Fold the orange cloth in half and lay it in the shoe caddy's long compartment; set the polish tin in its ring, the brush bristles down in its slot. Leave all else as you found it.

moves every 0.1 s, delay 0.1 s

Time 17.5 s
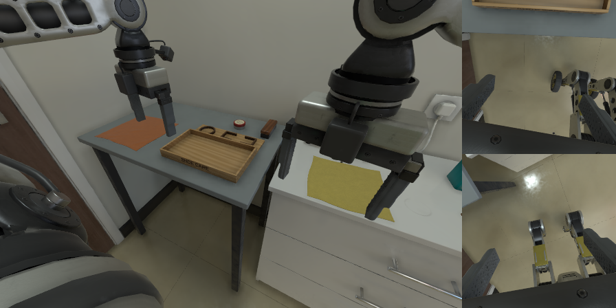C536 R532555296500600500579500439110e588510251 L455555347500600500579500439110e399509302 E538536

hold
E490503
E467510
E434519
E402528
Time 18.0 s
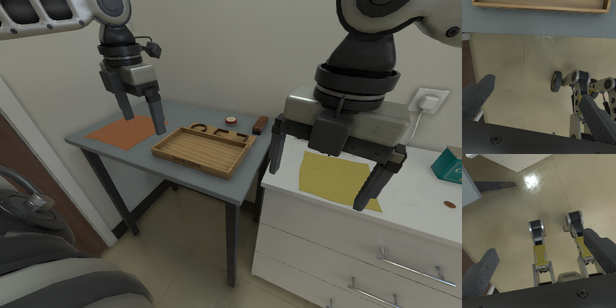C538 R524554300500600500586500449110e584509261 L441554341500600500586500449110e391509290 E531538

E381534
E375536
E386533
E411526
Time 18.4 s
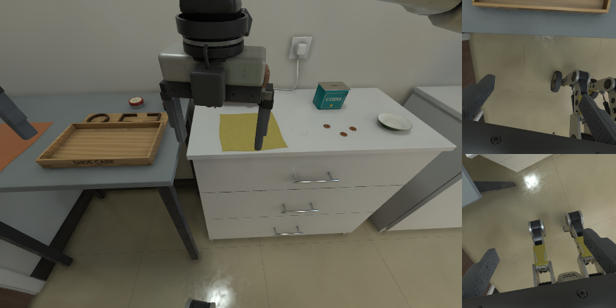C547 R485551304500600500600500499110e557506300 L392551298500600500600500498110e375505229 E501547

E446516
hold
hold
hold
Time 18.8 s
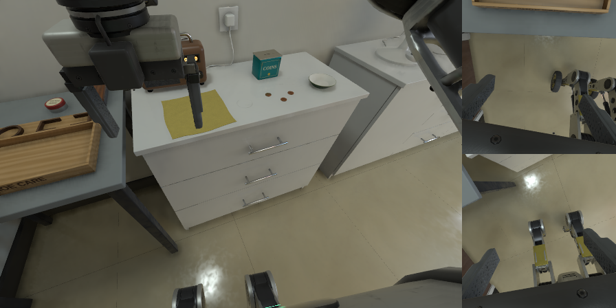C550 R472550300500600500599500517110e543505310 L381550278500600500599500517110e377504206 E490550

hold
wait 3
B500500503
B501500509
B501500516
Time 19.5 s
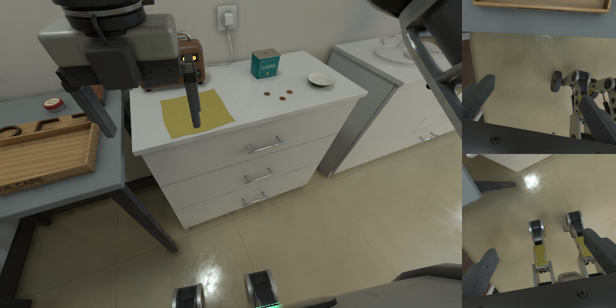C550 R472550300500600500598500518110e542505310 L381550277500600500599500517110e377504206 E490550

B501500522
L500500499 B502500528
B502500534
R499500500 B502500540
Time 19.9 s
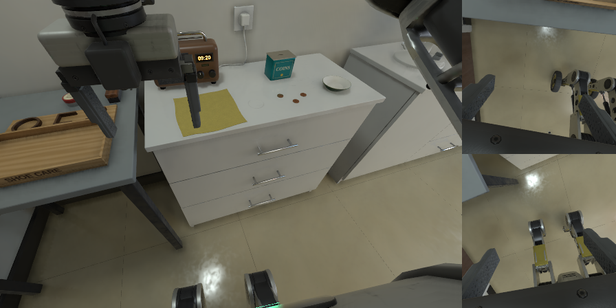C550 R472550300500600500598500518110e542505310 L381550277500600500599500517110e377504206 E490550

B503500546
L499500499 B503500551
B503500556
B504500560
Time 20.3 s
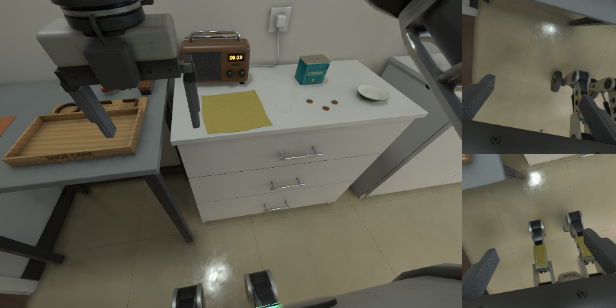C550 R471550300500600500598500518110e542505310 L381550277500600500599500517110e377505206 E490550

B504501565
B504501569
B504500572
B504500574
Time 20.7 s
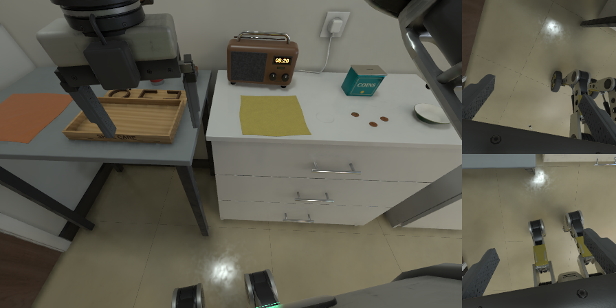C550 R471550300500600500598500518110e542505310 L381550277500600500599500517110e377505206 E490550

R500500500 B505500577
B505500580
B505500581
B505501582
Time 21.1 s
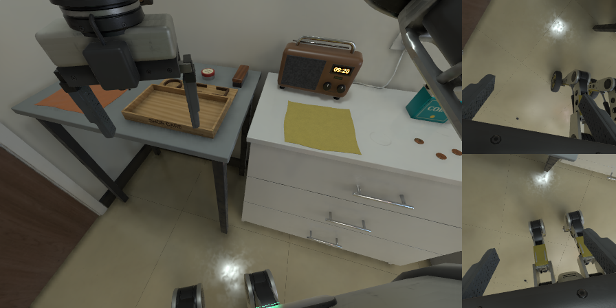C550 R471550300500600500598500518110e542505310 L381550277500600500599500517110e377505206 E490550

B505501582
B505500582
L500500499 B505500582
B505500581
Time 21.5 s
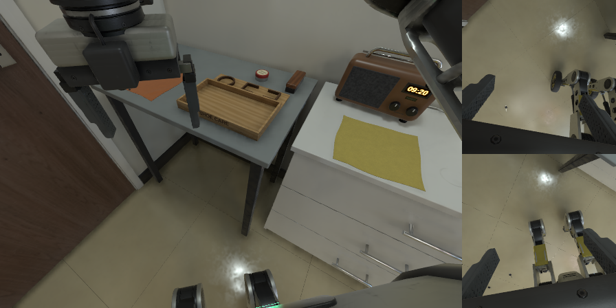C550 R471550300500600500598500518110e542505310 L381550277500600500599500517110e377505205 E490550

B505501580
B504501578
B504500575
B504500572
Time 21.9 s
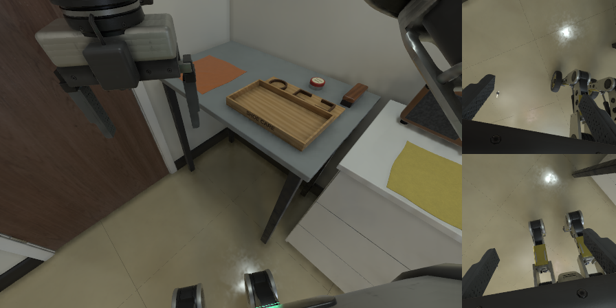C550 R471550300500600500598500517110e542505310 L381550277500600500599500517110e377505205 E490550

B504500569
L500500501 B504500565
B504500561
B504500556
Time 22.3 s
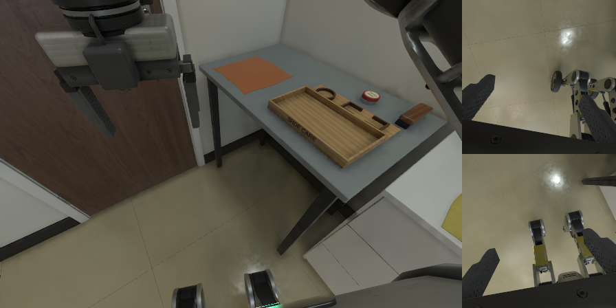C550 R471550300500600500598500518110e542505310 L381550277500600500599500517110e377505206 E490550

B503500551
B503501546
R501500500 B502501541
B502500535
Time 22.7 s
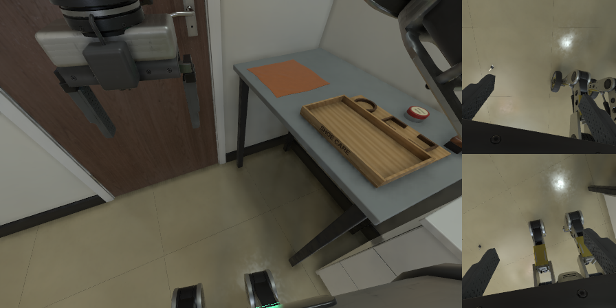C550 R471550300500600500598500518110e542505310 L381550277500600500599500517110e377505206 E490550

B502500529
L501500501 B502500523
B501500517
B500500510
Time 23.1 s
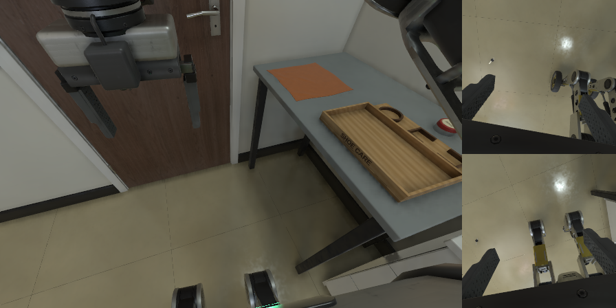C550 R472550300500600500598500517110e542505310 L381550277500600500599500517110e377504206 E490550

R501500500 B500500503
B506500493
B515499479
L501500503 B526499464
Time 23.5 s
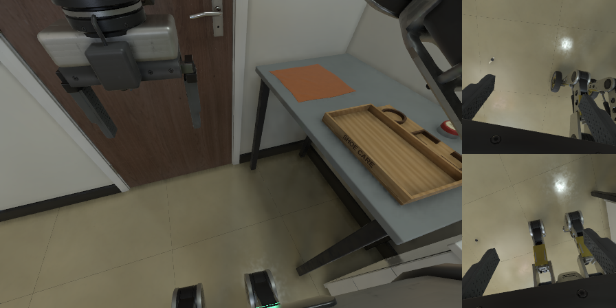C550 R472550300500600501598500518110e542505311 L381550278500600500599500517110e377505206 E490550

L501500503 B535499451
B542498441
R501500501 B547497435
L501500501 B549497431
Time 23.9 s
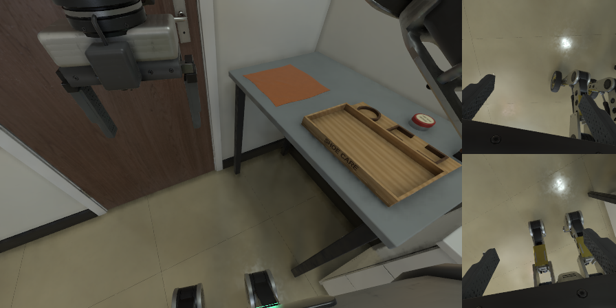C550 R472550300500600501598500517110e543505311 L381550278500600500599500517110e377504207 E490550

L501500501 B549497430
B547497433
B543497440
B536498450
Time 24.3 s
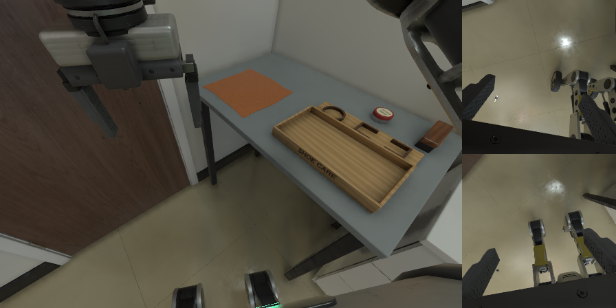C550 R472550300500600500598500517110e543505310 L382550278500600500599500517110e377504206 E490550

B527499461
B517499475
L500499498 B507500489
R499500498 L499499497
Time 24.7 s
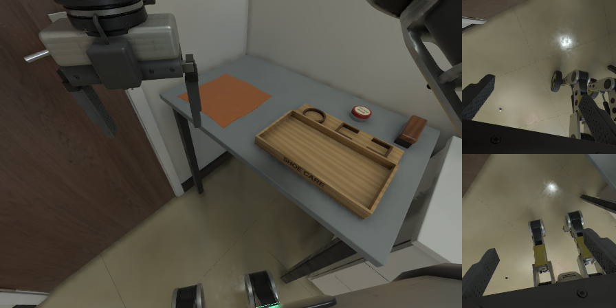C550 R472550300500600500598500518110e543505310 L381550278500600500599500517110e377504206 E490550

B500500499
B502500498
R501500502 B504500496
B505500494
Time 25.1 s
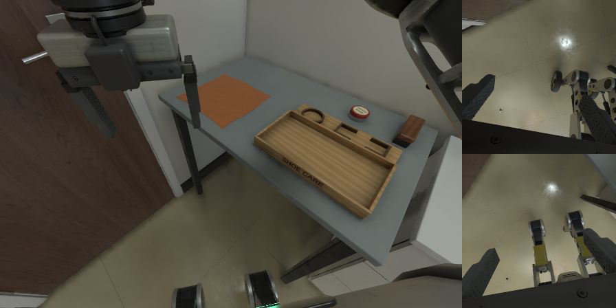C550 R472550300500600500598500518110e542505310 L381550277500600500599500517110e377504206 E490550

B505500493
B506500492
B507500491
B507500490
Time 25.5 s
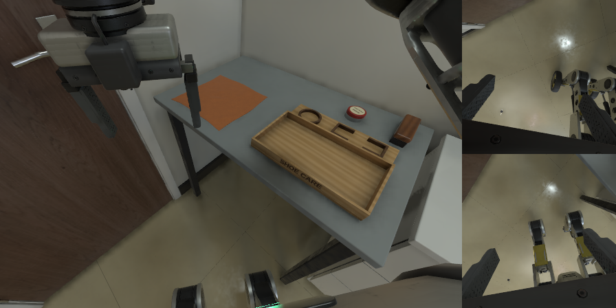C550 R472550300500600500598500518110e542505310 L381550277500600500599500517110e377504206 E490550

B507500489
B508500488
B509500488
B510500487
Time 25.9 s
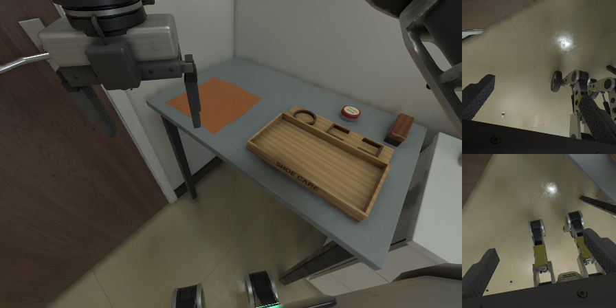C550 R472550300500600500598500518110e542505310 L381550277500600500599500517110e377504206 E490550

B510500486
B510500486
B510500486
B510499485
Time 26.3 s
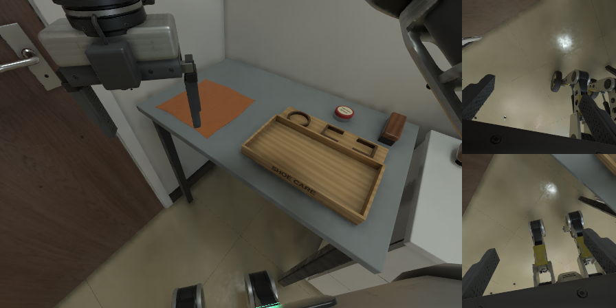C550 R472550300500600500598500517110e542505310 L381550277500600500599500517110e377504206 E490550

B510499485
R500500500 B511500485
B511500486
B510500486
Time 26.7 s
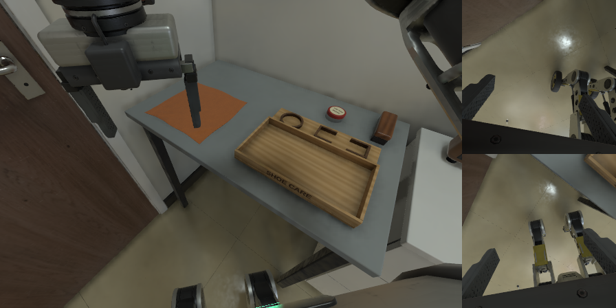C550 R472550300500600500598500518110e542505310 L381550277500600500599500517110e377504206 E490550

B510500486
B510500486
B509500487
B508500488
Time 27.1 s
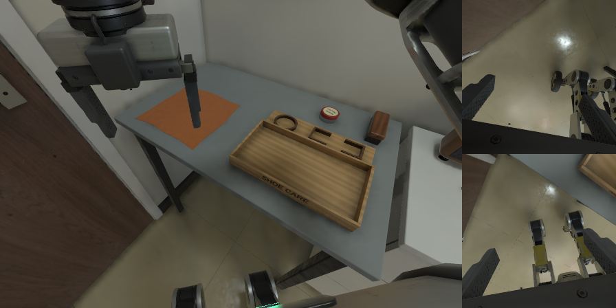C550 R472550300500600500598500517110e542505310 L381550277500600500599500517110e377504206 E490550

B508500488
B508500489
B507500490
B506500491
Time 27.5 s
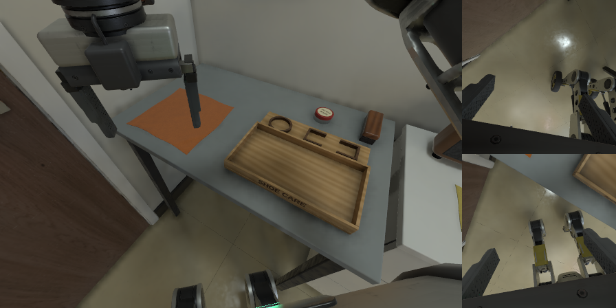C550 R472550300500600500598500518110e542505310 L381550277500600500599500517110e377504206 E490550

B506500492
B505500494
B504500495
B503500496
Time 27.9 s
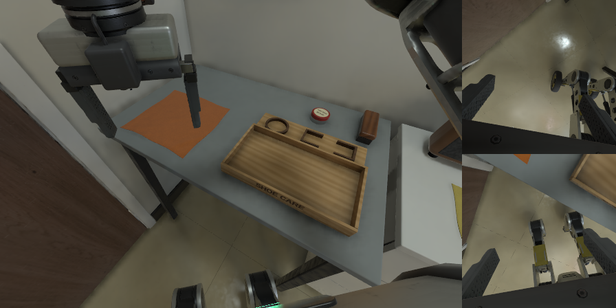C550 R472550300500600500598500517110e542505310 L381550277500600500599500517110e377504206 E490550

B502500497
hold
hold
hold
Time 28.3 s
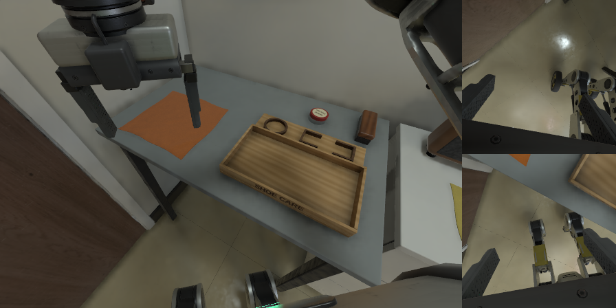C550 R472550300500600500598500518110e542505310 L381550277500600500599500517110e377504206 E490550

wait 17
B500500505
B500500515
B500500526
L499500499 B500500538
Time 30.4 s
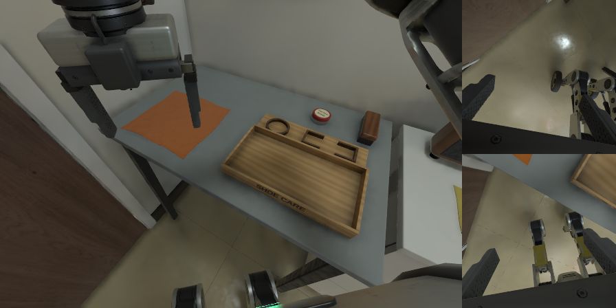C550 R472550300500600500598500518110e541505311 L381550277500600500599500517110e377504204 E490550

B500500548
R499500499 B500500557
L500500499 B500500564
B500500570
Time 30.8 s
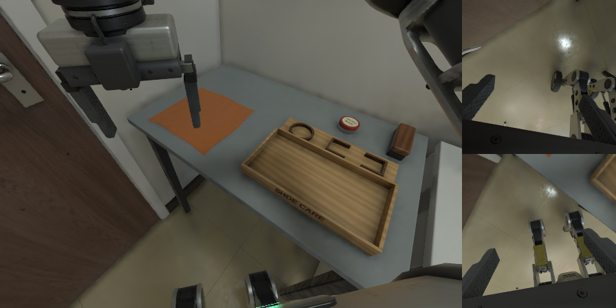C550 R471550300500600500598500518110e540505311 L381550277500600500599500517110e378505202 E490550

B500500573
B500500575
B500500574
B500500572
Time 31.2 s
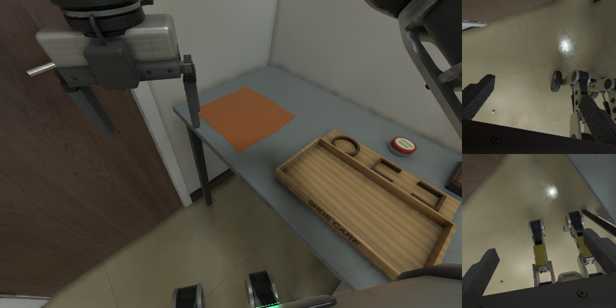C550 R471550300500600500598500518110e539505311 L381550277500600500599500517110e378505202 E490550

B500500568
B500500562
B500500553
B500500544
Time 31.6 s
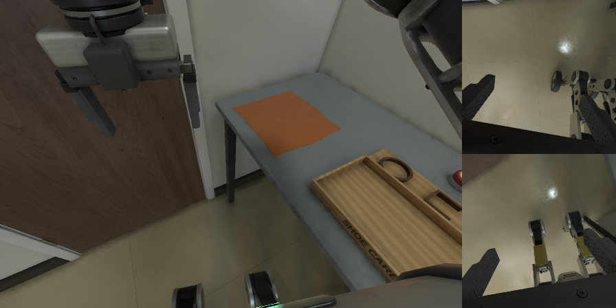C550 R471550300500600500598500517110e540505311 L381550277500600500599500517110e378505203 E490550

B500500534
L500500501 B500500523
B500500510
R501500501 L501500501 B504500496
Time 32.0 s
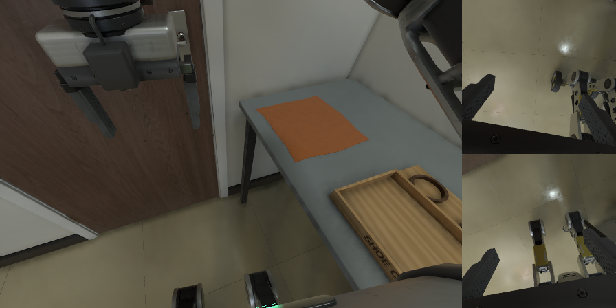C550 R471550300500600500598500517110e542505310 L381550277500600500599500517110e377505206 E490550

B512500480
B521499464
R501501502 L500501503 B530499450
B537498441
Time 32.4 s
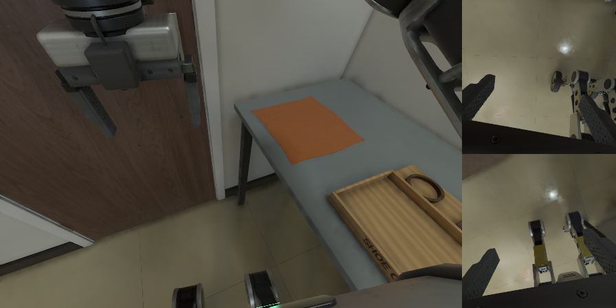C550 R472550300500600501598500517110e544505312 L381550278500600500599500517110e377504211 E490550

B540498436
L501500501 B539498436
B536498440
B530498450
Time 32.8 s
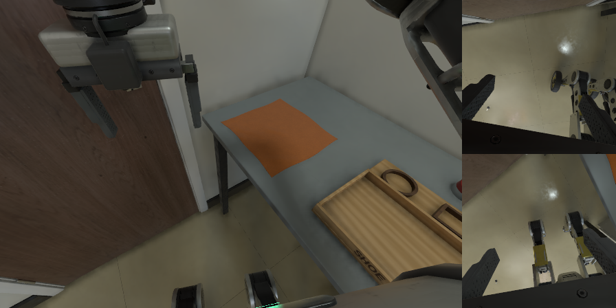C550 R472550300500600500598500517110e544505311 L381550278500600500599500517110e377504211 E490550

B522499463
B512499479
L499499498
R499499499 L499499497
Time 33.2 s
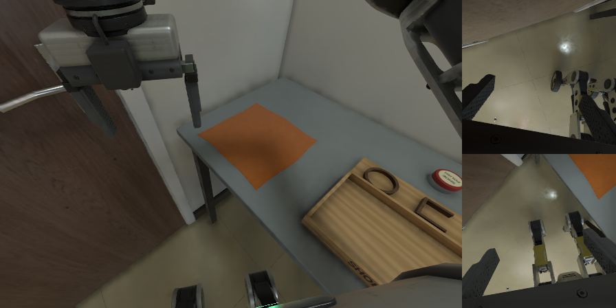C550 R472550300500600500598500517110e543505310 L381550278500600500599500517110e377504206 E490550

hold
hold
hold
hold
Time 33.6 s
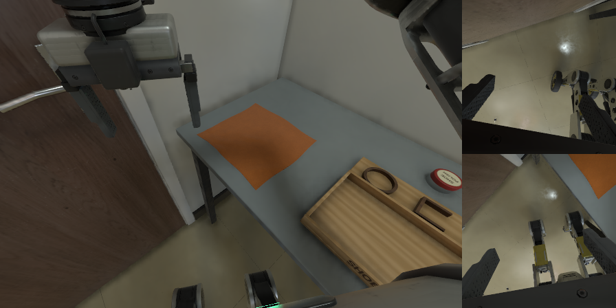C550 R472550300500600500598500518110e542505310 L381550277500600500599500517110e377504206 E490550

R500500499
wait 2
R500500500500500500460 L509515494500510500460
R500500500500500500460 L518530488500520500460
R500500500500500500463 L523539485500525500460
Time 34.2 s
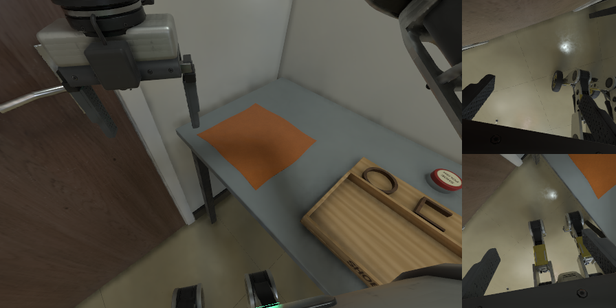C550 R472550300500600500598500517077e542505310 L384555276500600500600500506090e376508203 E490550

R502501502500501500500 L527541485500526500482
R509505509500504500500 L534537494500524500500
R515509515500507500500 L539529504500520500500
R516510516500507500500 L533518510500513500500
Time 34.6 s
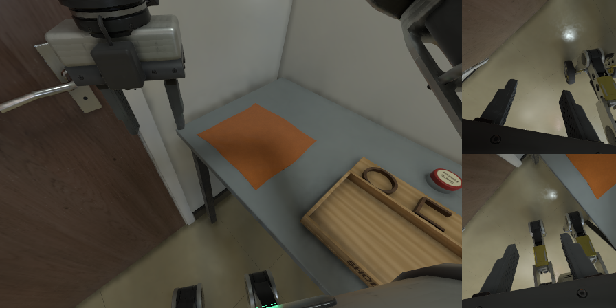C550 R474551303500600500599500513056e546507312 L397571272500600500595500469056e374514205 E490550

R514509514500506500500 L524508511500506500500
R512508512500505500500 L519504511500503499500
R512507512500505500500 L518504512500502499500e497570539
R514509515500506500500 L521504514500502500500e504565546
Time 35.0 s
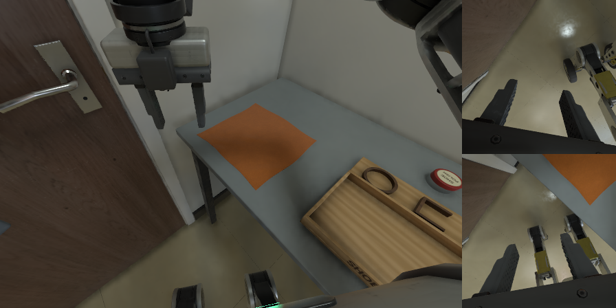C550 R480555309500600500600500504056e553509313 L408575276500600500592500460056e370539219 E490550

R521513521500509500500 L532505521500504500500e511549557
R527516526500512500500 L542506526500507500500e515530563
R529517529500513500500 L546507529500507500500e518515561
R529517529500513500500 L546508528500507500500e521506557
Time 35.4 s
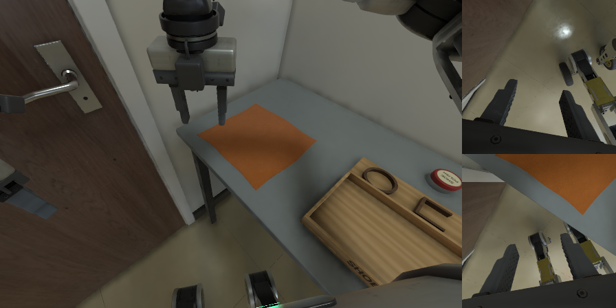C550 R490561319500600500599500489056e564513313 L423578286500600500588500453056e376554245 E490550

R530517530500513500500 L546508529500507500500e523499553
R530518530500513500500 L546508529500506500500e523491548
R530518530500513500500 L546508528500506499500e525485544
R530518529500513500500 L546508528500507499500e527482541
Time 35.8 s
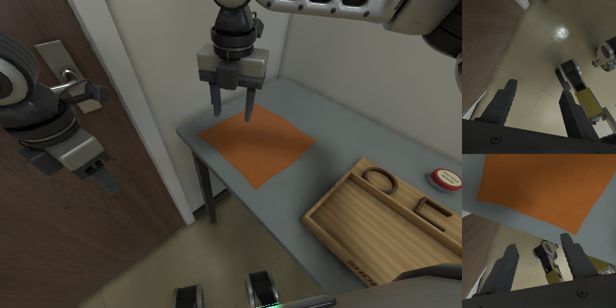C550 R503569332500600500595500469056e574518312 L444581299499600500583501445056e387550268 E490550

R530518529500513499500 L546508529500507499500e529479538
R529517529500513499500 L546507529500507499500e532478535
R529517530501513500500 L546508529500507499500e537487532
R530517530501513500500 L546508529501506499500e542500528
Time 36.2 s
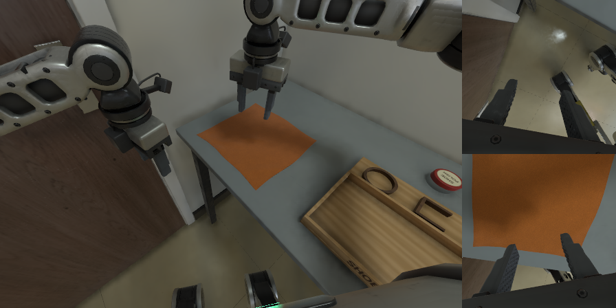C550 R517577345500600500587500450056e581523311 L464584312499600500577501436056e403542284 E490550

R530518529500513500500 L547508529501506499500e544504524
R529518529500513500500 L546508528500507499500e546501521
R529517529500513500500 L545508528500507499500e546499517
R527516527501512500500 L542508526500506498500
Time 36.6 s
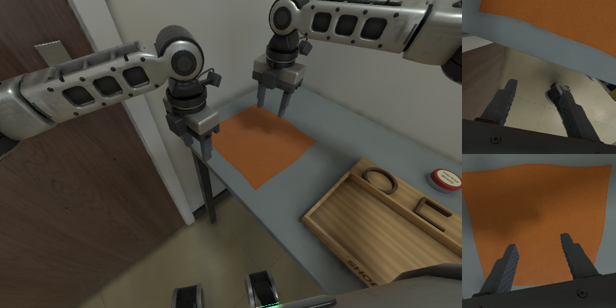C550 R530585358500600499575500434056e584527310 L485588324498600500570501429056e424542294 E490550

R523514523501510500500 L536506522500505498500
R518510518500508500500 L528505518500504499500
R509505509 L515503510
L504501503
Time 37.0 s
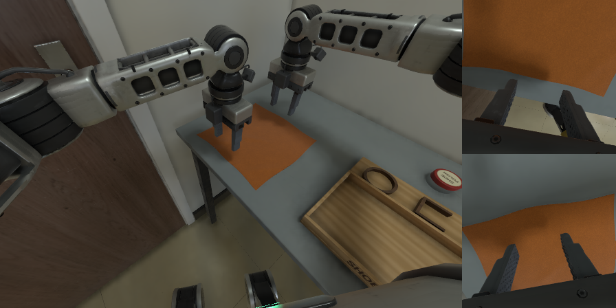C550 R539590367500600499565500424056e583530310 L499590333499600500565500424056e438542297 E490550

L500500500
hold
R500503501 L500504500
R500514501 L500515500
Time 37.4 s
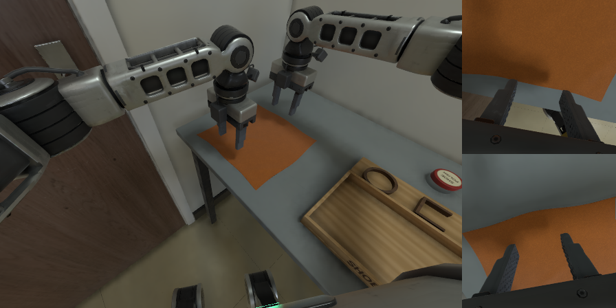C550 R539590368500600500565500424056e583530310 L499590334500600500565500424056e438542297 E490550

R499526500501501499500 L500526500500501499500
R500529500 L501528500
R499524500e497508501 L500525500
R500518500e498504500 L500519500
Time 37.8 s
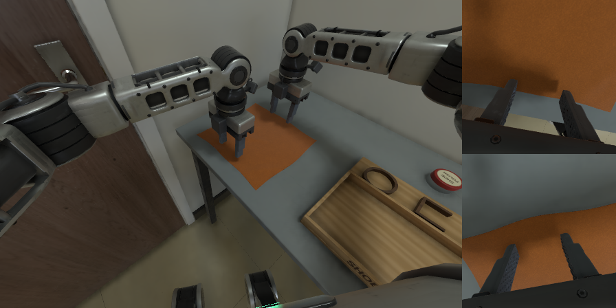C550 R539601368501600500564500423056e582535311 L500601334501600500564500423056e438548295 E490550

R500513500 L500513500
R500507500
L500503499
hold
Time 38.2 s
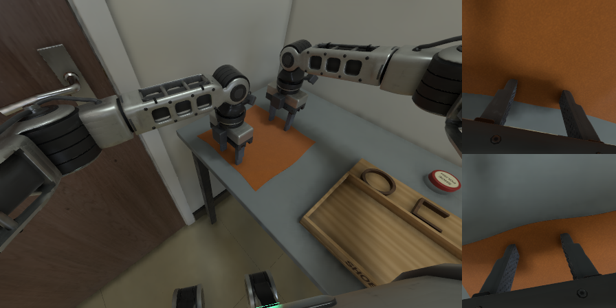C550 R539606368501600501564500423056e582537311 L499606334501600500564500423056e438551295 E490550

hold
R500503500500500501495 L500503500500500500495
hold
R500503500500500500495 L500503500499500500495
hold
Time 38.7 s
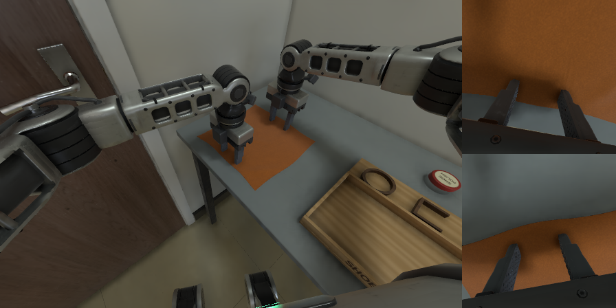C550 R540606368500600501564500423046e582537311 L500606334501600500564500423047e438551295 E490550

R499503500500500500495 L500503500500500500495
hold
R499503500500499501495 L500503500500500500495
hold
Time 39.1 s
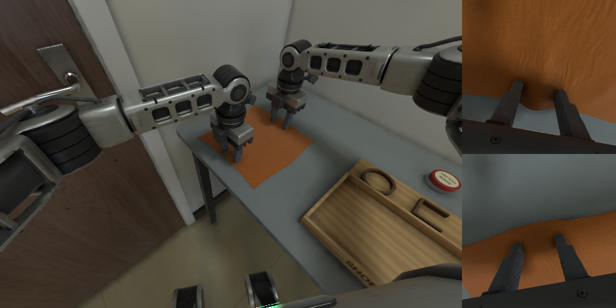C550 R539606368501600501564500423038e582537311 L500606334501600500564500423038e438551295 E490550

R499503500499500500495 L500503500500500500495
hold
R500503500500500500495 L499503500500500500495
hold
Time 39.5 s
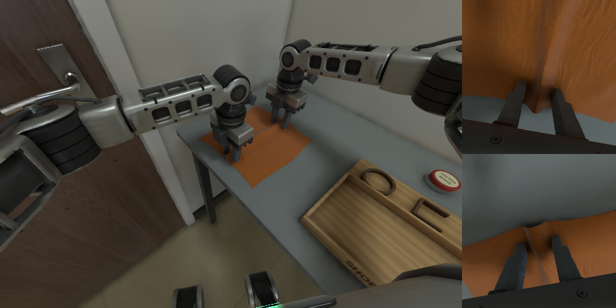C550 R539606368501600500565500424028e581537311 L500606334501600501564500423029e438551295 E490550

R500503500500500500495 L499503500499500500495
hold
R500503500500500500495 L499503500500500500495
hold
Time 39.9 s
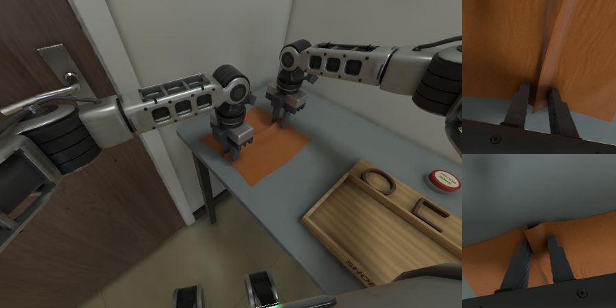C550 R539606368501600501565500424019e582537311 L500606334501600500564500423020e438551295 E490550

R500503500499500500495 L500503500500499500495
hold
R500503500500500501495 L500503500499500500495
hold
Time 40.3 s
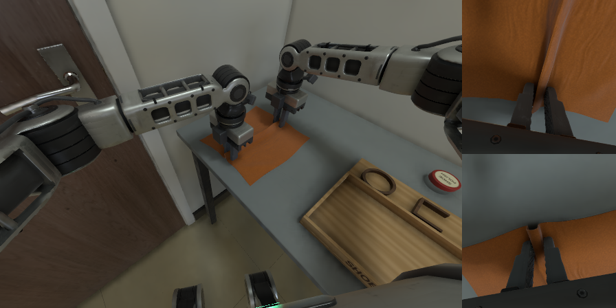C550 R539606368501600501565500424011e582537311 L500606334501600501565500424011e438551295 E490550

R501503499500500500497 L499503500500500500497
hold
R501503500499500500497 L500503500500500501497
hold
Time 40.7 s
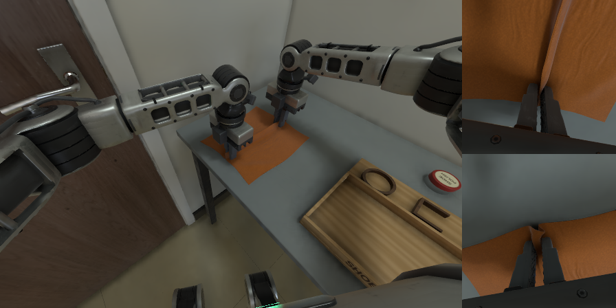C550 R539606368500600501565501424009e582537311 L500606334501600501565500424003e438551295 E490550

R500502500 L500502500
R500500500 L500500500
R500497500 L500498500
L500497500
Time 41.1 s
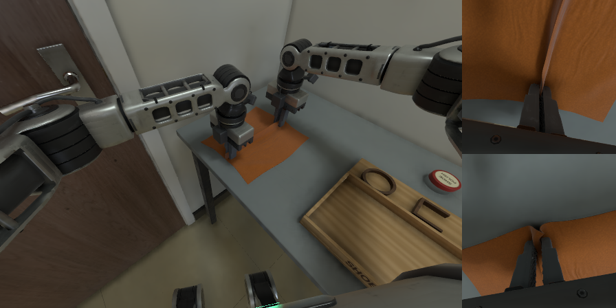C550 R539605368500600500565500424009e582537311 L500606334500600500564500424003e438550295 E490550

R501499500500500500497
hold
hold
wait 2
R500488499499500499500 L499488500499500499500
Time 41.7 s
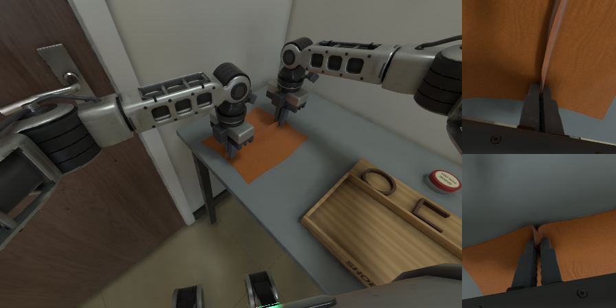C550 R539605368500600500565500424007e582537311 L500605334500600500565500424003e438550295 E490550

R500475499498500498500 L499475500498500498500
R499464500497500498500 L499464500497500498500
R499459500496500497500 L499458500496500497500
R500454500496500496500e489476503 L500454500495500497500
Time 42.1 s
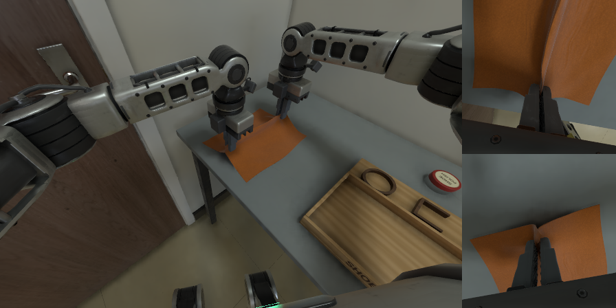C550 R539593368503600497564496424006e580531312 L499593334503600497565496424003e437544296 E490550

R500452499496500496500 L499452500495500497500
R500450497495501496500 L499450498495501496500e501475502
R500451493494502496500 L499452496495502495500e499471502
R503462479494507496500 L496462489495507496500e494471499
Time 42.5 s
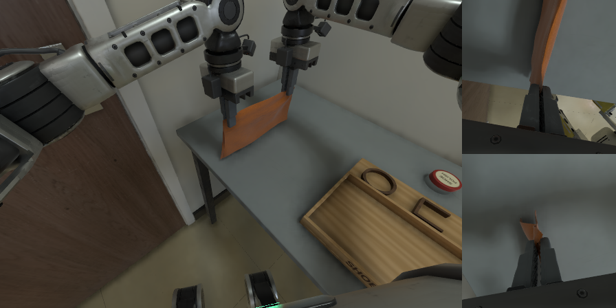C550 R539571367508599490563487424006e574520312 L499571333509599489563486424003e437533297 E490550

R506475464495512496500 L493474482495512497500e488475498
R508488454496515497500e532487485 L493487477495515497500e484485497
R507496449496516498500e536489482 L493497474496516497500e484491496
R507502446496517498500e535498481 L493502474496516498500e486494497
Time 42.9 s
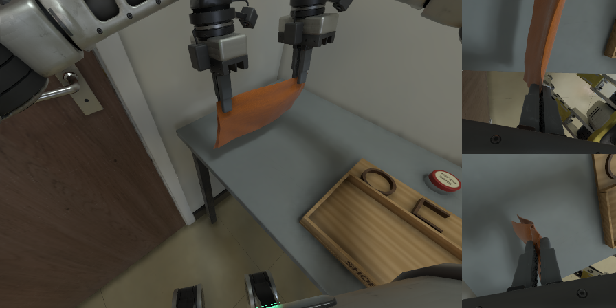C550 R542562350511598481548478415006e587515306 L496562325511597481547478415003e431525296 E490550

R506502447496517499500e533501481 L494501475496516499500e489493497
R505502447496517499500 L496500475496516499500e493495498
R504501446496517499500 L497500476497516499500e494496498
R503501446495516500500 L497501477497516499500e495495498
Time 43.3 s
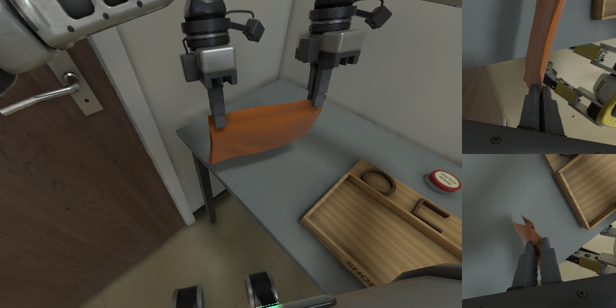C550 R544562327508596474524473407006e600515298 L494562313507596473524472407003e427523295 E490550

R502501447495516500500 L498501477496516500500e499495499
R501501450496516500500 L499501478496515500500e500494499
R500501455496514500500 L500500480497514500500e502491499
R500501462497511500500 L500500484497511500500e501494499
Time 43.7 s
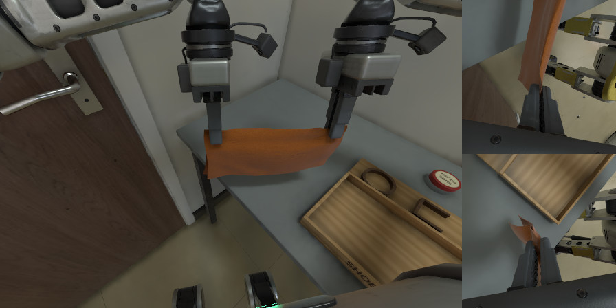C550 R545562304501595468502468405006e610517288 L493562303501594467502467406003e426519294 E490550

R500501471497509500500 L500501488498508500500
R499501484498505501500 L500500493499505500500
hold
hold
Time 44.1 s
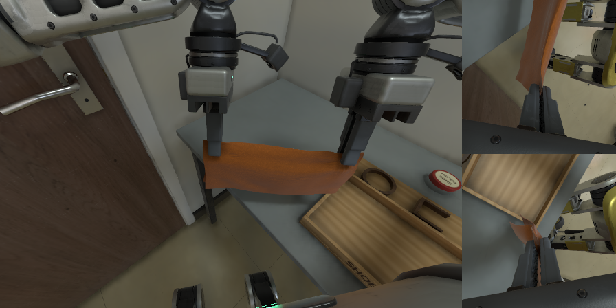C550 R545562294497594466492465407006e613518285 L493562299497594465491465407003e427519294 E490550

hold
hold
hold
hold
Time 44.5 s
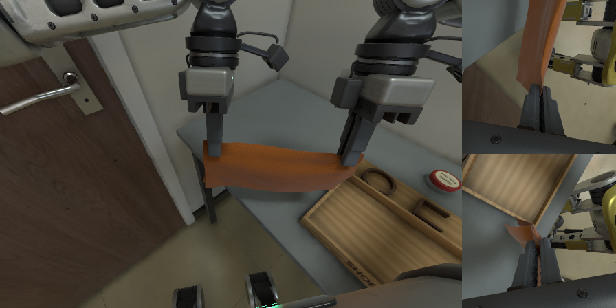C550 R545562294497594465492465407006e613518285 L493562299497594465492465407003e427519294 E490550

B500500496
B500500487
B500500476
R501500500 B500500465
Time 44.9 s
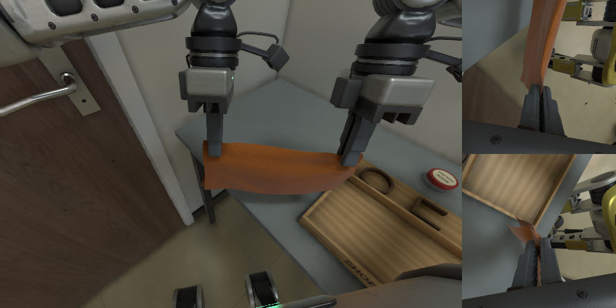C550 R545563294497594465492465407006e614518283 L493562299497594465492465407003e428519295 E490550

R501500500500501500500 B500500455
R501500499 B500500447
L501500500 B500500439
B500500433
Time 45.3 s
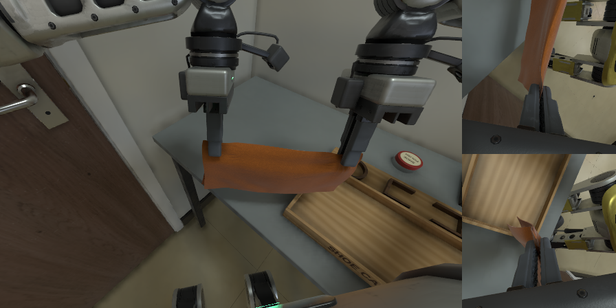C550 R546563294497594465491465407006e615518281 L493562299497594465492465407003e429519296 E490550

B500500429
B500500426
B500500423
B500500423
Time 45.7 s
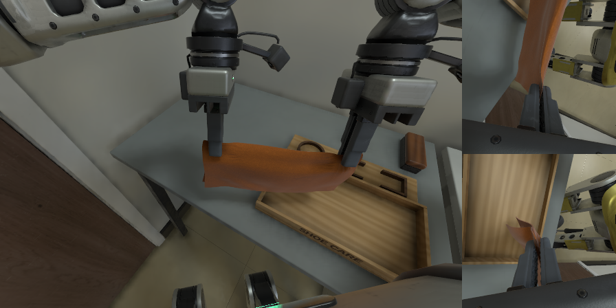C550 R546563294497594465491465407006e615518281 L493562299497594465492465407003e430519297 E490550

B500500425
B500500429
B500500434
B500500439
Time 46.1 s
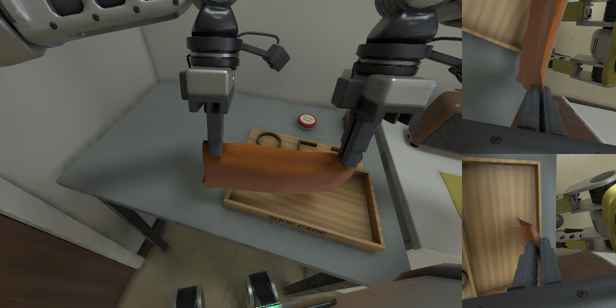C550 R545563294497594465491465407006e615518282 L493562299497594465492465407003e429519296 E490550

B500500446
B500500455
B500500465
L499500500 B500500476
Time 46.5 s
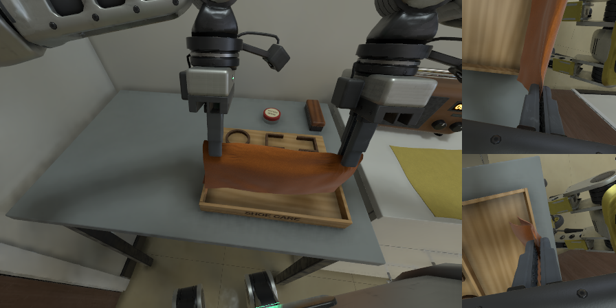C550 R545563294497594465491465407006e614518283 L493562299497594465492465407003e428519295 E490550

B500500487
R499500501500499499500 L499500500
hold
R500500500500500500500
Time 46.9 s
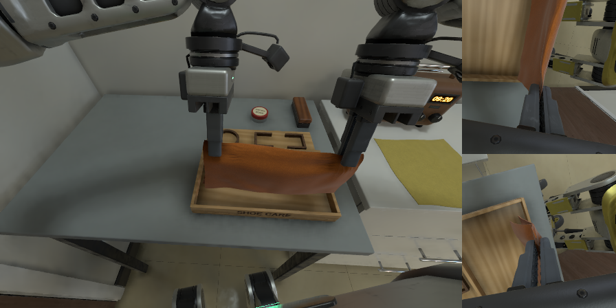C550 R545563294498594465492465407006e613518285 L493562299497594465492465407003e427519294 E490550

hold
hold
hold
hold
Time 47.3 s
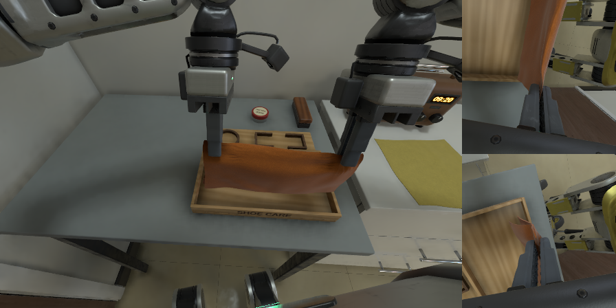C550 R545563294497594465492465407006e613518285 L493562299497594465492465407003e427519294 E490550

hold
hold
hold
hold
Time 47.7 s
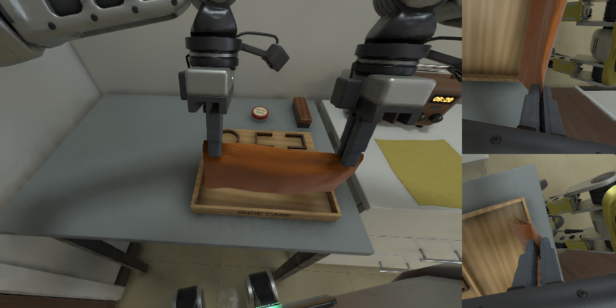C550 R545563294497594465492465407006e613518285 L493562299497594465492465407003e427519294 E490550

hold
hold
hold
R499511500 L499511499
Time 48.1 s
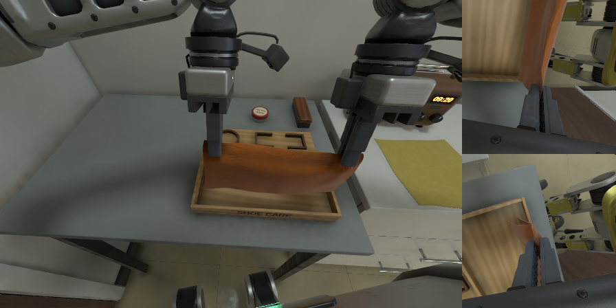C550 R545563294497594465492465407006e613518285 L493562299497594465492465407003e427519294 E490550

R498523500500499500500 L498523498500499500500
R498528501 L497529498
R497529502500499500500 L497529499500499500500
R498528506 L498528505
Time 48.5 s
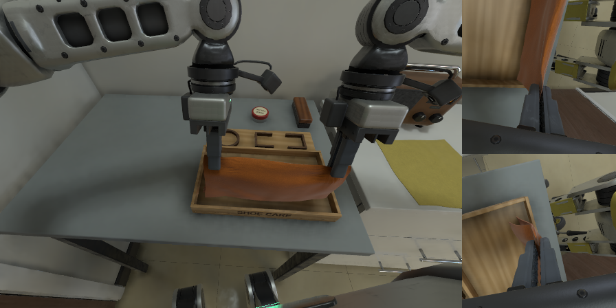C550 R544574294498594465493465407006e612522287 L492574298497594465493465407003e425526295 E490550

R500525513 L500526512500499500500
R501523518 L501523517
R501522520 L501521520e507508502
R502521521 L501521521e510507503
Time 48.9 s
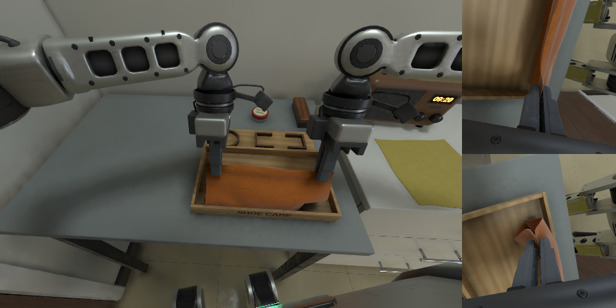C550 R544585301498593465493464407006e610525290 L492585305498593464494464407003e427531296 E490550

R502520522 L502521522
R502520522 L502521522
R501520522 L501520522
R501520521 L501520522
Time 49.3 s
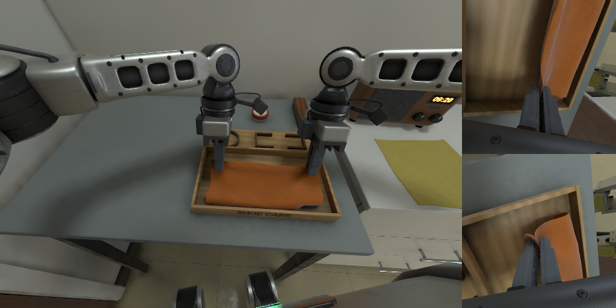C550 R545594311498593465493464407006e607528294 L493594315498593464494464407003e433536297 E490550

R502519521 L501519521
R502516518e493502507 L501516517
R501513514 L501512514
R500507508501499500500 L501507508
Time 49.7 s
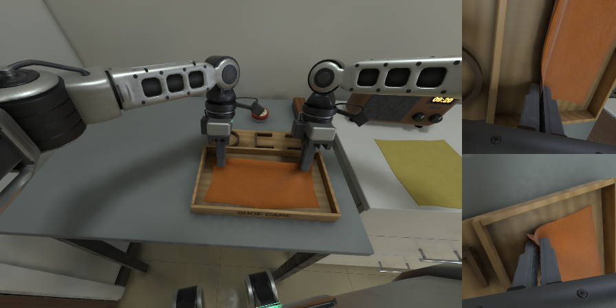C550 R546602319498594465493465407006e603530298 L493602323498593464494464407003e439540297 E490550

hold
L500499500501500500500
hold
hold
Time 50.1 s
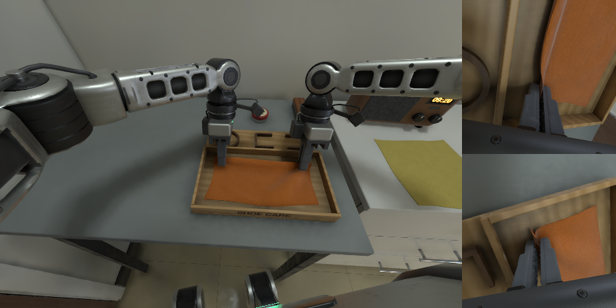C550 R546602320498594465494465406006e603531298 L493602323498594465494465406003e440540297 E490550

R500500500500500500516 L500500500500500500519
hold
hold
hold
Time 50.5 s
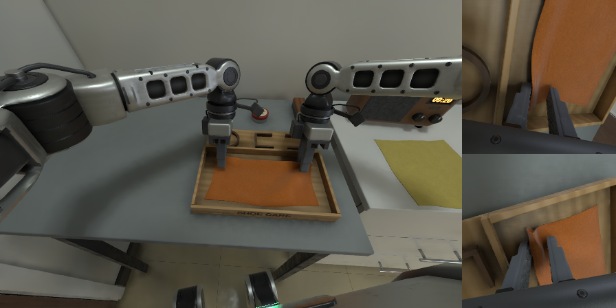C550 R546602320498594465494465406022e603531298 L493602323498594465494465406022e439540297 E490550

R500499500 L500499500
R500493501 L500493502
R500486503 L500486503
R500478505 L500478504
R501473505 L500473505
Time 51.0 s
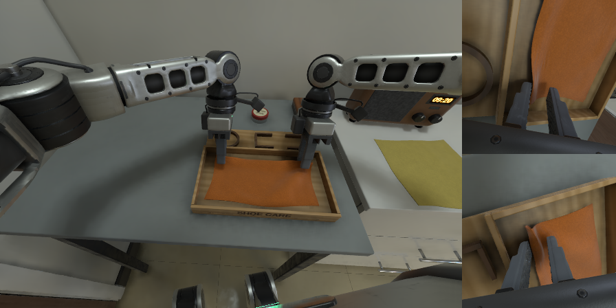C550 R546596321498594465494465406022e603529298 L493596324498594465494465406022e440537297 E490550

R501472505 L501472505
R500474504e499495500 L501475504e504484501
R500484503e500492499 L500484502
hold
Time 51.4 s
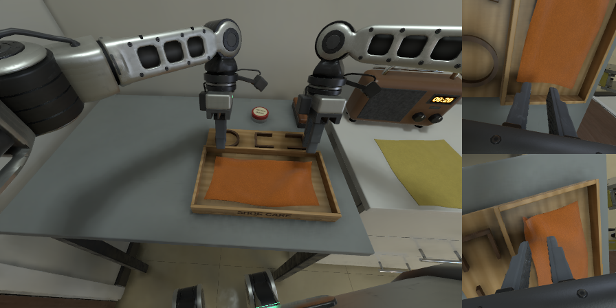C550 R546585323498594465494465406022e603525297 L494585326498594465494465406022e441531298 E490550

L500500500
hold
hold
hold
R494501515503492502540 L491496499503498500540
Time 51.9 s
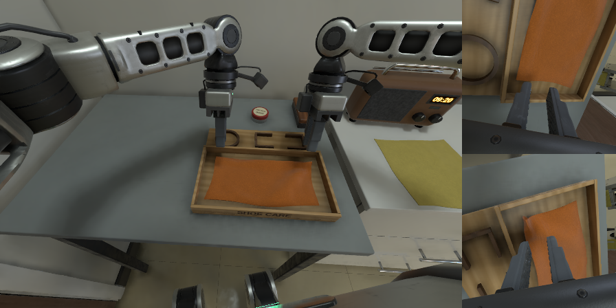C550 R546586323498594465494465406022e603524297 L494586326498594465494465406022e441531297 E490550

R488503531505483503540 L481492497506495501540
R483503541507478503540 L474489496507494501532
R482503545509476504522 L473488495508494500500
R482504547509475504500 L472486494509493500500
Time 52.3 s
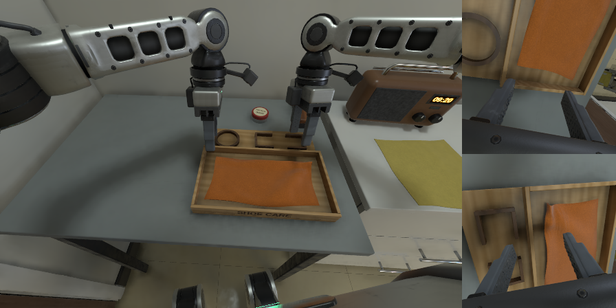C550 R541587337502596473520473406082e592525305 L485582325499597474501474403068e426527295 E490550

R482504547509474504500e467500517 L472486494508493501500
R481503548509474505500e466499515 L471487495508493501500
R481503548509475505500 L472487495508493501500e469487484
R482503545509476504500 L473488495508494501500
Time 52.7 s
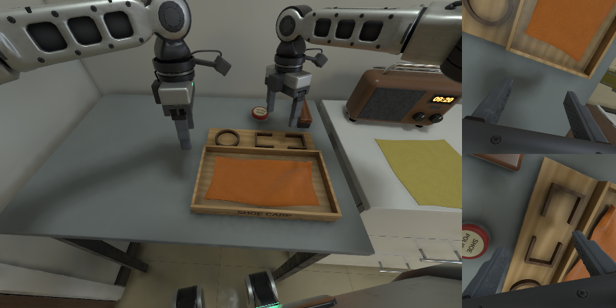C550 R532588358503599486557487419084e576525313 L472575322501599488512488401068e410522289 E490550

R484503541509478503500 L476489495507494501500
R486502535507482503500 L480490496506495500500
R489502527505486503500 L484492498505496500500
R493501516504492502500 L491496499
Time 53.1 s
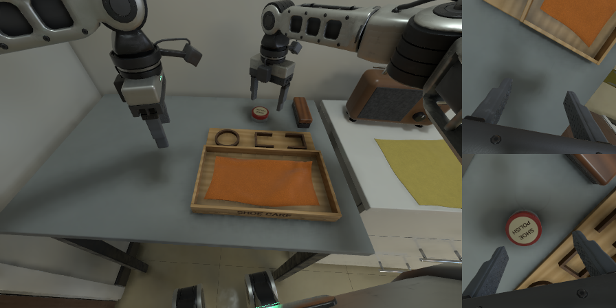C550 R525589375500600497579498439084e563529316 L462571320501600499520498402068e401519282 E490550

R498501505502497500500
hold
hold
R500510499
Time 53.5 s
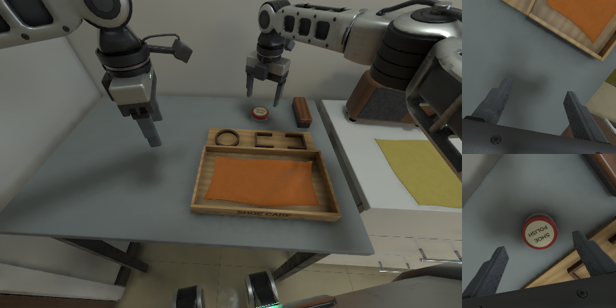C550 R524589377500600500582500443084e562529316 L461570320500600500521500402068e400519282 E490550

R500520498
R500524499
R500523499
R499519500
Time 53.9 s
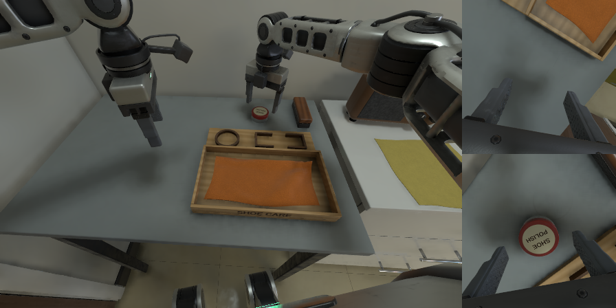C550 R524597377500600500582500443084e562534316 L461570320500600499521499402068e400519282 E490550

R499514500
R500508500
hold
hold
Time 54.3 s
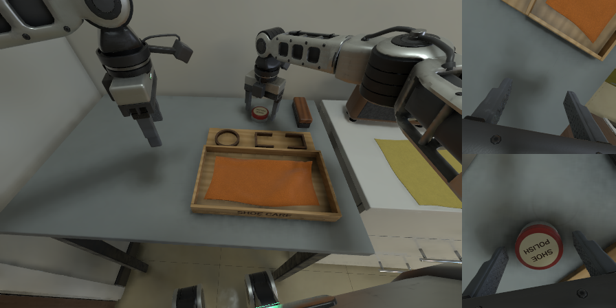C550 R524603376500600500582500443084e562536316 L461570320500600499521499402068e400519282 E490550

hold
R500499500500500500460
R500499500500500500460
R500500500500500500460
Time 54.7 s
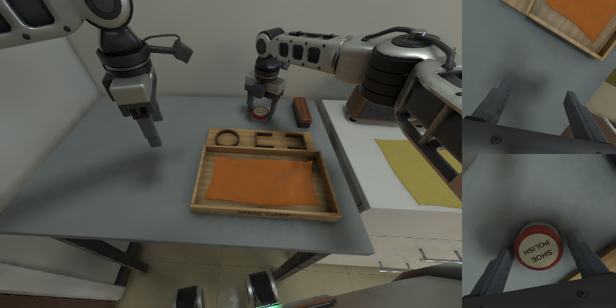C550 R524603377500600500582500443056e562536316 L461570320500600499521499402068e400519282 E490550

R500500500500500500490
R500500500500500500490
R500500500500500500490
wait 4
R500489500
R499477499e503485501
R495467495500498500500e504480500
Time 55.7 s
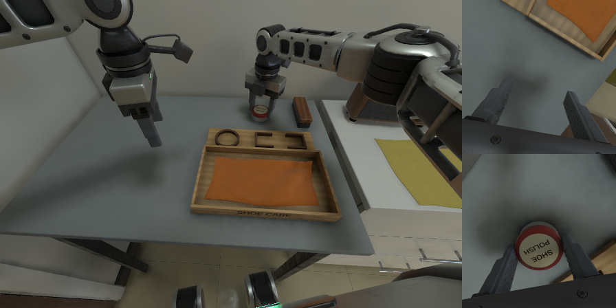C550 R524598376500600500582500443056e563533316 L461570320500600499521499402068e400519282 E490550

R490464489500496500500e506479499
R480475479500492500500
R471490470500488500500
R467498466500486500500
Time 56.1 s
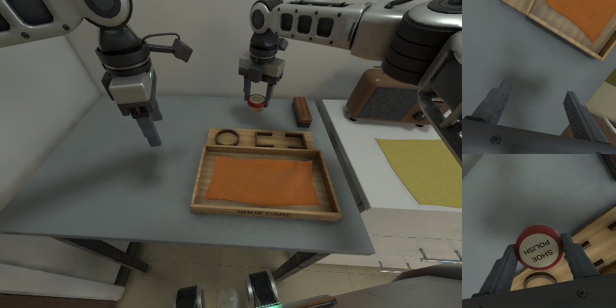C550 R516587368500600501589500453056e565526315 L461570320500600499521499402068e400519282 E490550

R467499466499486500500
R468500466499486500500
R470501468500487500500e492496501
R475507474500489500500e491498501
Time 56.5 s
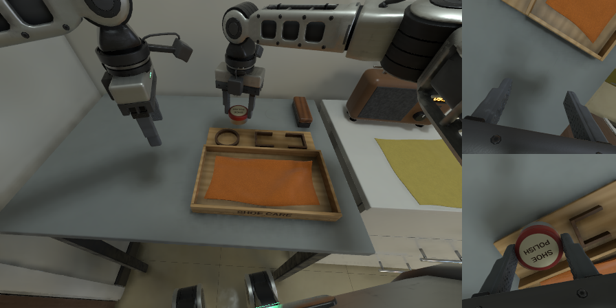C550 R501587353500600500596500473056e563525315 L461570320500600499521499402068e400519282 E490550

R482513481500492500500
R491517490
R497515497499499500500
R500509500
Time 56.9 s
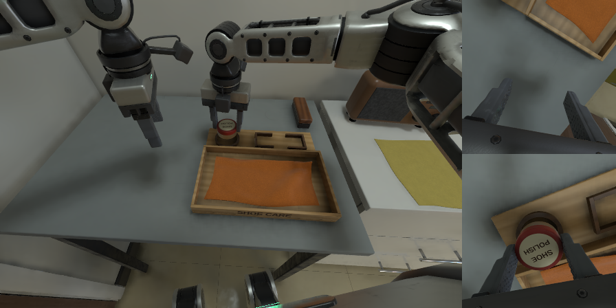C550 R496594347501600500598499480056e560528316 L461570320500600499521499402068e400520282 E490550

hold
hold
hold
R500501500
R500503500501500501500
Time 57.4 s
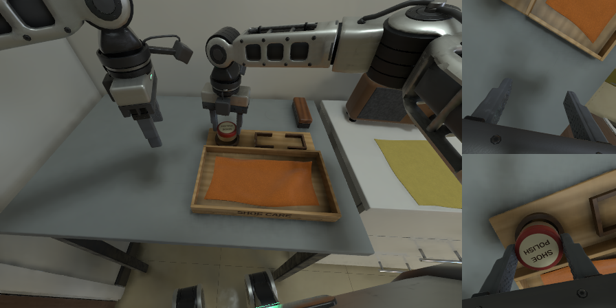C550 R497595347500600500598500480056e560529316 L461570320500600499521499402068e400520282 E490550

R500505500
R501506499
R500506500
R500505500
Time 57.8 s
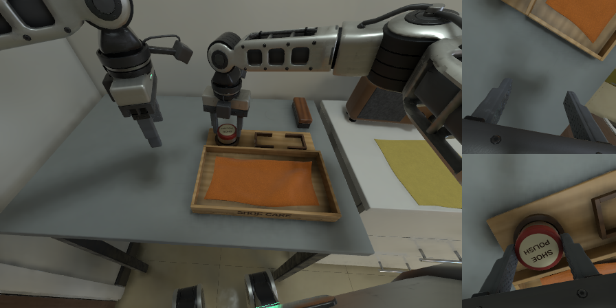C550 R497597347500600501598500480056e561530316 L461570320500600499521499402068e400520282 E490550

R500505500
R500505500
R500505500
R500503500
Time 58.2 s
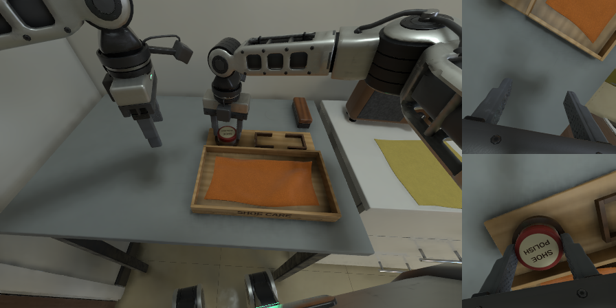C550 R497600347500600501598501481056e561531316 L461570320500600499521499402068e400520282 E490550

R500501500
hold
hold
R500500500500500500512
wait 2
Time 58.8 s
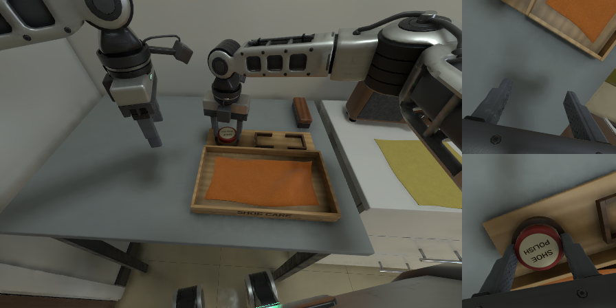C550 R497600347500600501598500481068e561531316 L461570320500600499521499402068e400520282 E490550

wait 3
R500494500
R500482500
R507475504500499500500
R519475510
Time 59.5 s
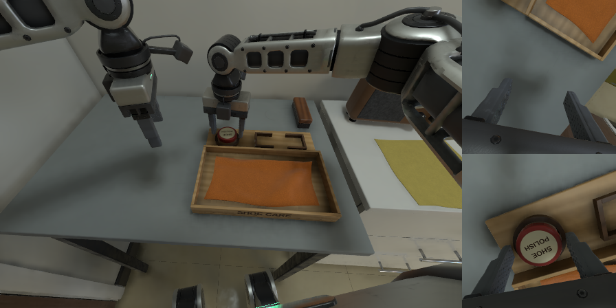C550 R497595348500600501598501481068e562528316 L461570320500600499521499402068e400520282 E490550

R531483516499498500500e520489496 L500500500
R541493521499497500500
R546499523500497500500
R547501524500497500500
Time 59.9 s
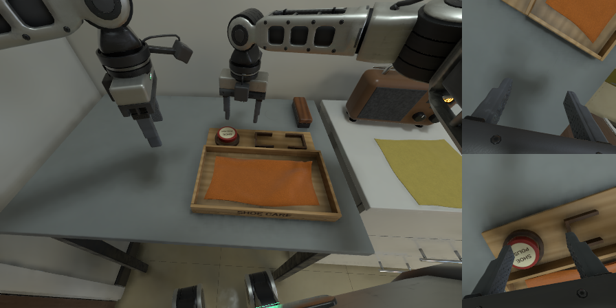C550 R512589355500600500599500484068e573526314 L461570320500600499521499402068e400519282 E490550

R546501524500497499500
R546501523500497499500
R547501523500497500500e515501495
R547501524500497500500e511501496
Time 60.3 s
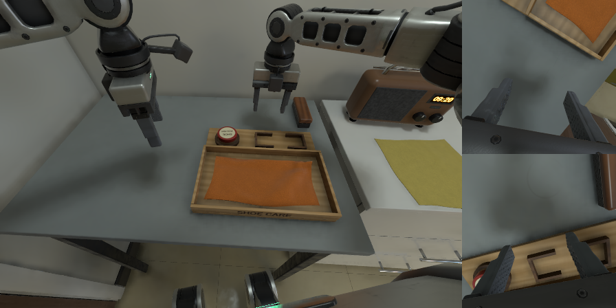C550 R533589366500600500599500489068e581528311 L461570320500600499521499402068e400519282 E490550

R545500524500497500500e507500496
R543501522500497499500
R538499520501497499500
R531500516
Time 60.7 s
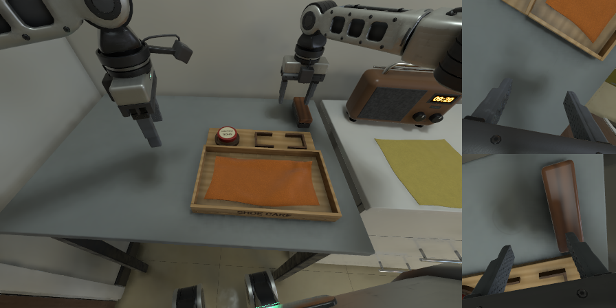C550 R553589376500600499600500494068e582528311 L461570320500600499521499402068e400519282 E490550

R520500510500499500500
R508501504500499500500
hold
R500500500
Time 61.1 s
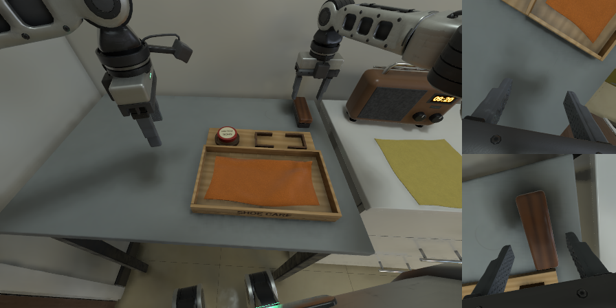C550 R560589380500600500600500495068e582529311 L461570320500600499521499402068e400519282 E490550

hold
R500505500
R500515499
R500522498501500499500
R500524499
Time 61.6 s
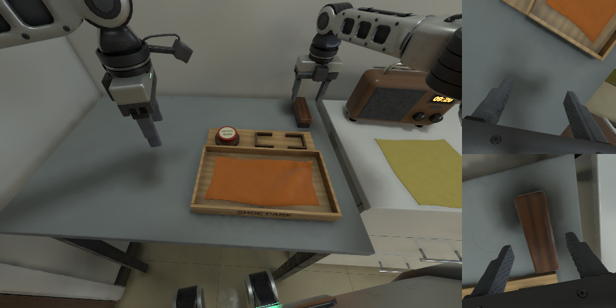C550 R560593379500600500600500495068e582532311 L461570320500600499521499402068e400519282 E490550

R500522499
R499517500
R499510500
R500504500
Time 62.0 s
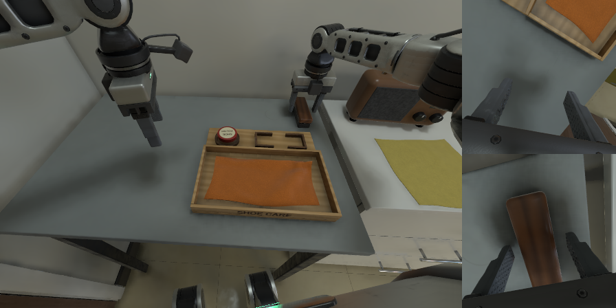C550 R560602379501600501600499495068e582536311 L461570320500600499521499402068e400519282 E490550

hold
R500500500
hold
R500500500500500500460
R500500500500500500460
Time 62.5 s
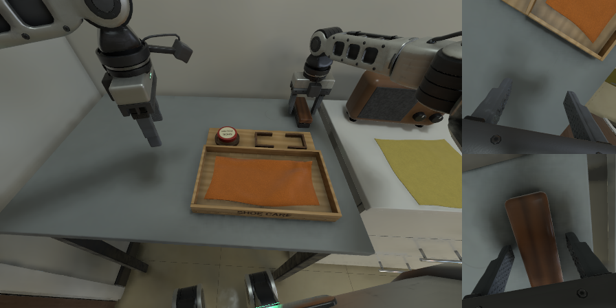C550 R560603379501600501600499495068e582536311 L461570320500600499521499402068e400519282 E490550

R500500500500500500460
R500500500500500500460
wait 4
R500488500
R500475500500499500500
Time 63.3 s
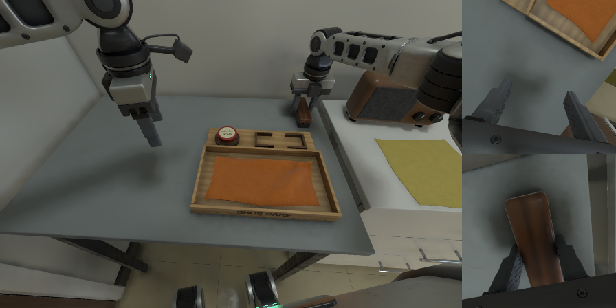C550 R560602379501600501600499495041e582535311 L461570320500600499521499402068e400519282 E490550

R497466496500495500500e505481498
R494465492500489500500e508480497
R491476487499483500500e510486494
R488491483499479500500
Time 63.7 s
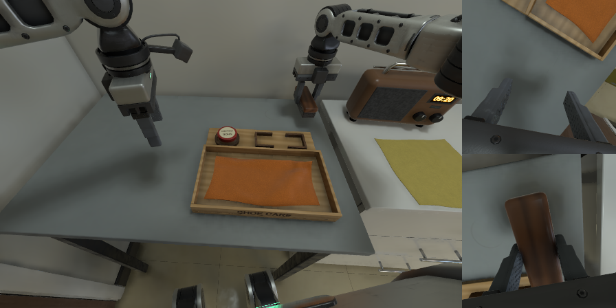C550 R558588377501600501600499507041e586528309 L461570320500600499521499402068e400520282 E490550

R487499482500477500500
R487499482500476501500
R487499481499476501500
R487500482499476500500
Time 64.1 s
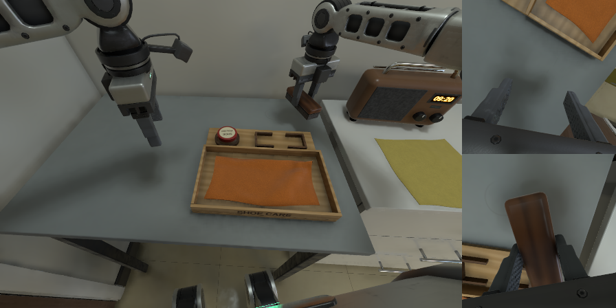C550 R552587368500600501591500542041e591527306 L461570320500600499521499402068e400519282 E490550

R487500482500476500500
R487500481500477500500e506496496
R487500481500477500500
R487499482500476500500
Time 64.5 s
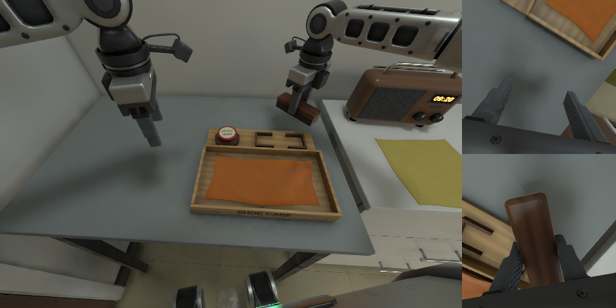C550 R546587360500600501569499572041e593526305 L461570320500600499521499402068e400519282 E490550

R487500482499476500500
R487500482499477500500
R487500482500477500500
R487501482500476501500
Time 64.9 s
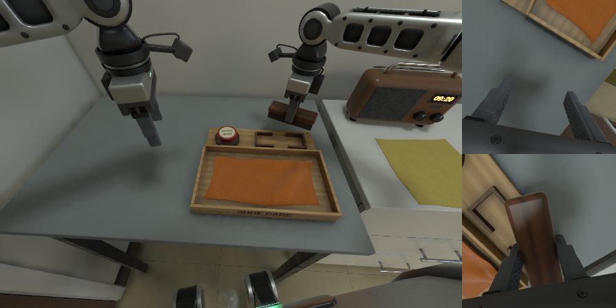C550 R541587352500600500539500592041e595526304 L461570320500600499521499402068e400519282 E490550

R488505483499478501500
R490510485499481500500e499501501
R493514491500488500500
R498515497
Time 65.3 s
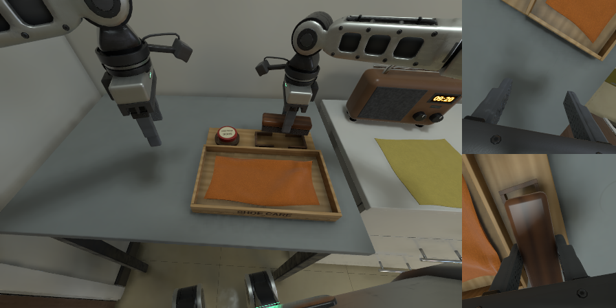C550 R536590345500600500508500600041e595528304 L461570320500600499521499402068e400519282 E490550

R500511500
hold
hold
hold
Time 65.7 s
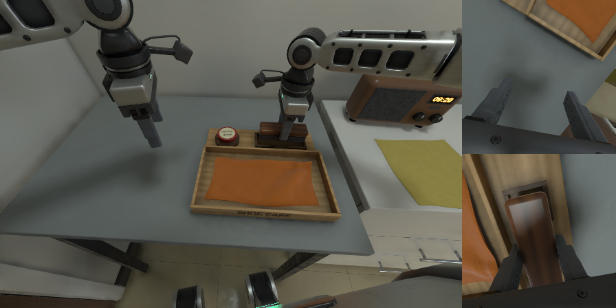C550 R536594345499600500507500600041e595529304 L461570320500600499521499402068e400520282 E490550

R500501500
R500503499
R500505499
R500505500
R500505500
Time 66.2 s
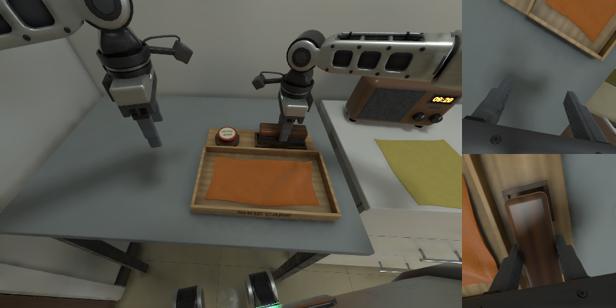C550 R536596345499600500507500600041e595530304 L461570320500600499521499402068e400520282 E490550

R500506500501500499500
R500506500
R500505500500500500500
R500505500
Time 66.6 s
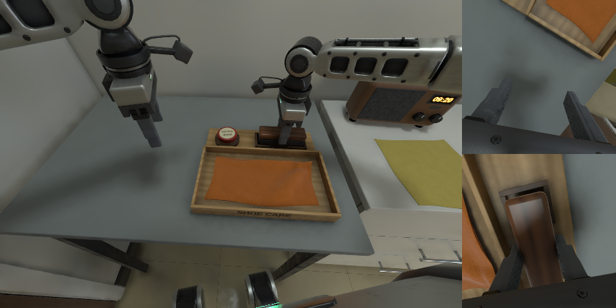C550 R536598345500600500507500600041e594531304 L461570320500600499521499402068e400520282 E490550

R500505500
hold
hold
R500500500500500500515
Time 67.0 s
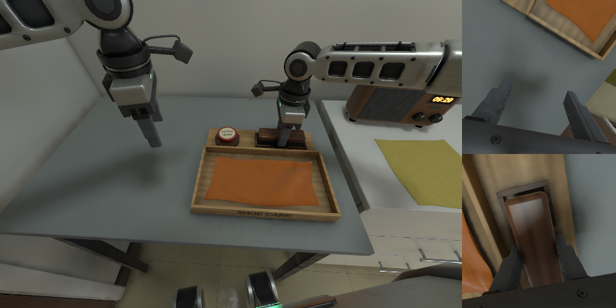C550 R536600345500600500507500600041e594532304 L461570320500600499521499402068e400520282 E490550

hold
hold
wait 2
R500491500
R500480500
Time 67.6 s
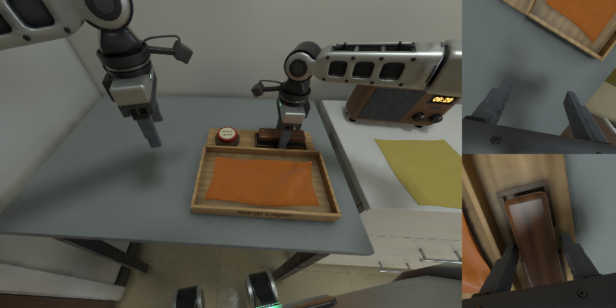C550 R536600345500600500507500600056e594531304 L461570320500600499521499402068e400520282 E490550

R500470498
R501463495e504483496
R502461487e507480493
R504461479
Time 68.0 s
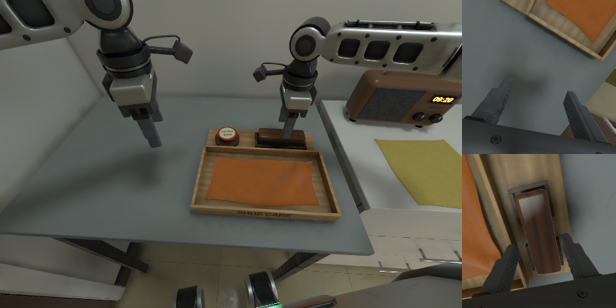C550 R536585343500600501507499600056e597524302 L461570320500600499521499402068e400519282 E490550

R504466478
R503474481
R502484488
R501494495
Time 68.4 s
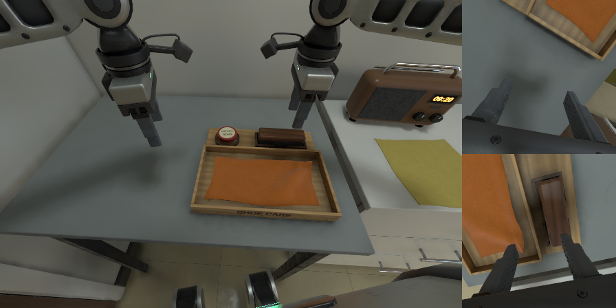C550 R537571334500600501507499600056e601520298 L461570320500600499521499402068e400519282 E490550

hold
hold
hold
hold
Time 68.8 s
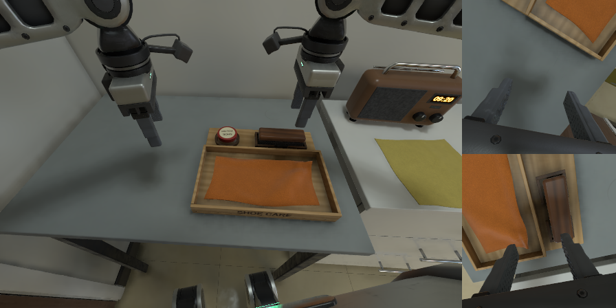C550 R537571334500600500507500600056e601520298 L461570320500600499521499402068e400519282 E490550

hold
hold
hold
hold
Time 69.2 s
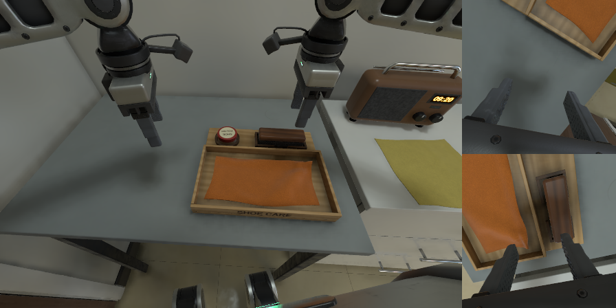C550 R537571334500600500507500600056e601520298 L461570320500600499521499402068e400519282 E490550

hold
hold
hold
hold
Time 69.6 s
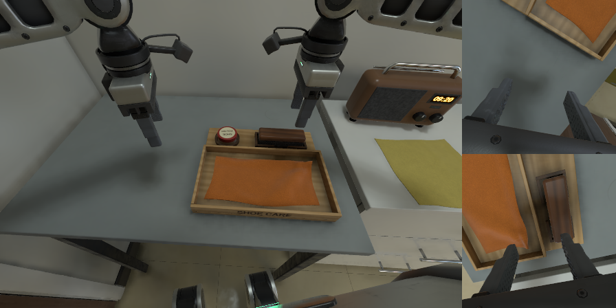C550 R537571334500600500507500600056e601520298 L461570320500600499521499402068e400519282 E490550

done
